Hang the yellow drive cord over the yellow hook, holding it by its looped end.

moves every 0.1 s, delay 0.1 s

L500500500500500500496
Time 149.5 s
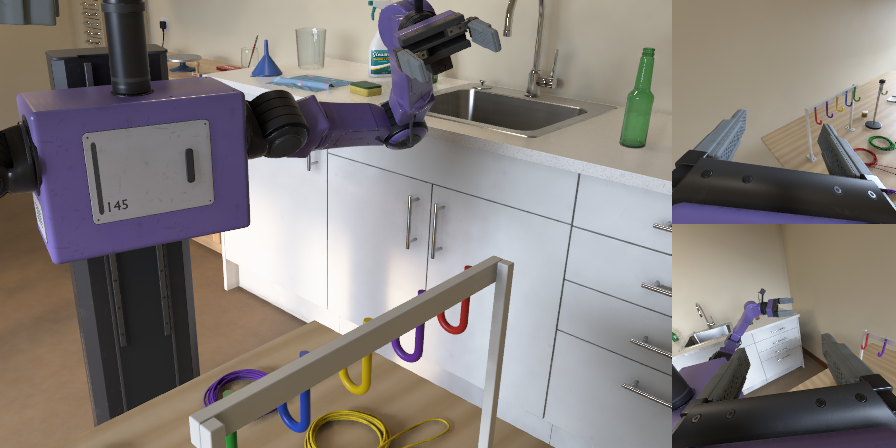C522 R424517452594507532532499405094e310565454 L542534481523507403409536481094e535585597

L499505498502499501500
L498514494504497504492
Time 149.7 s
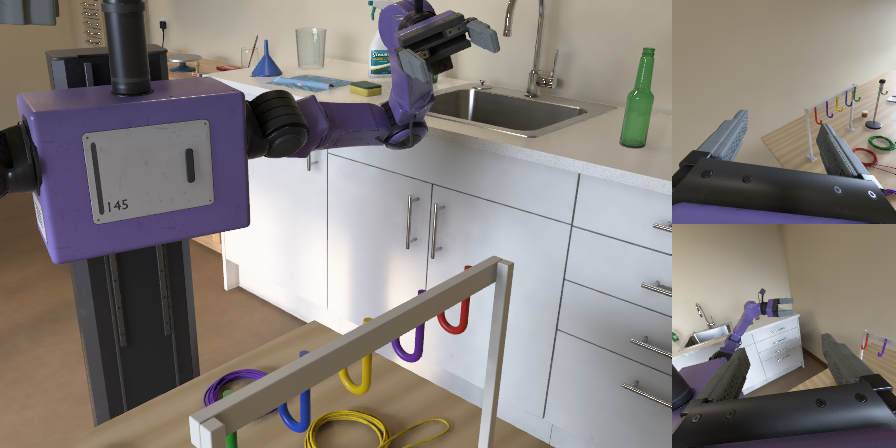C522 R424517452594507532532499405094e310565454 L543534480523507403409536481090e535585597

L496526488507495507500
L494536484510492509492
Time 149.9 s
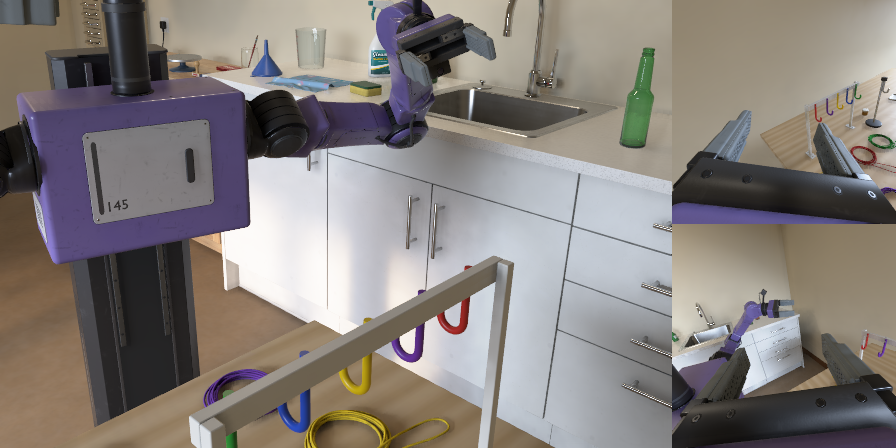C522 R424517452594507532532499405094e310565454 L542537479524510404408534480082e535585597

L493543481512491511500
L492545480514490512492
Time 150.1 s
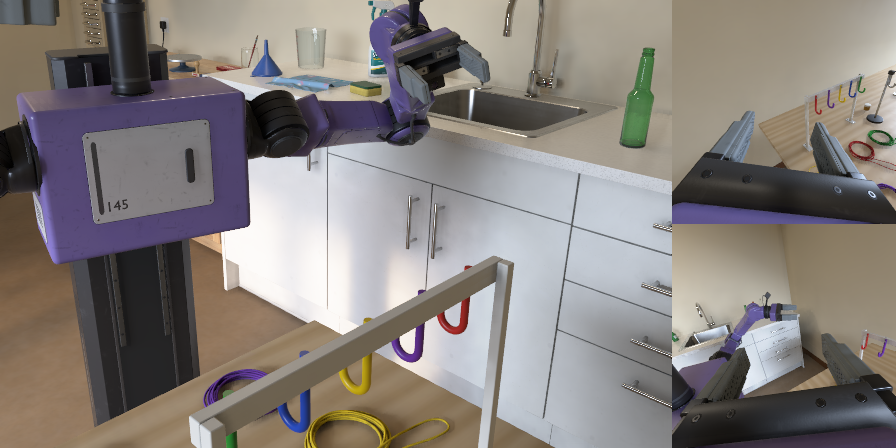C522 R424517452594507532532499405094e310565454 L541544476528518406407530478074e536583596

L492547480514490512500
L491547480514490512492
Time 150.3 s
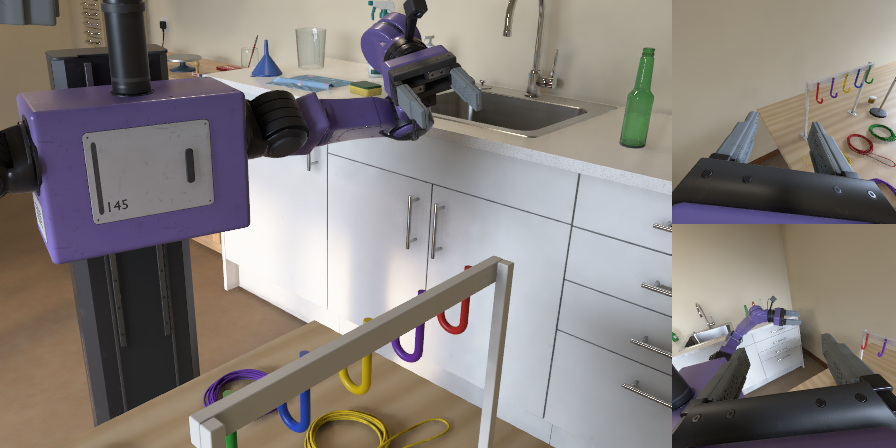C522 R424517452594507532532499405094e310565454 L540552472532528410406524475066e537580594

L491548480514490512500
L491548480514490512491
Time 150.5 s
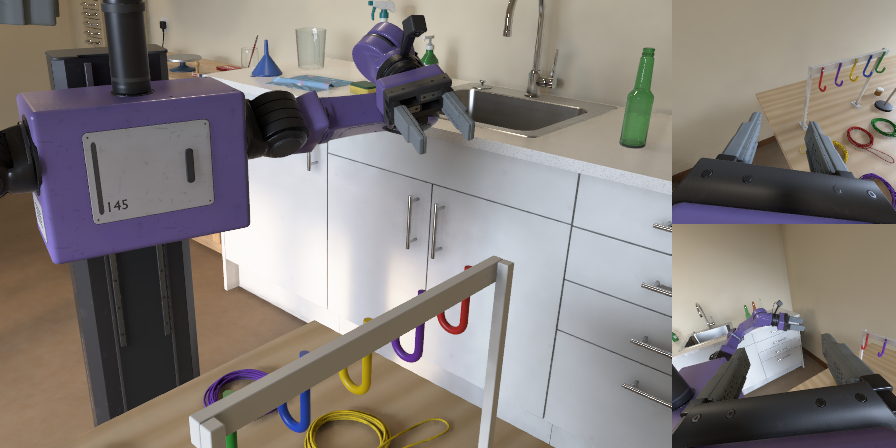C522 R424517452594507532532499405094e310565454 L538561469535538414406520471058e540576590

L491547481514489512500
L491547481514489512492
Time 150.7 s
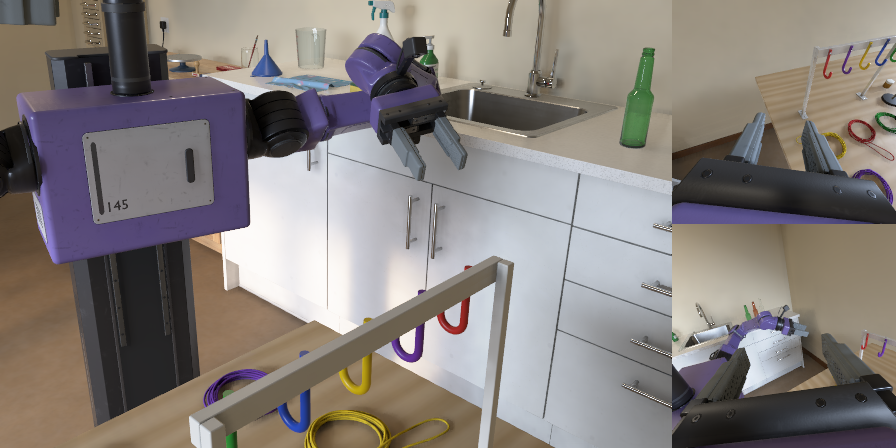C522 R424517452594507532532499405094e310565454 L537569465537548420407515466049e542571585

L491546481514490512500
L490547481514490513492
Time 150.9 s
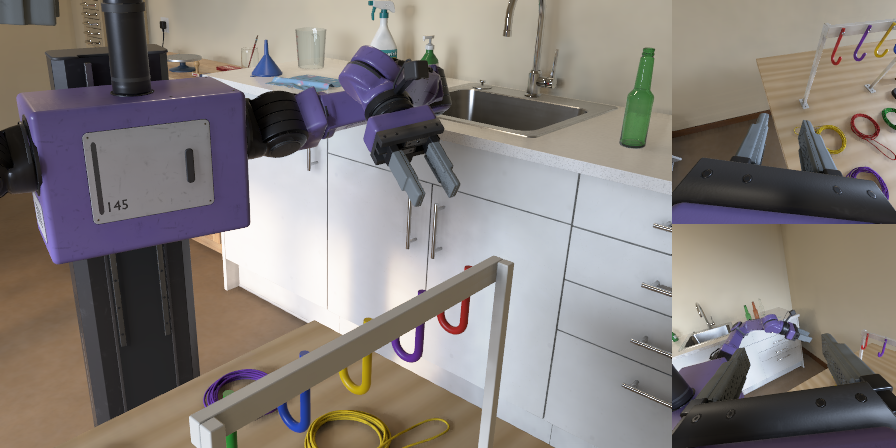C522 R424517452594507532532499405094e310565454 L535578461538558428409511461041e543566579

L490546482514490513500
L490546482514490512492
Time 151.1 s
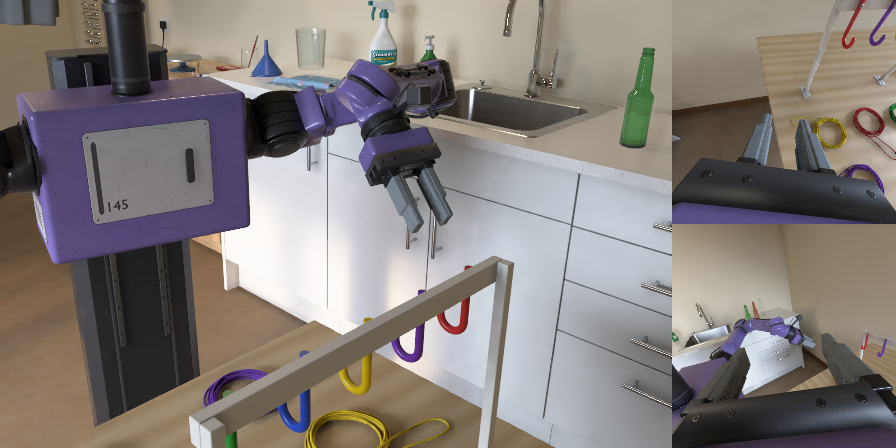C522 R424517452594507532532499405094e310565454 L533586458537567435410507456033e545562572

L490544483514490512500
L490543484514490512492
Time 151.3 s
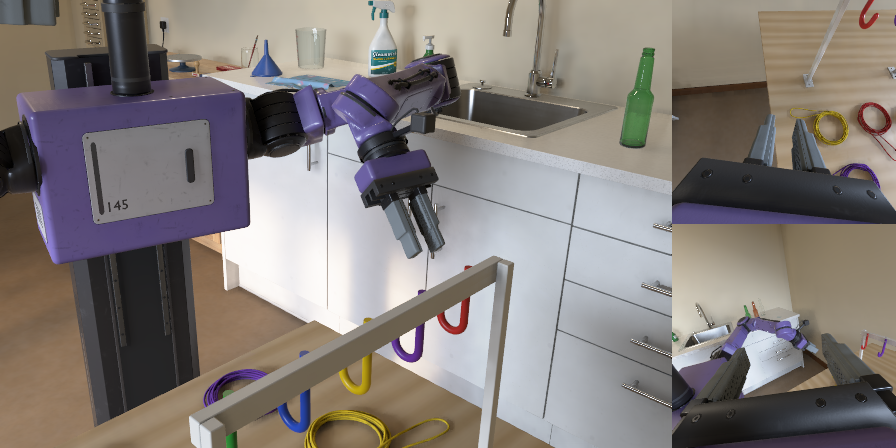C522 R424517452594507532532499405094e310565454 L532595455536575444413505451025e545558565

L491539485514490512500e498497458
L492537487514491512497
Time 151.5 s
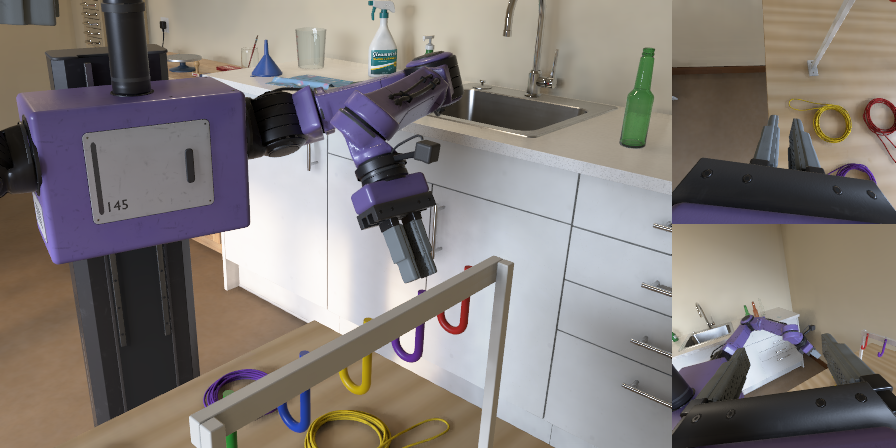C522 R424517452594507532532499405094e310565454 L530603452533582453416503446017e545556557

L494538486512492511500
L495541484508494508500
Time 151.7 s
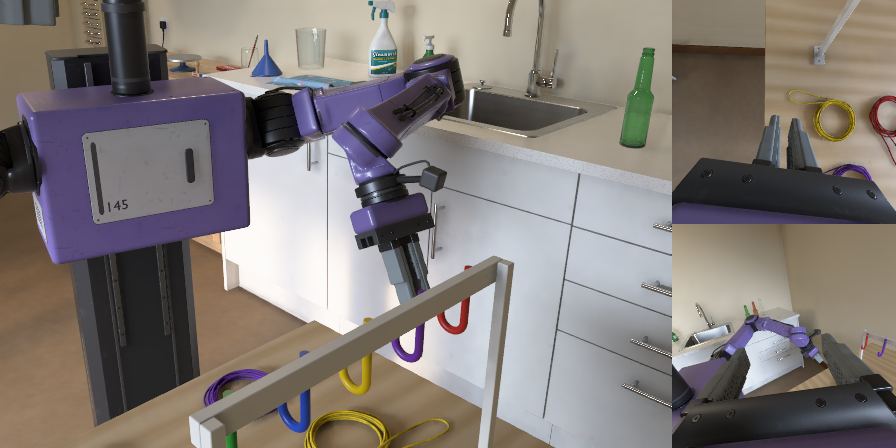C522 R424517452594507532532499405094e310565454 L529609449529588462419501441014e544556549

L498545482505496505500
L502547482
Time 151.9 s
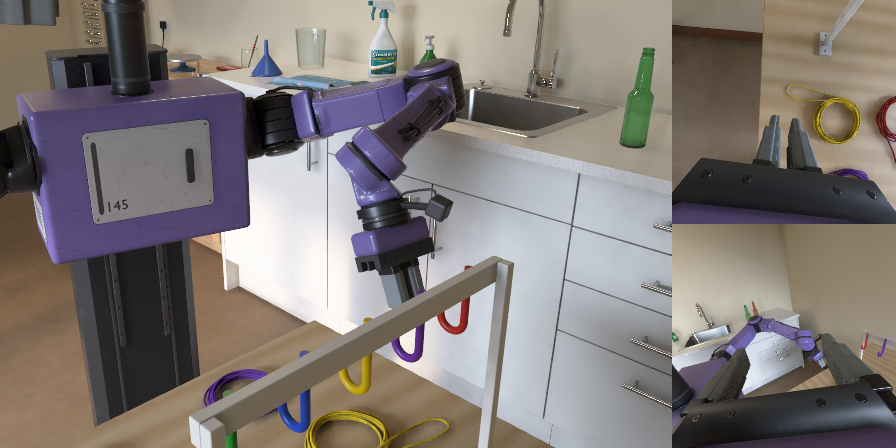C522 R424517452594507532532499405094e310565454 L528617446526591468422500438014e544557543

L506542485
L507533489
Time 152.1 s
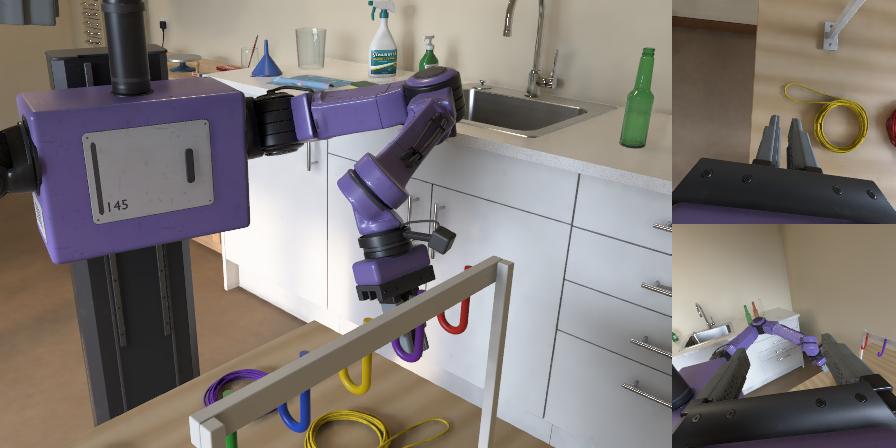C522 R424517452594507532532499405094e310565454 L528626443525592470422501437014e543560538

L505520494
L503509497
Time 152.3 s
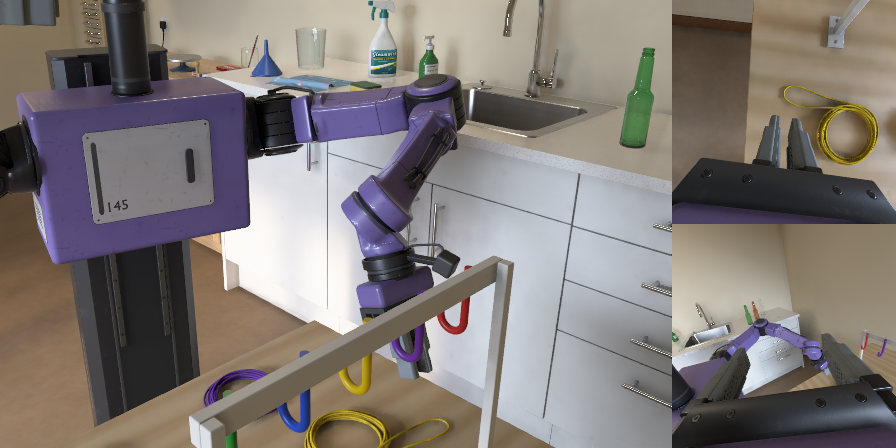C522 R424517451594507532532499405094e310565454 L530631441525592470422500437014e543563535

hold
hold
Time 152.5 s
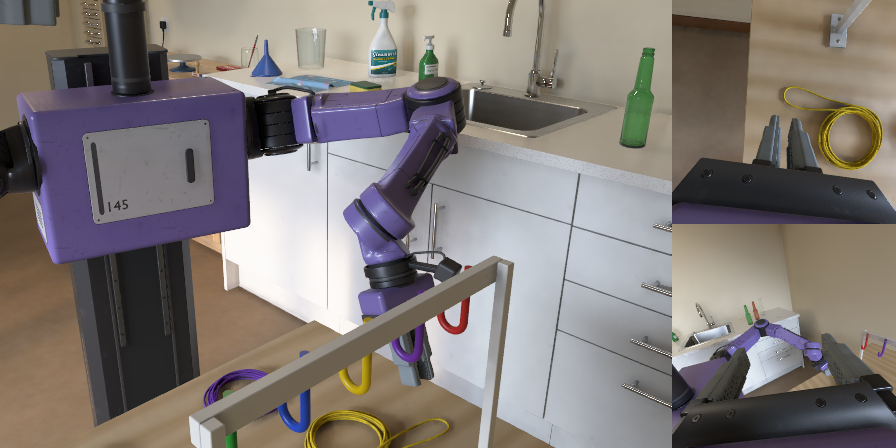C522 R424517452594507532532499405094e310565454 L530633440525592469422500437014e543564535

L500500500
hold
L505502495
L513506486
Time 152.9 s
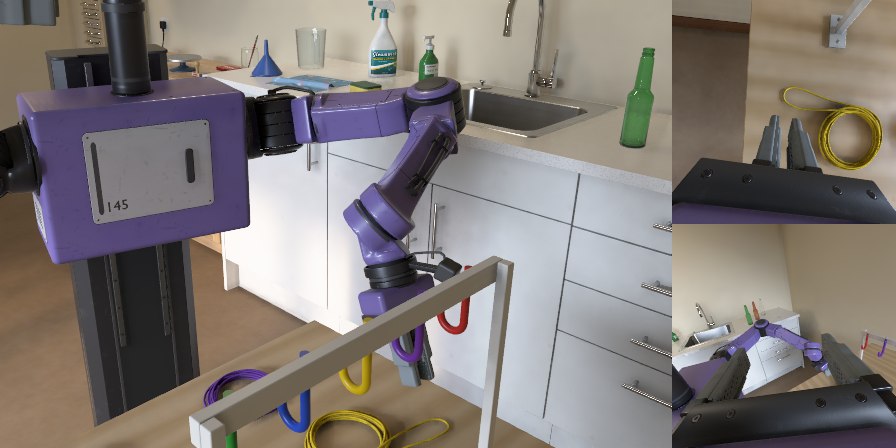C522 R424517452594507532532499405094e310565454 L530633440525592469422500437014e543564535

L519510479
L522512477
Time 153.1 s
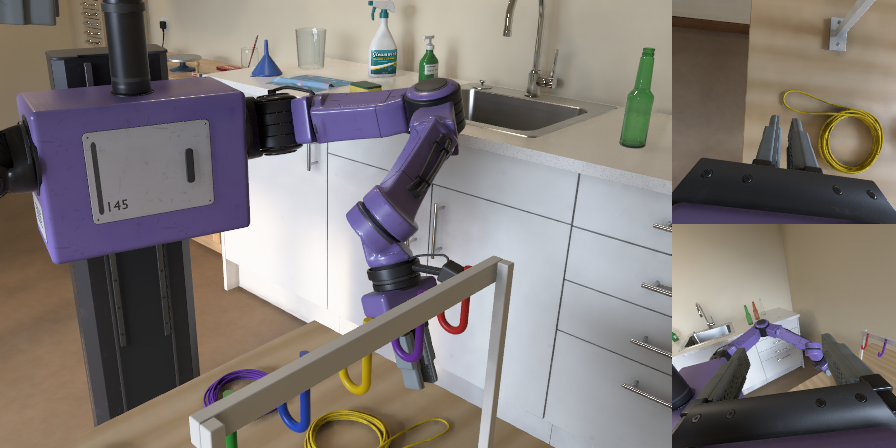C522 R424517452594507532532499405094e310565454 L532633439525592469422500437014e543564534

L518512481
L513511487
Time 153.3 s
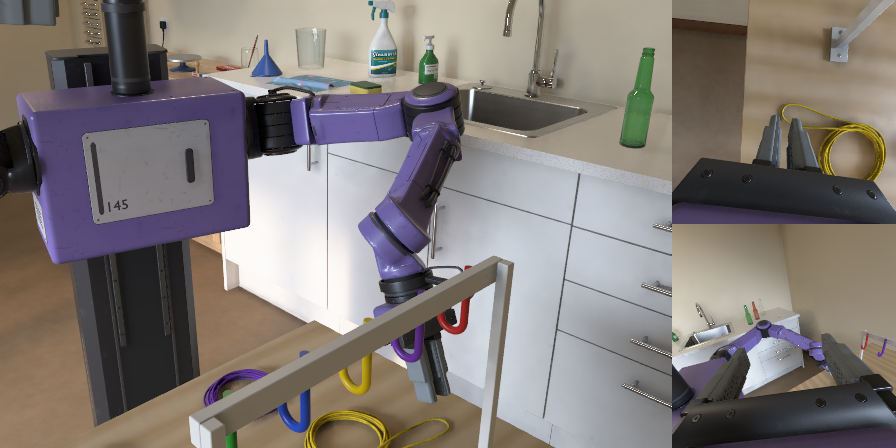C522 R424517452594507532532499405094e310565454 L536636434525592470422500437014e542566530

L506512493
L503513496
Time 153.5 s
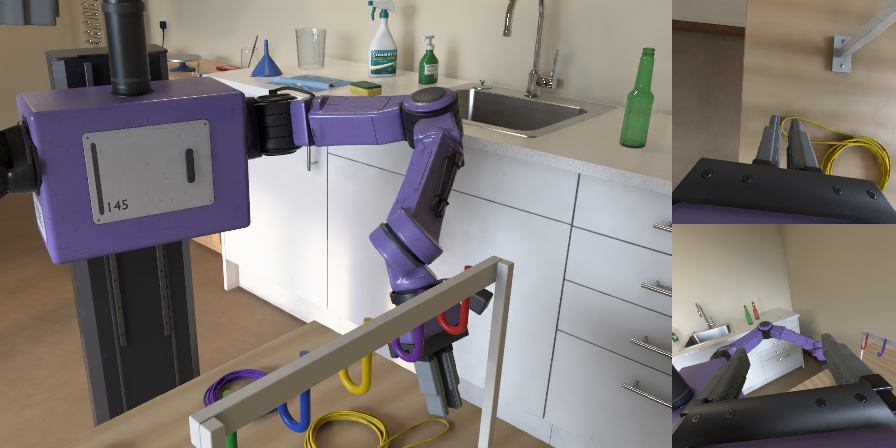C522 R424517451594507532532499405094e310565454 L538638432525592470422500437014e541567528

L501511498
hold
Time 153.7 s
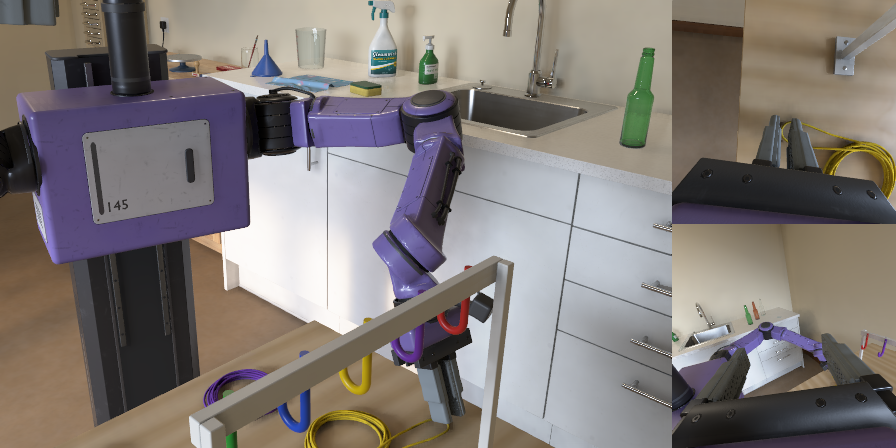C522 R424517452594507532532499405094e310565454 L539640431525592469422500437014e541568527

hold
hold
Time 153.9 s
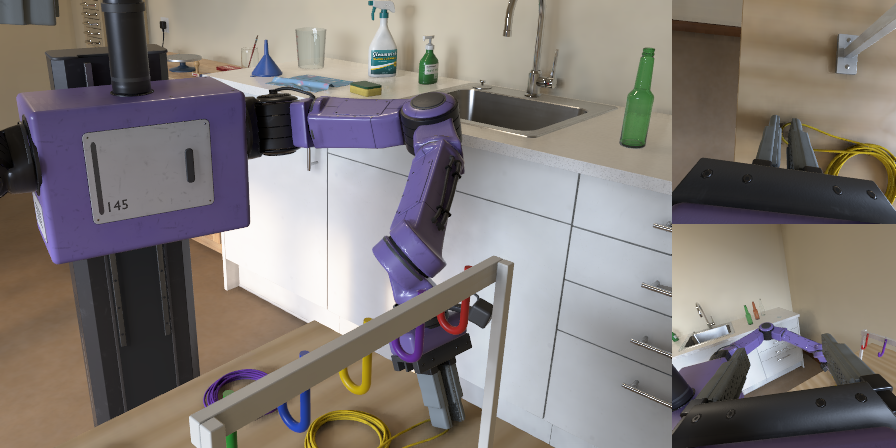C522 R424517452594507532532499405094e310565454 L539641431525592469422500437014e541569527

L501502500500500500492
hold
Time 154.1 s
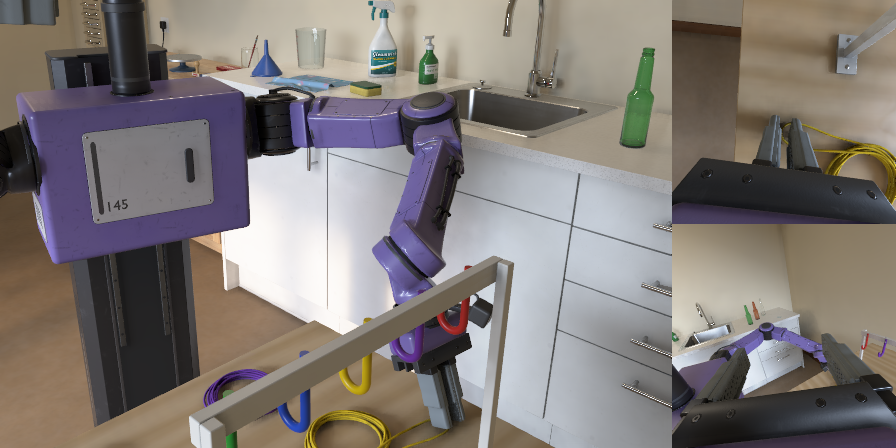C522 R424517452594507532532499405094e310565454 L539641431525592469422500437014e541569527

hold
hold
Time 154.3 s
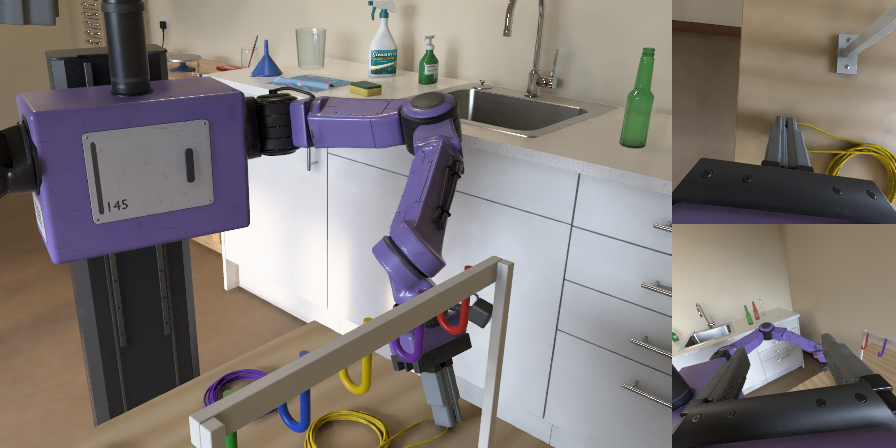C522 R424517452594507532532499405094e310565454 L539641431525592469422500438002e541569527

hold
L500497499
L500489499
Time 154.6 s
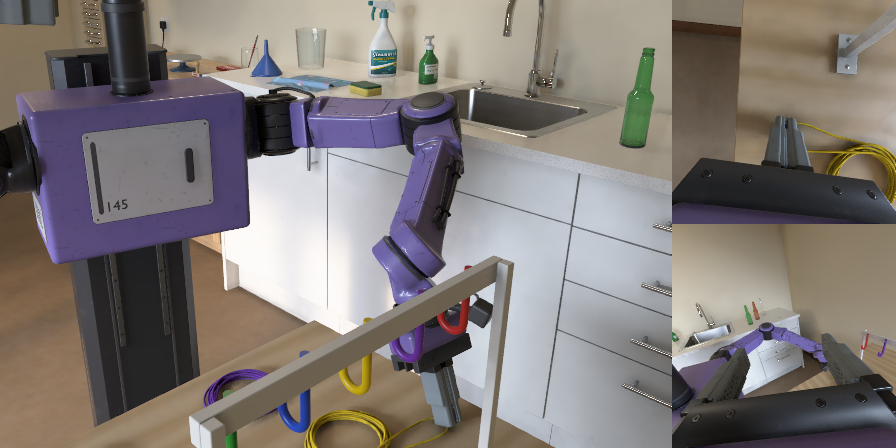C522 R424517452594507532532499405094e310565454 L539641431525592469422500438002e541569527

L497479498
L493471498
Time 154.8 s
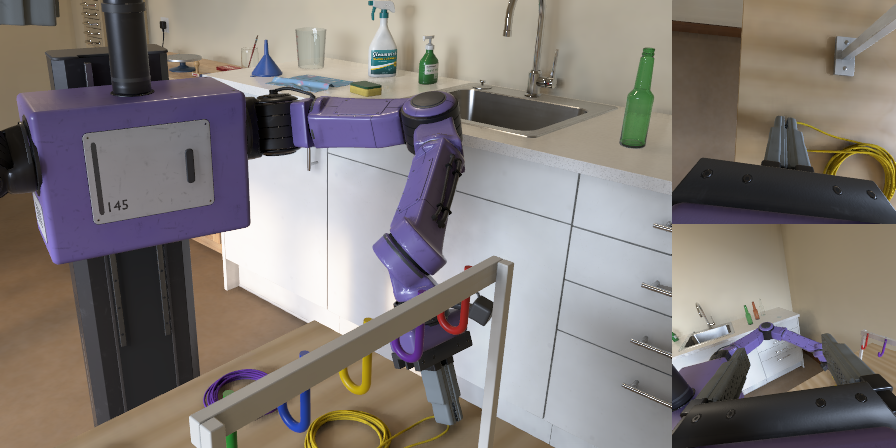C522 R424517451594507532532499405094e310565454 L539639430525592469422500437002e541568527

L490470498
L491474497
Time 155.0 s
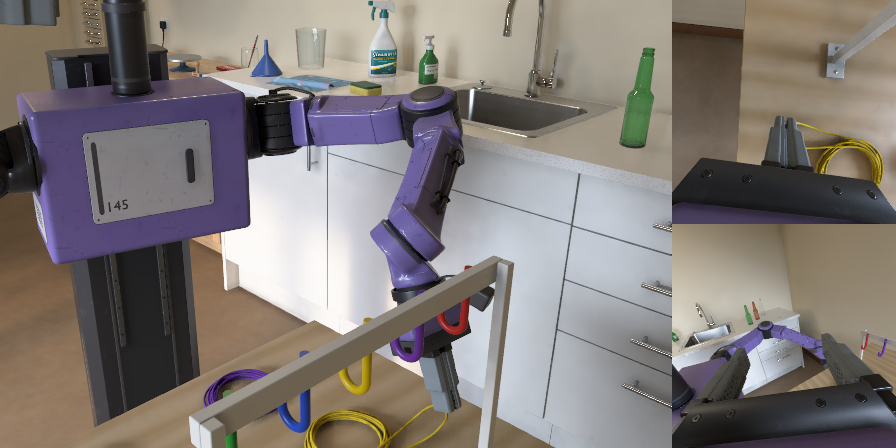C522 R424517452594507532532499405094e310565454 L538634430525592469422500437002e541566527

L494483498
L497491499
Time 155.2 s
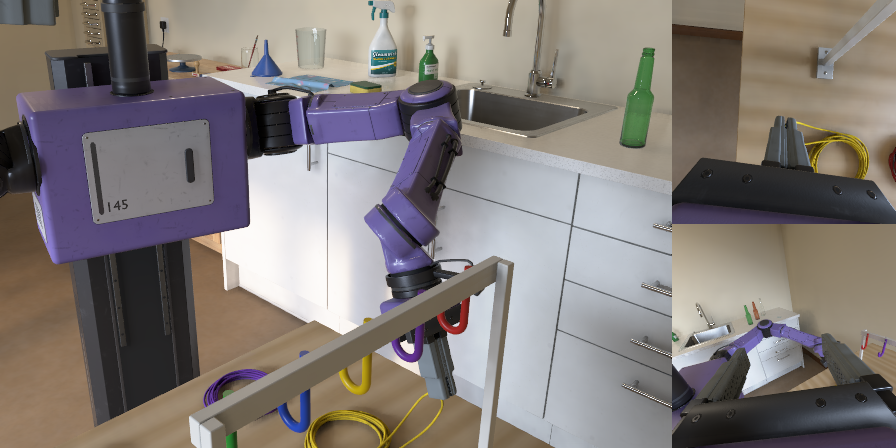C522 R424517452594507532532499405094e310565454 L536629429525592469422500438002e540564527

hold
L500499500
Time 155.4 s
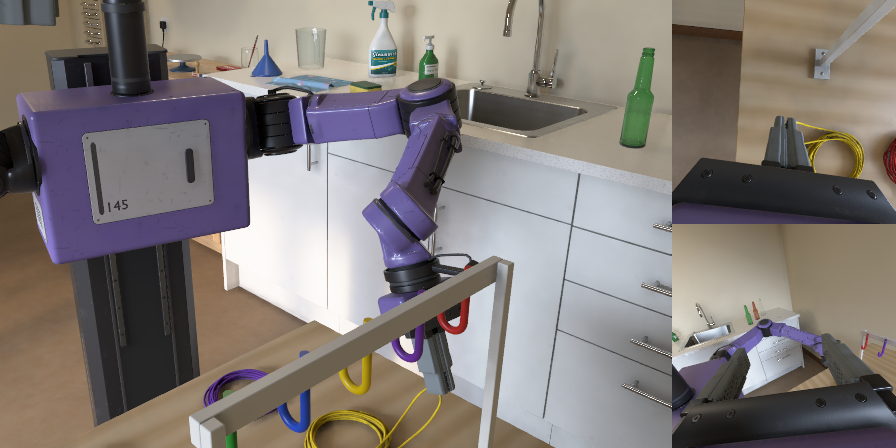C522 R424517452594507532532499405094e310565454 L536628429525592469422500437002e540563527

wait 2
L497497498500502499500
L492490495499506497500
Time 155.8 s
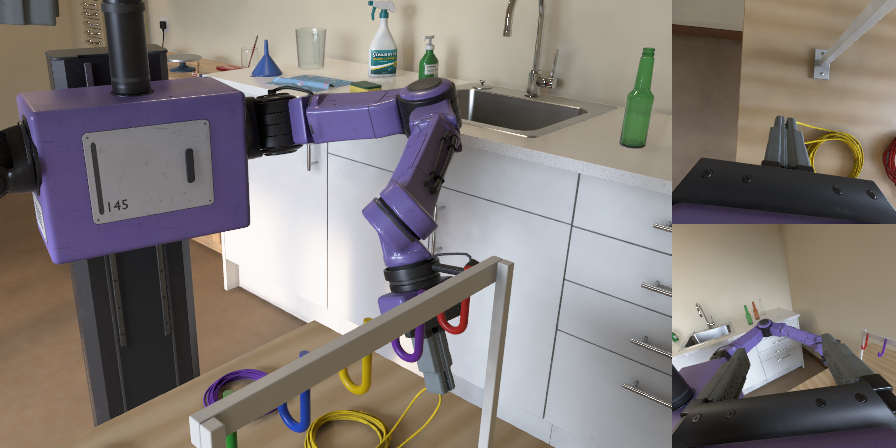C522 R424517452594507532532499405094e310565454 L536628429525592469422500437002e540562527

L484482491499511494500
L478476487498516491500
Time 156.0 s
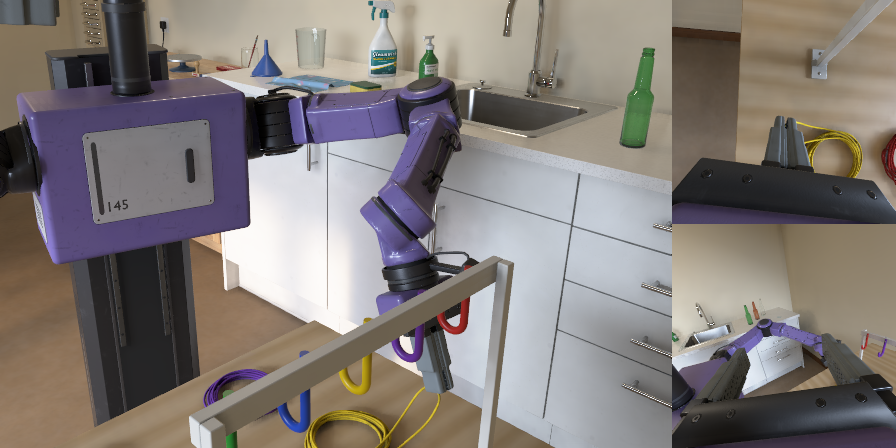C522 R424517452594507532532499405094e310565454 L535627429525591468420501440002e540562527

L473471484498518490500
L472468482498519489500
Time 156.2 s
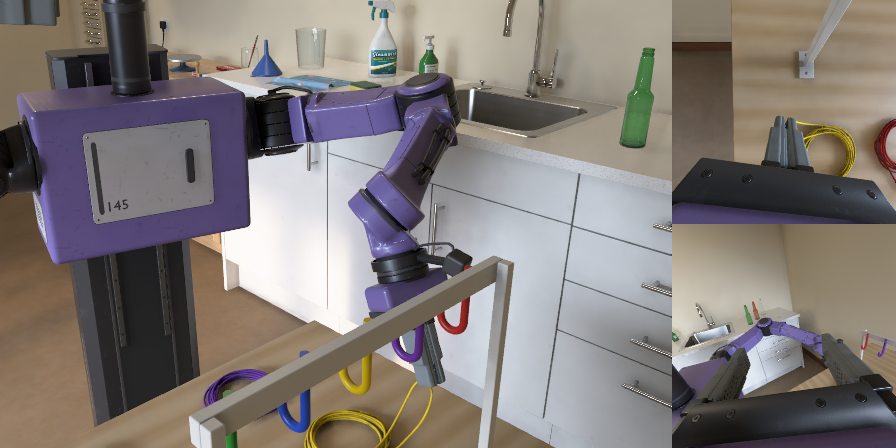C522 R424517452594507532532499405094e310565454 L531623426527590465415505447002e538560526

L470467480498520489500
L470467479498520489500
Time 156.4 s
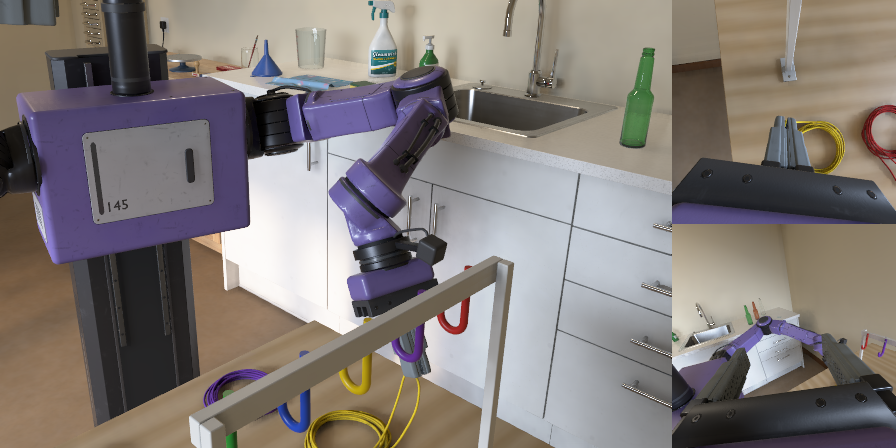C522 R424517452594507532532499405094e310565454 L526617423529587460410510457002e537557524

L472468480497520490500
L475471481497520490500
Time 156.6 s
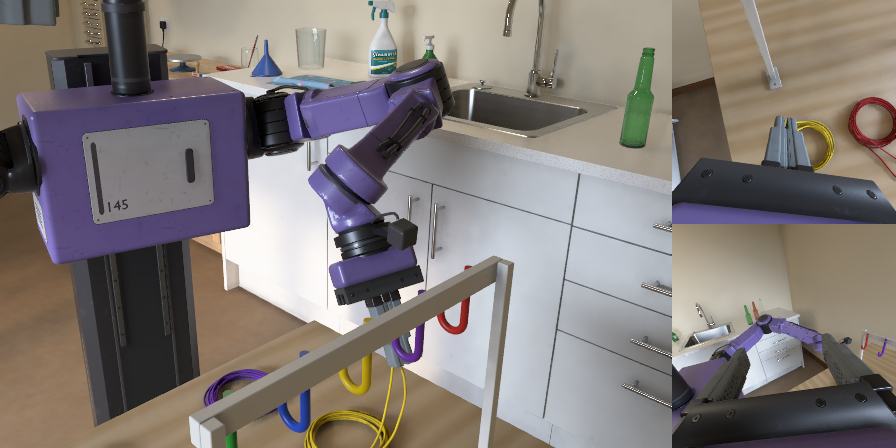C522 R424517452594507532532499405094e310565454 L521611419529585456406516469002e534554521

L477474482497520489500
L477474482498520489500
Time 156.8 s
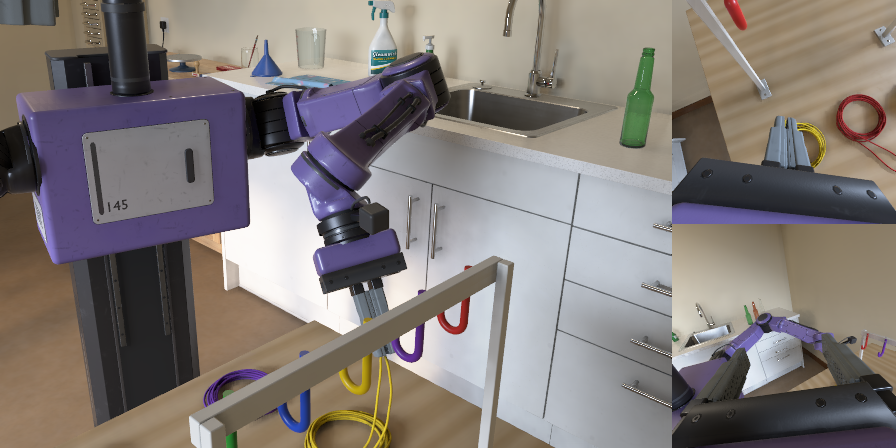C522 R424517452594507532532499405094e310565454 L516606416529582451404522480002e532551520

L476474481498520489500
L476473480498520490500
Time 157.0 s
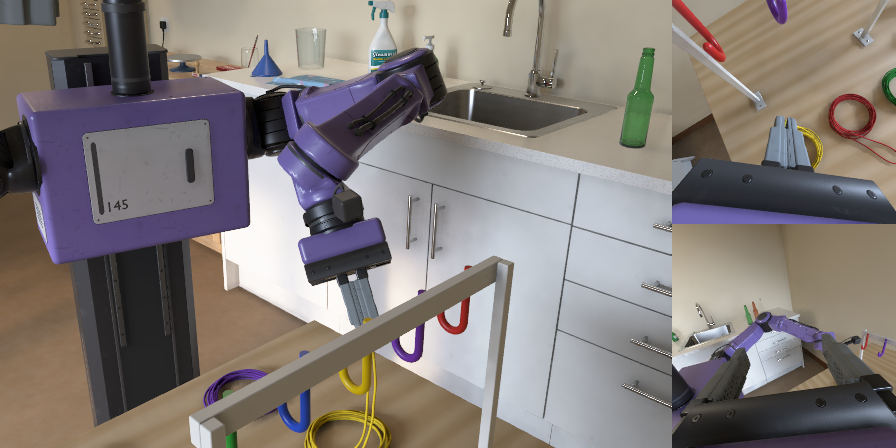C522 R424517452594507532532499405094e310565454 L512601413528579446404529492002e530549518

L475472479497520490500
L475472479497520489500
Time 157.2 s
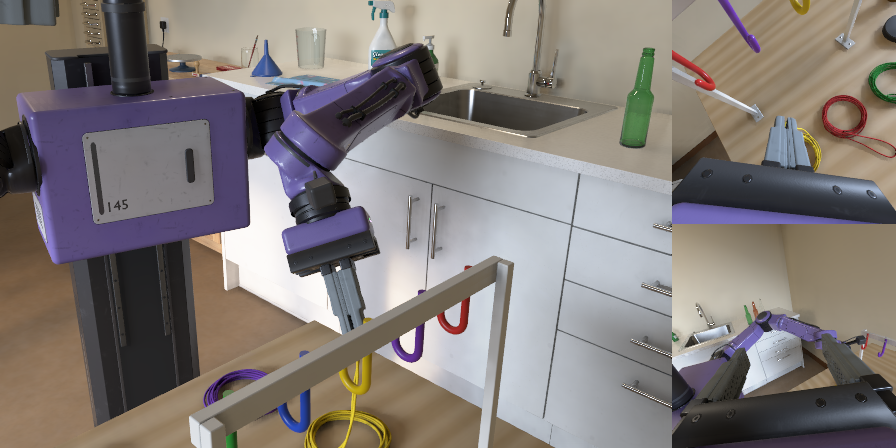C522 R424517452594507532532499405094e310565454 L507596409527577442406535504002e528547517

L475473480497520489500
L476474480497519489500
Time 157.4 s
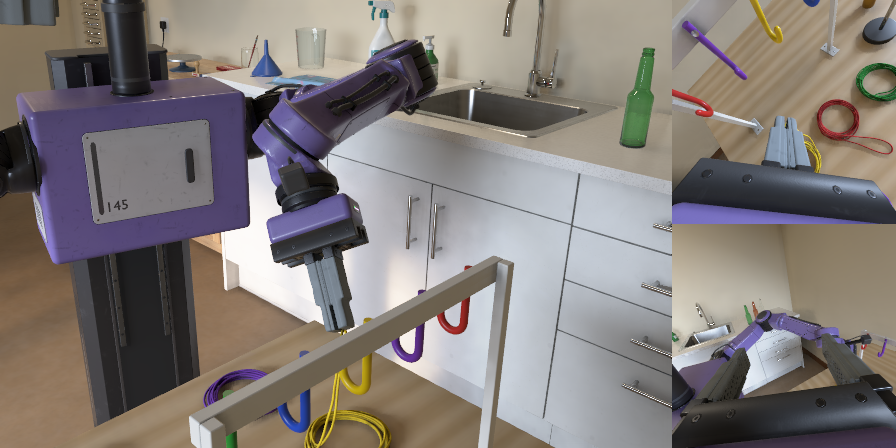C522 R424517452594507532532499405094e310565454 L503591405524574438410541515002e526546515

L478476481497520490500
L481477482498520489500
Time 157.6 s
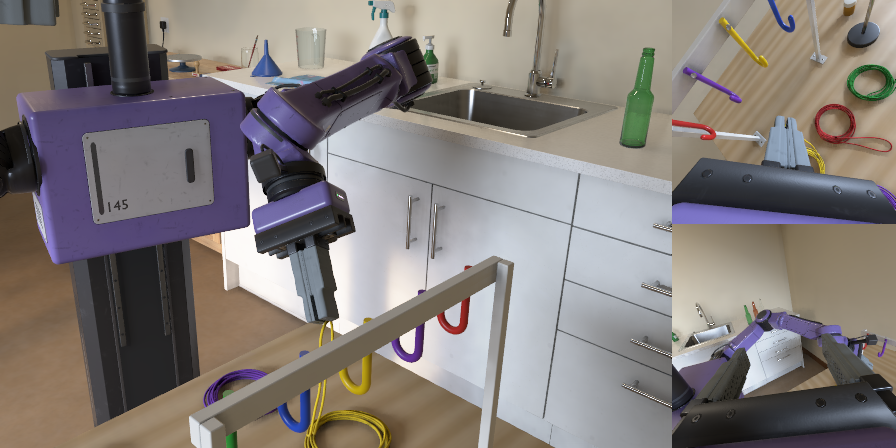C522 R424517452594507532532499405094e310565454 L498586401521572434416548525002e524545513

L484481484498519490500
L486483485498517490500
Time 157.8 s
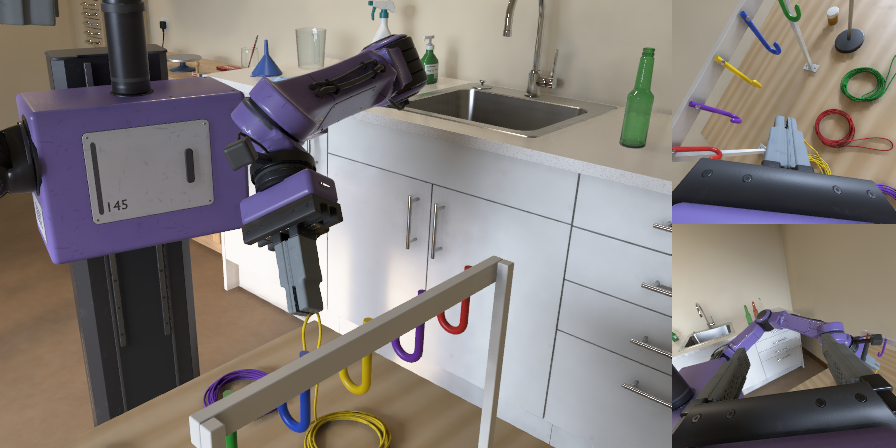C522 R424517452594507532532499405094e310565454 L495582398517570431423553534002e522544512

L491486481498513493500
L496487475
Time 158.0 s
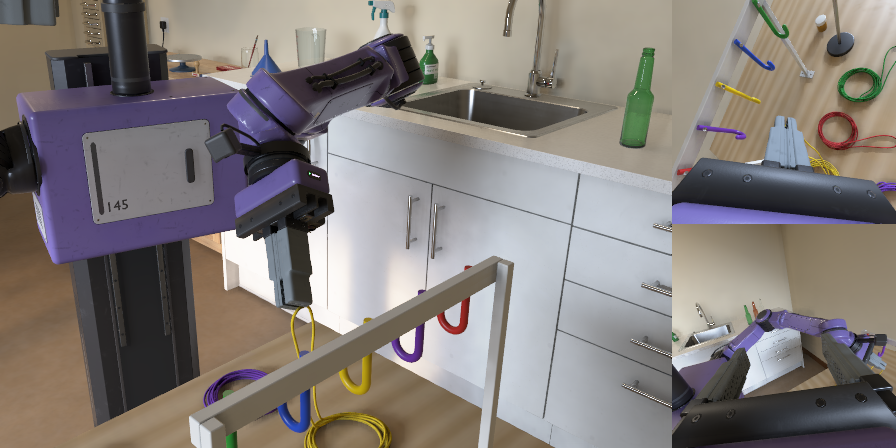C522 R424517452594507532532499405094e310565454 L492579395514568428430558542002e521544510

L504493473499503499500
L511499476
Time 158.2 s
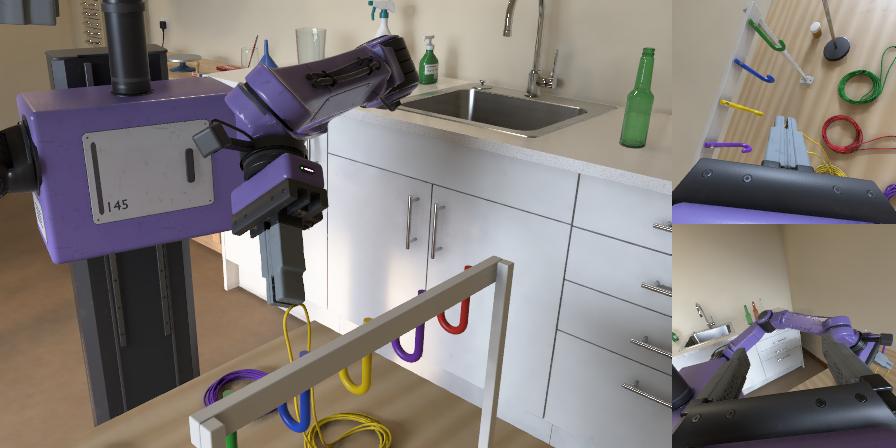C522 R424517452594507532532499405094e310565454 L491577391512567427435561545002e518544508

L512503483
L508502492
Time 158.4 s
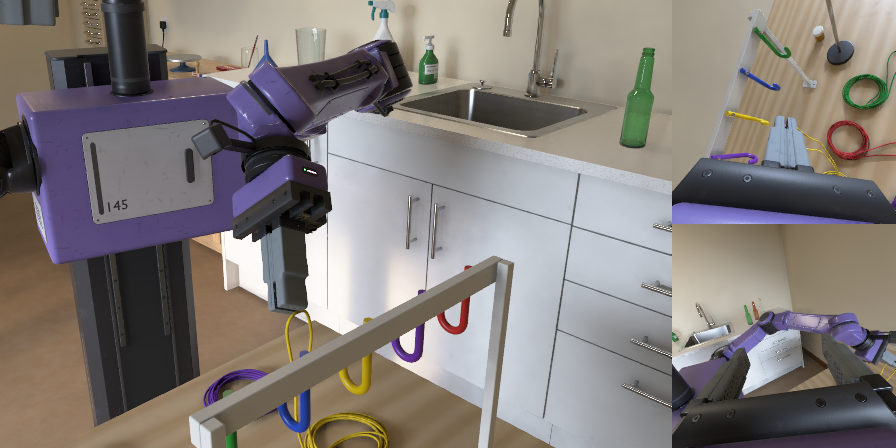C522 R424517451594507532532499405094e310565454 L493576386512567427436561546002e516546505

hold
hold
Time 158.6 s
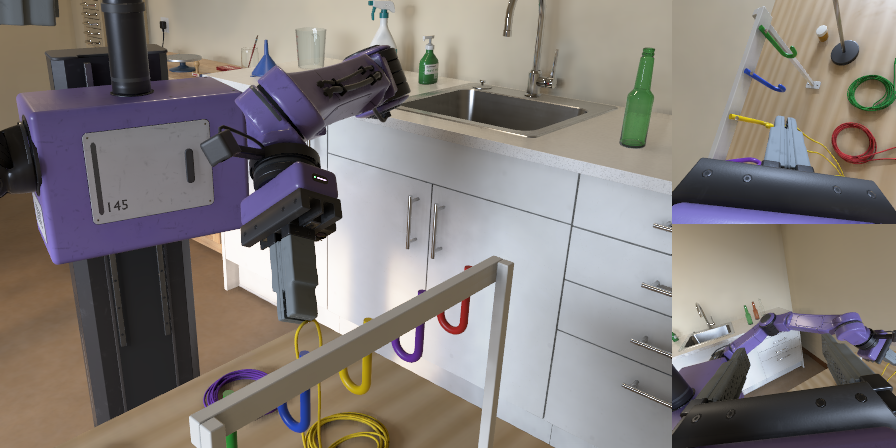C522 R424517451594507532532499405094e310565454 L495577384511567427435561546002e515547504

hold
hold
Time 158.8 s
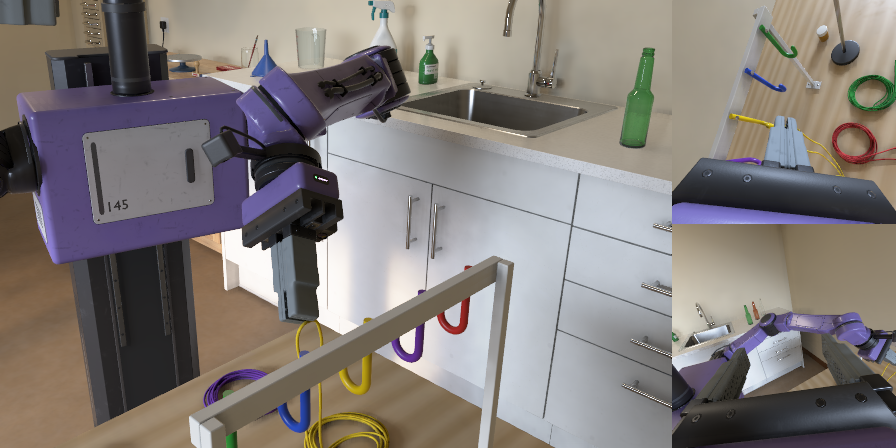C522 R424517452594507532532499405094e310565454 L495577384512567426435561546002e515547504

hold
hold
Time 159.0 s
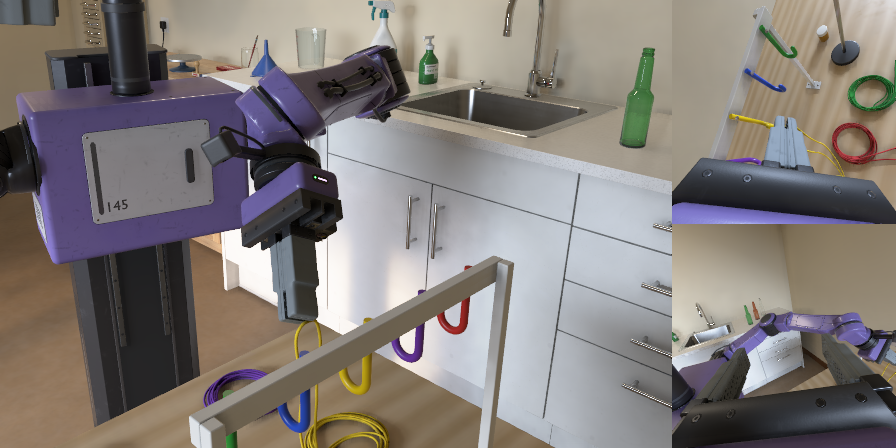C522 R424517452594507532532499405094e310565454 L494577384512567426435561545002e515547504

hold
hold
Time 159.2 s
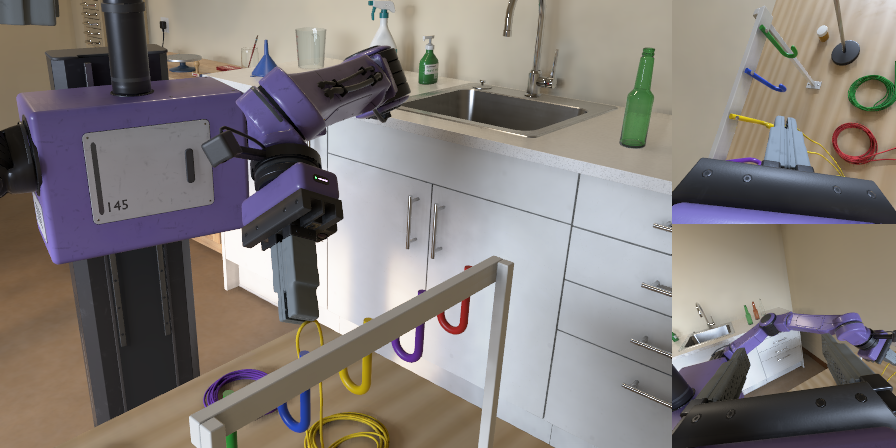C522 R424517452594507532532499405094e310565454 L495577384512567426435561545002e515547504

hold
hold
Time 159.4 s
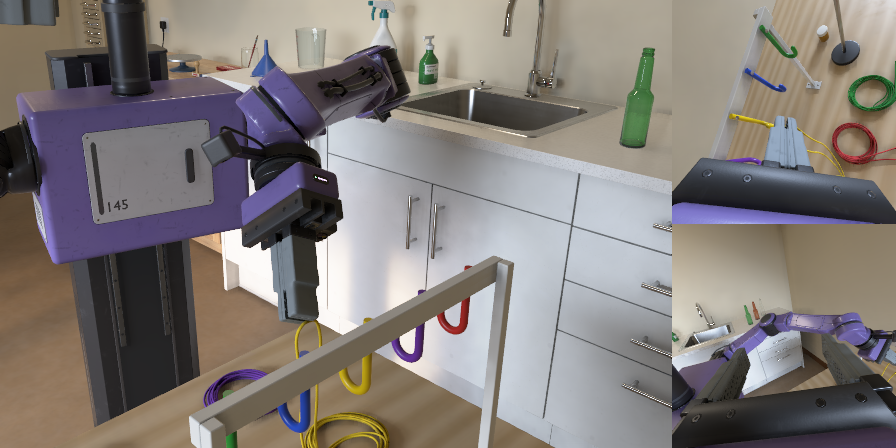C522 R424517452594507532532499405094e310565454 L495577384512567426435561545002e515547504

hold
hold
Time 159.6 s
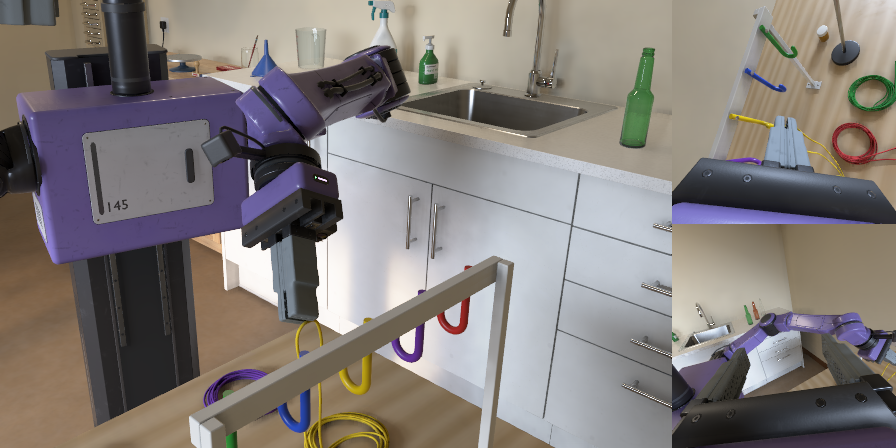C522 R424517452594507532532499405094e310565454 L495577384512567426435561545002e515547504

hold
hold
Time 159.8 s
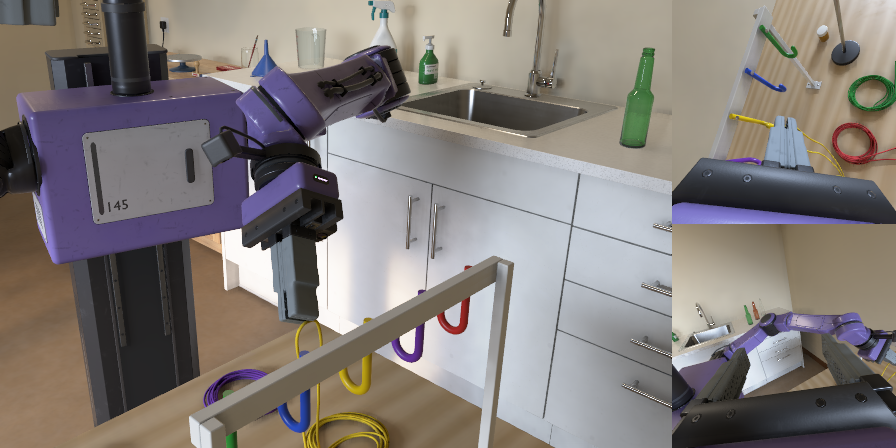C522 R424517452594507532532499405094e310565454 L495577384512567426435561545002e515547504

hold
hold
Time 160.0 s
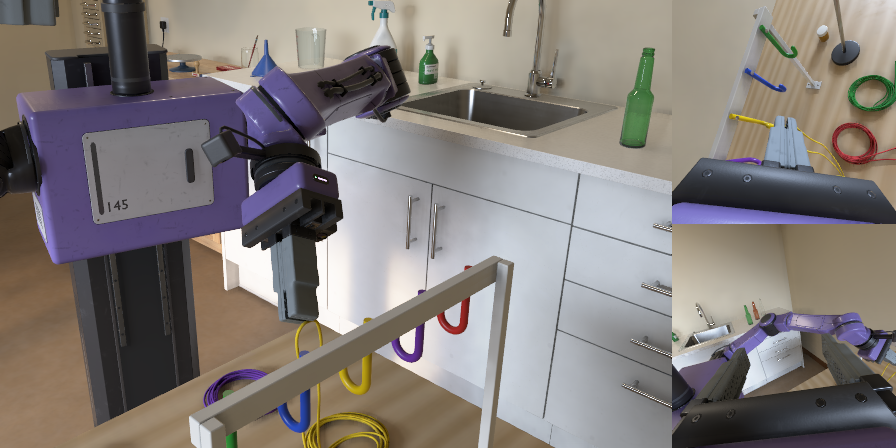C522 R424517452594507532532499405094e310565454 L495577384512567426435561545002e515547504

L501500499
L507501493
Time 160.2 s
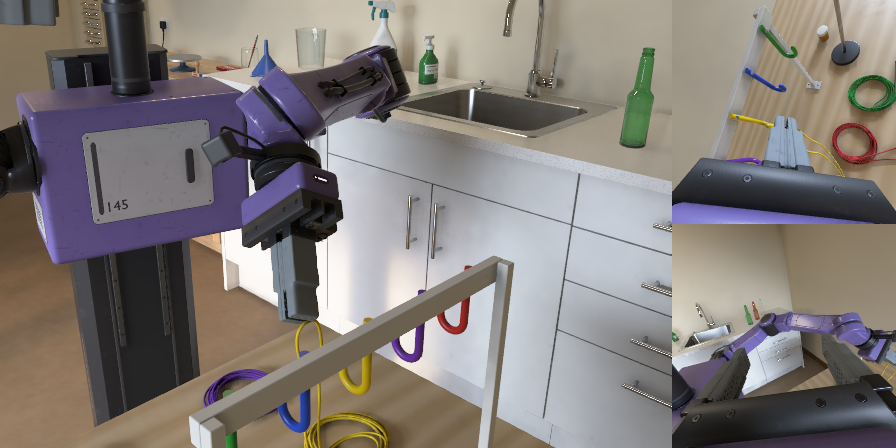C522 R424517452594507532532499405094e310565454 L495577384512567426435561545002e515547504

L513502485500501500500
L516503481
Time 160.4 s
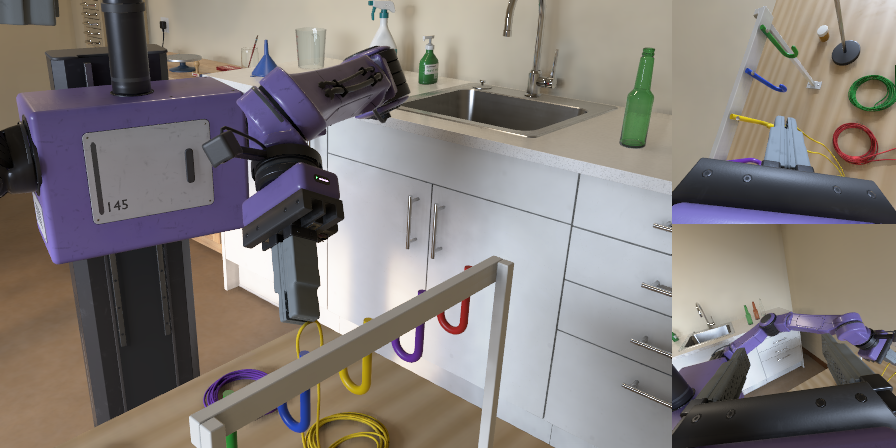C522 R424517452594507532532499405094e310565454 L495577383512567426435561546002e515547503

L516503482
L515502484
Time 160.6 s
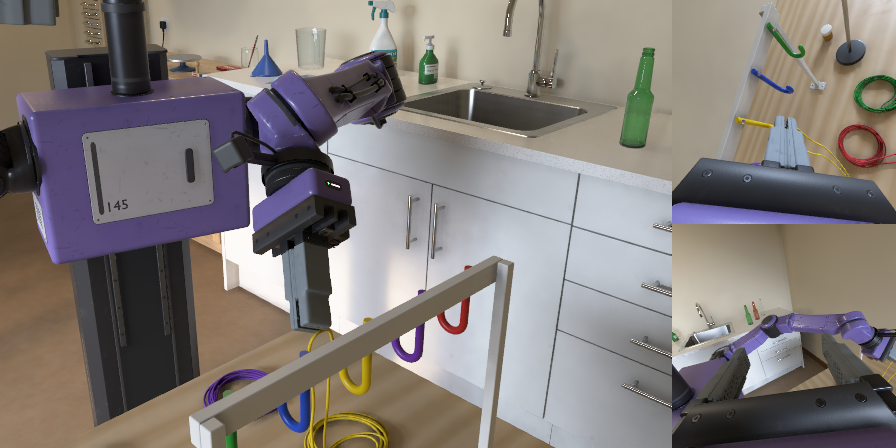C522 R424517452594507532532499405094e310565454 L498577380511567426436561546002e513549501

L514501487
L514502494
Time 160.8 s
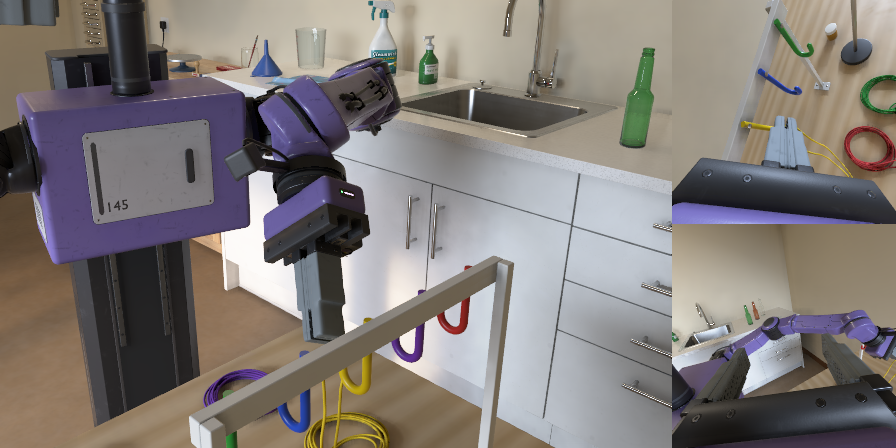C522 R424517451594507532532499405094e310565454 L501578377511567427436561546002e512551499

L514503501
L514505507500500500500
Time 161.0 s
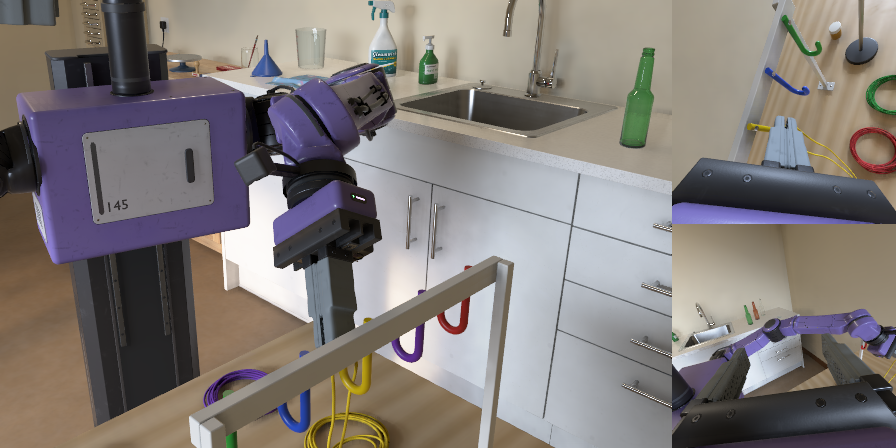C522 R424517452594507532532499405094e310565454 L503578375511567427436561546002e510552498

L513506510
L512509511
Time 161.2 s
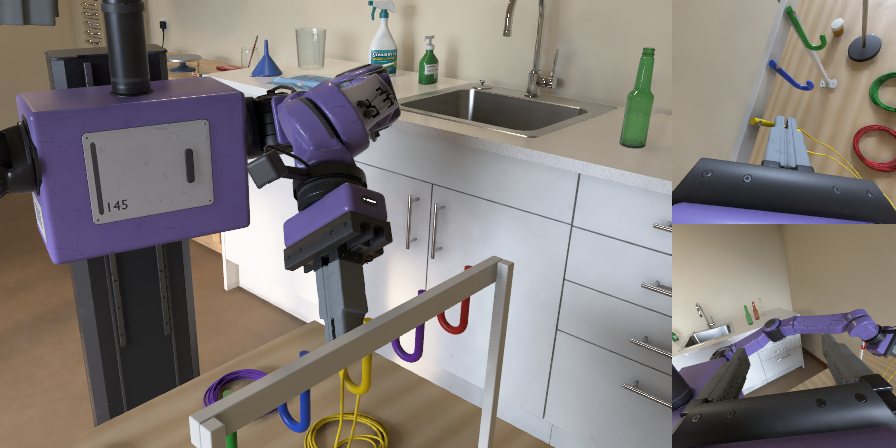C522 R424517451594507532532499405094e310565454 L506579376511567426436561546002e513553499

L510511510
L507514507
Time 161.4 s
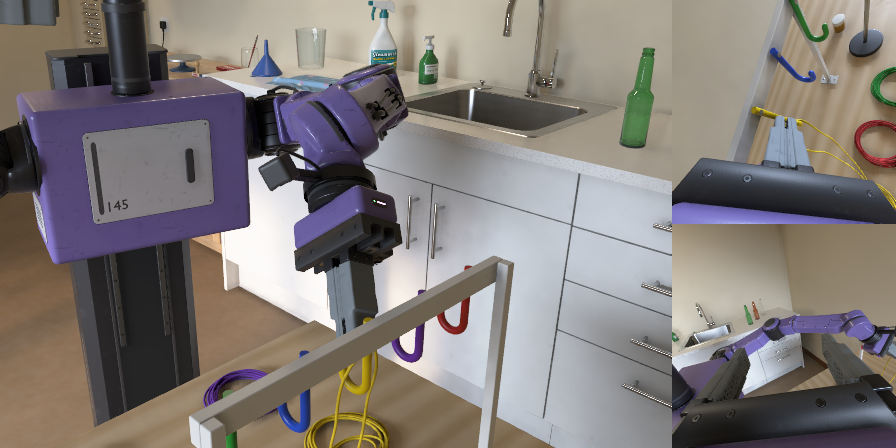C522 R424517452594507532532499405094e310565454 L508580378511567426436561546002e515553501

L504515504
L502511502
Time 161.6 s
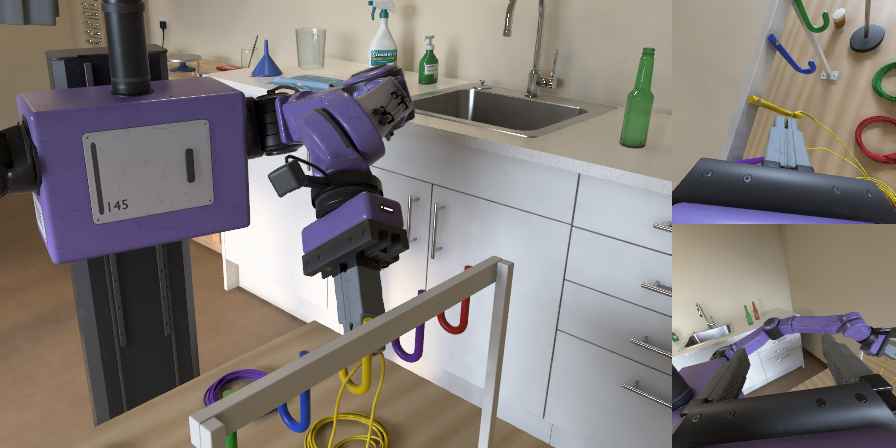C522 R424517452594507532532499405094e310565454 L509583380511567426436561546002e518553503

L500506501
hold
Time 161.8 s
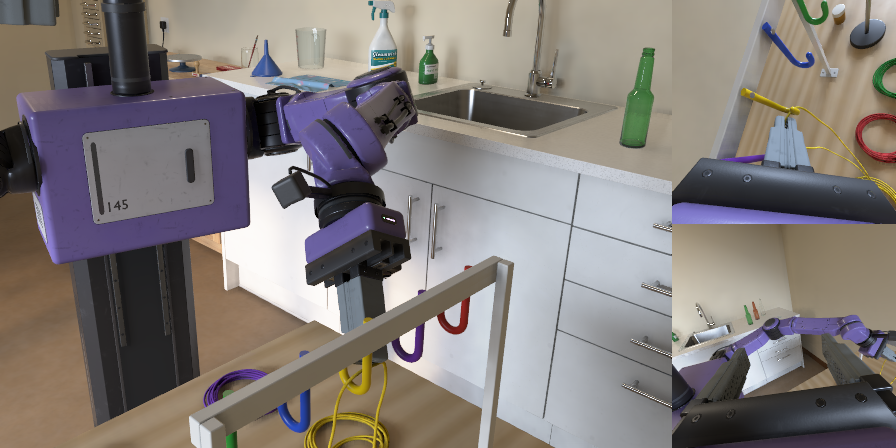C522 R424517452594507532532499405094e310565454 L510585380511567426436561546002e519554503

hold
hold
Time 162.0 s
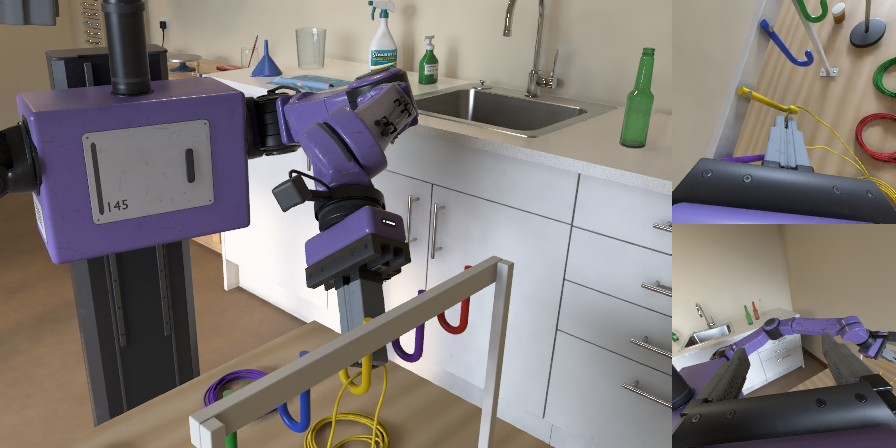C522 R424517452594507532532499405094e310565454 L510586380511567426436561546002e519554503

hold
hold
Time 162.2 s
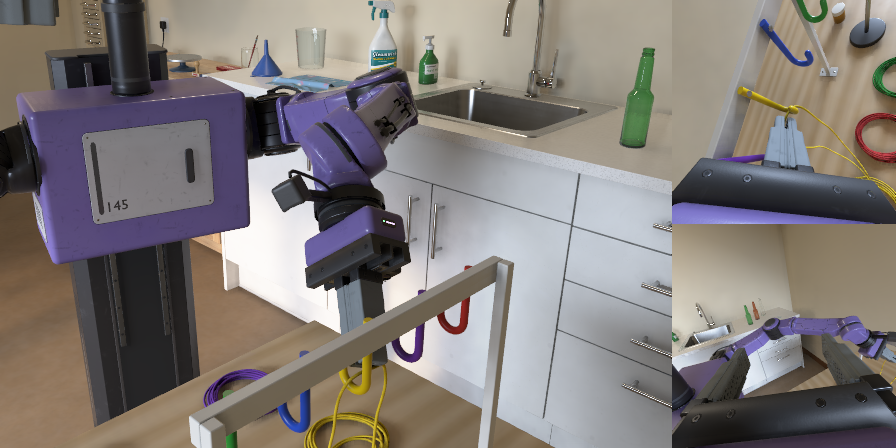C522 R424517452594507532532499405094e310565454 L510586380511567427436561546002e519554503

L500500500500500500513
hold
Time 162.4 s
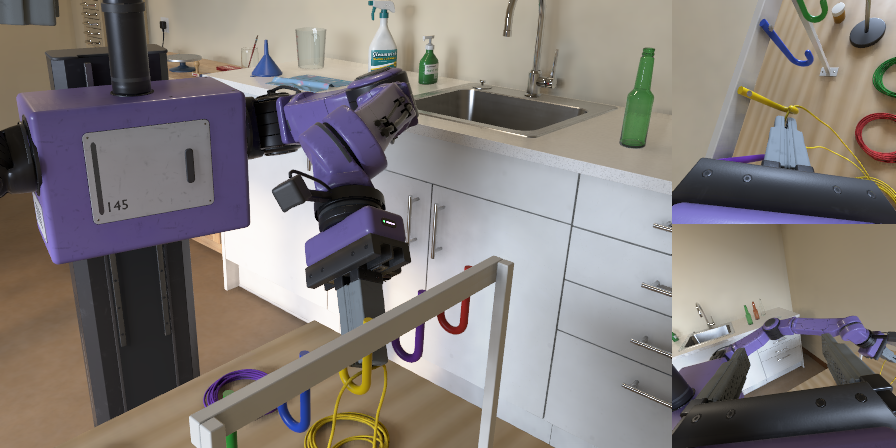C522 R424517452594507532532499405094e310565454 L510586380511567427436561546002e519554503

hold
hold
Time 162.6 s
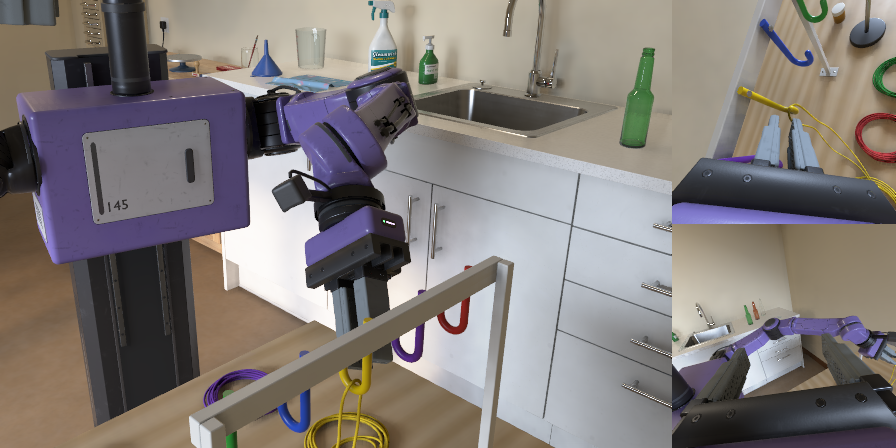C522 R424517452594507532532499405094e310565454 L510586380511567427436561546015e519554503

L500498501500500500503
L499493507
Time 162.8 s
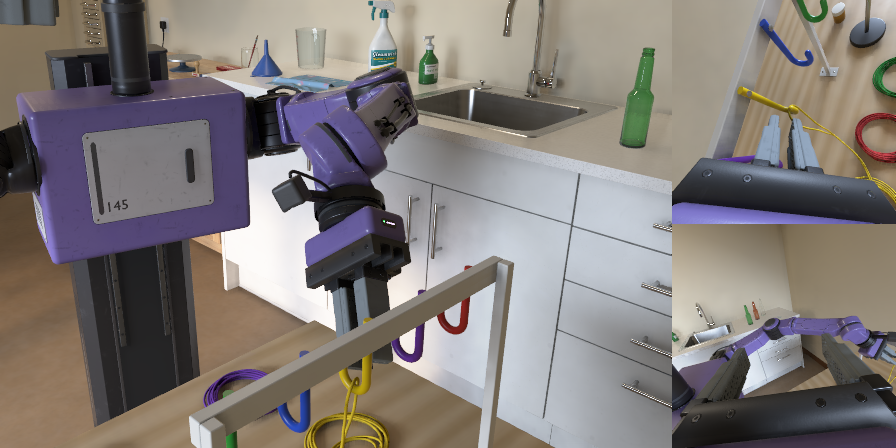C522 R424517452594507532532499405094e310565454 L510586380511567427436561546015e519554503

L498487515500500500505
L496482522
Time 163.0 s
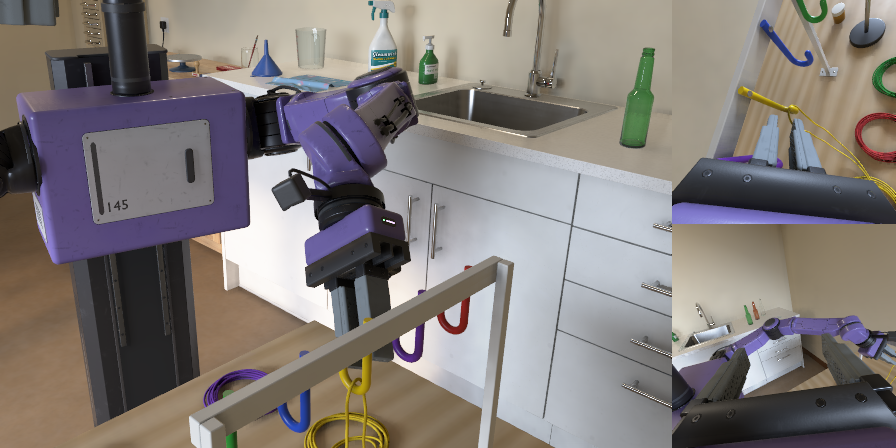C522 R424517451594507532532499405094e310565454 L510585381511567427436561546018e519554504

L495480526500500500520
L492477530
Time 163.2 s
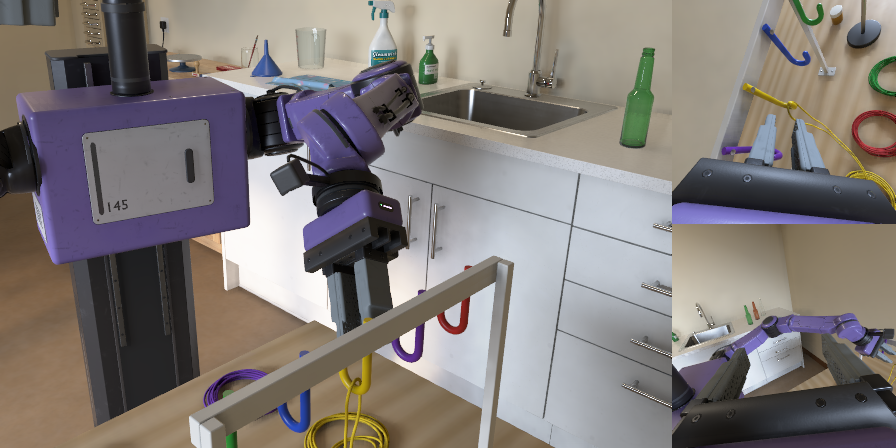C522 R424517451594507532532499405094e310565454 L509582384511567426436561546023e521552507

L490476534500500500515
L488475535
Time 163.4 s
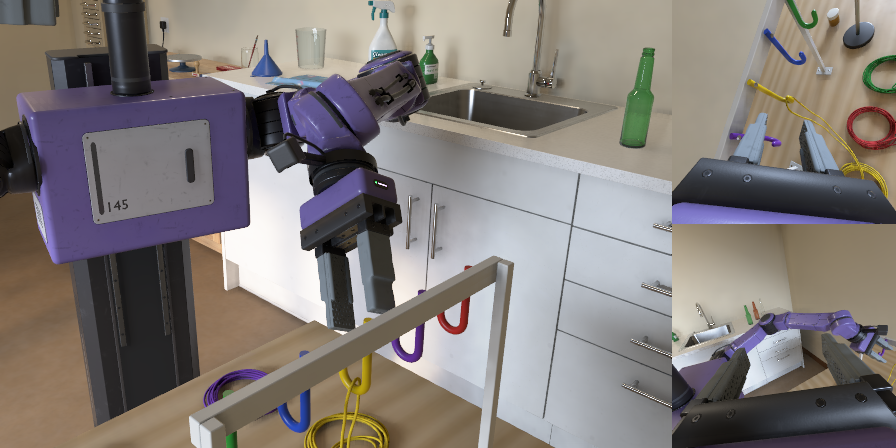C522 R424517452594507532532499405094e310565454 L508578389511567426436562546043e524549511

L489477533501500500507
L490482527
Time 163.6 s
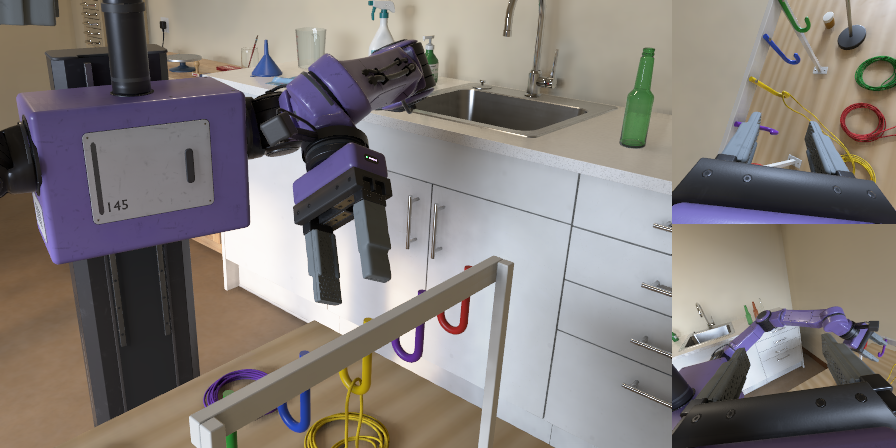C522 R424517451594507532532499405094e310565454 L506574396511566426436562546058e526545516

L493487520
L496493511e504499507
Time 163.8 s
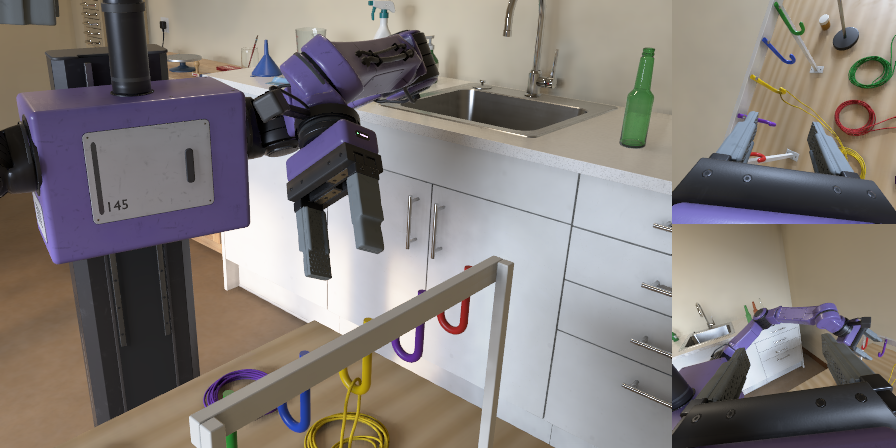C522 R424517452594507532532499405094e310565454 L504570401511567426436562546065e528543520

hold
hold
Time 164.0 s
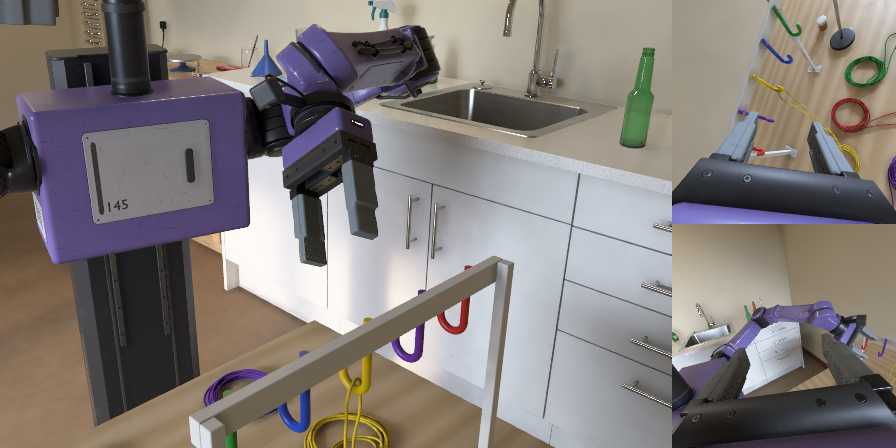C522 R424517452594507532532499405094e310565454 L503568404511567426436562546065e528542521

L500500500
hold
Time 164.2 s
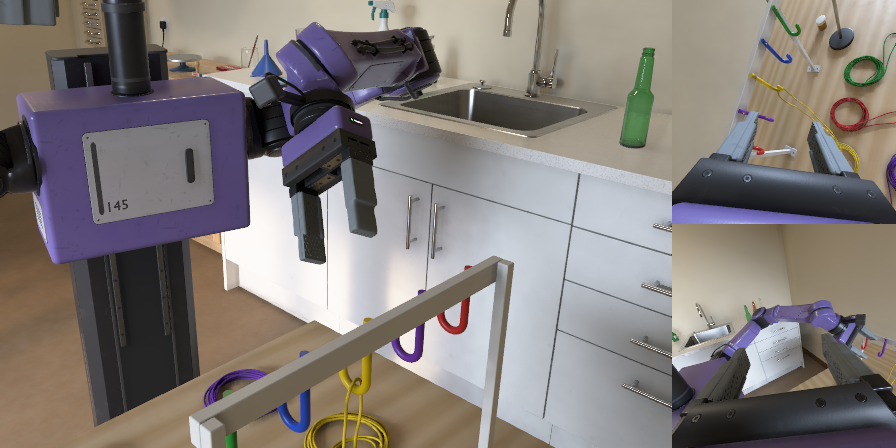C522 R424517452594507532532499405094e310565454 L503568404511567427436561546065e529543521

hold
hold
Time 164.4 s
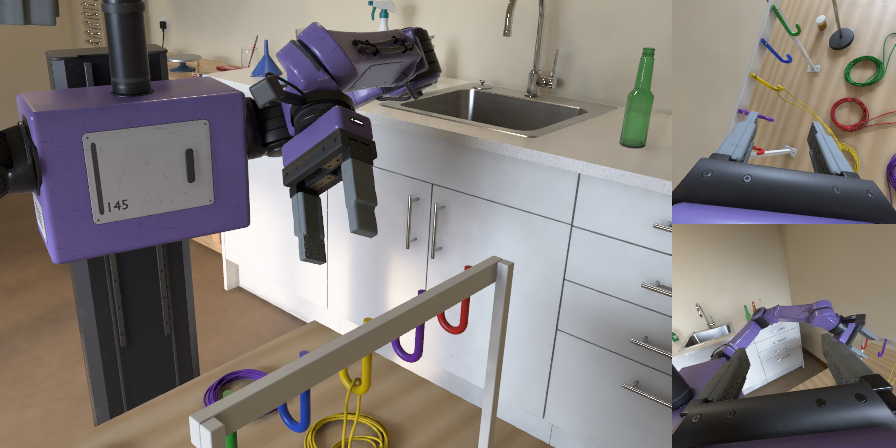C522 R424517452594507532532499405094e310565454 L503568404511567427436561546065e529543521

hold
hold
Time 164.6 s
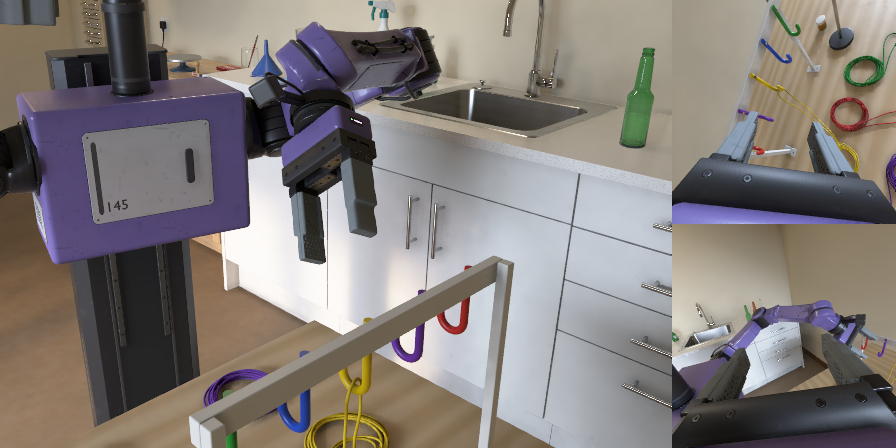C522 R424517452594507532532499405094e310565454 L503568404511567427436561546065e529543521

hold
hold
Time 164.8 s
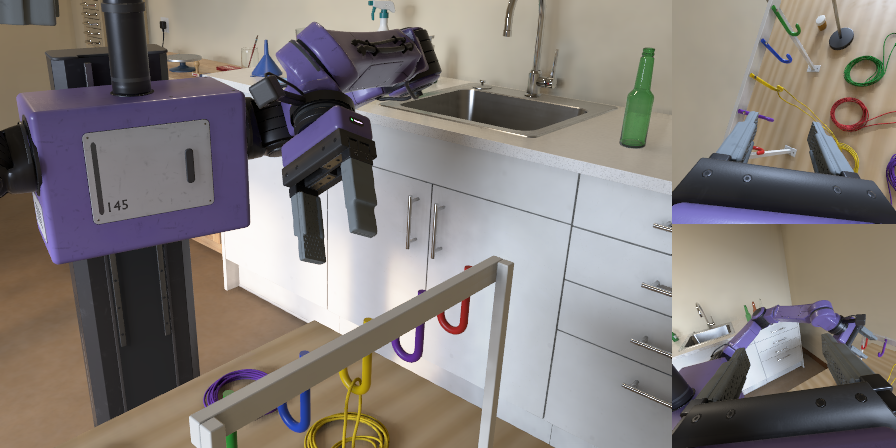C522 R424517452594507532532499405094e310565454 L503568404511567427436561546065e529542521

hold
hold
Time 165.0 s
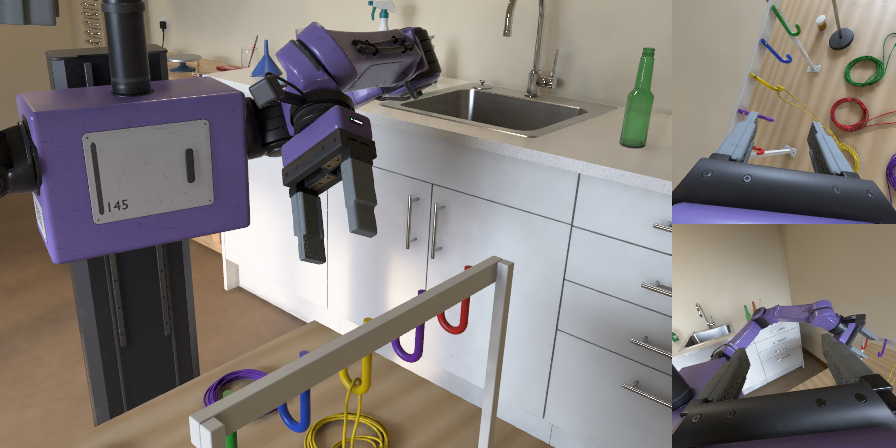C522 R424517452594507532532499405094e310565454 L503568404511567427436561546065e529542521

hold
hold
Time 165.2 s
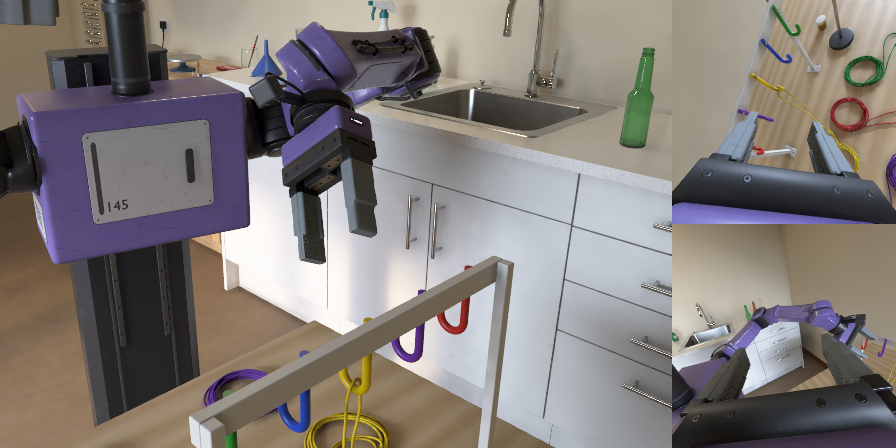C522 R424517452594507532532499405094e310565454 L503568404511567427436561546065e529542521

hold
hold
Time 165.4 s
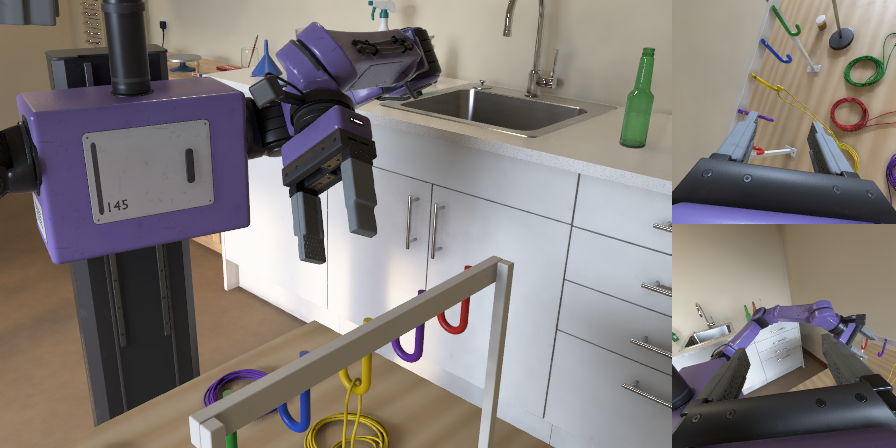C522 R424517452594507532532499405094e310565454 L503568404511567427436561546065e529542521

hold
hold
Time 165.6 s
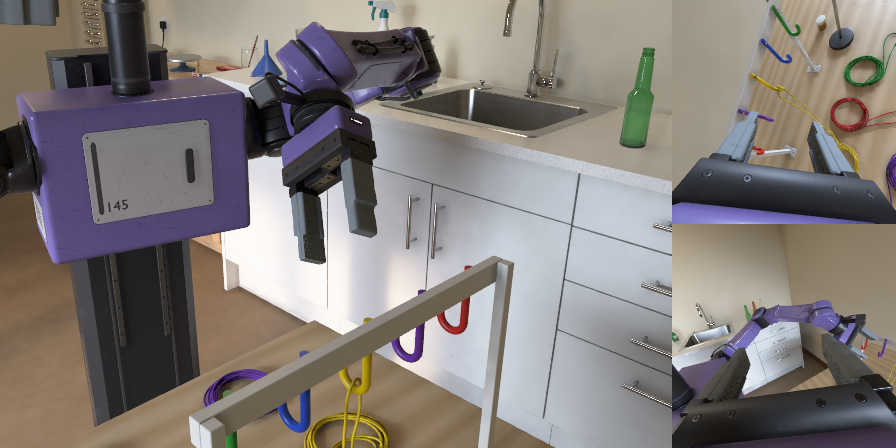C522 R424517452594507532532499405094e310565454 L503568404511567427436561546065e529542521

done
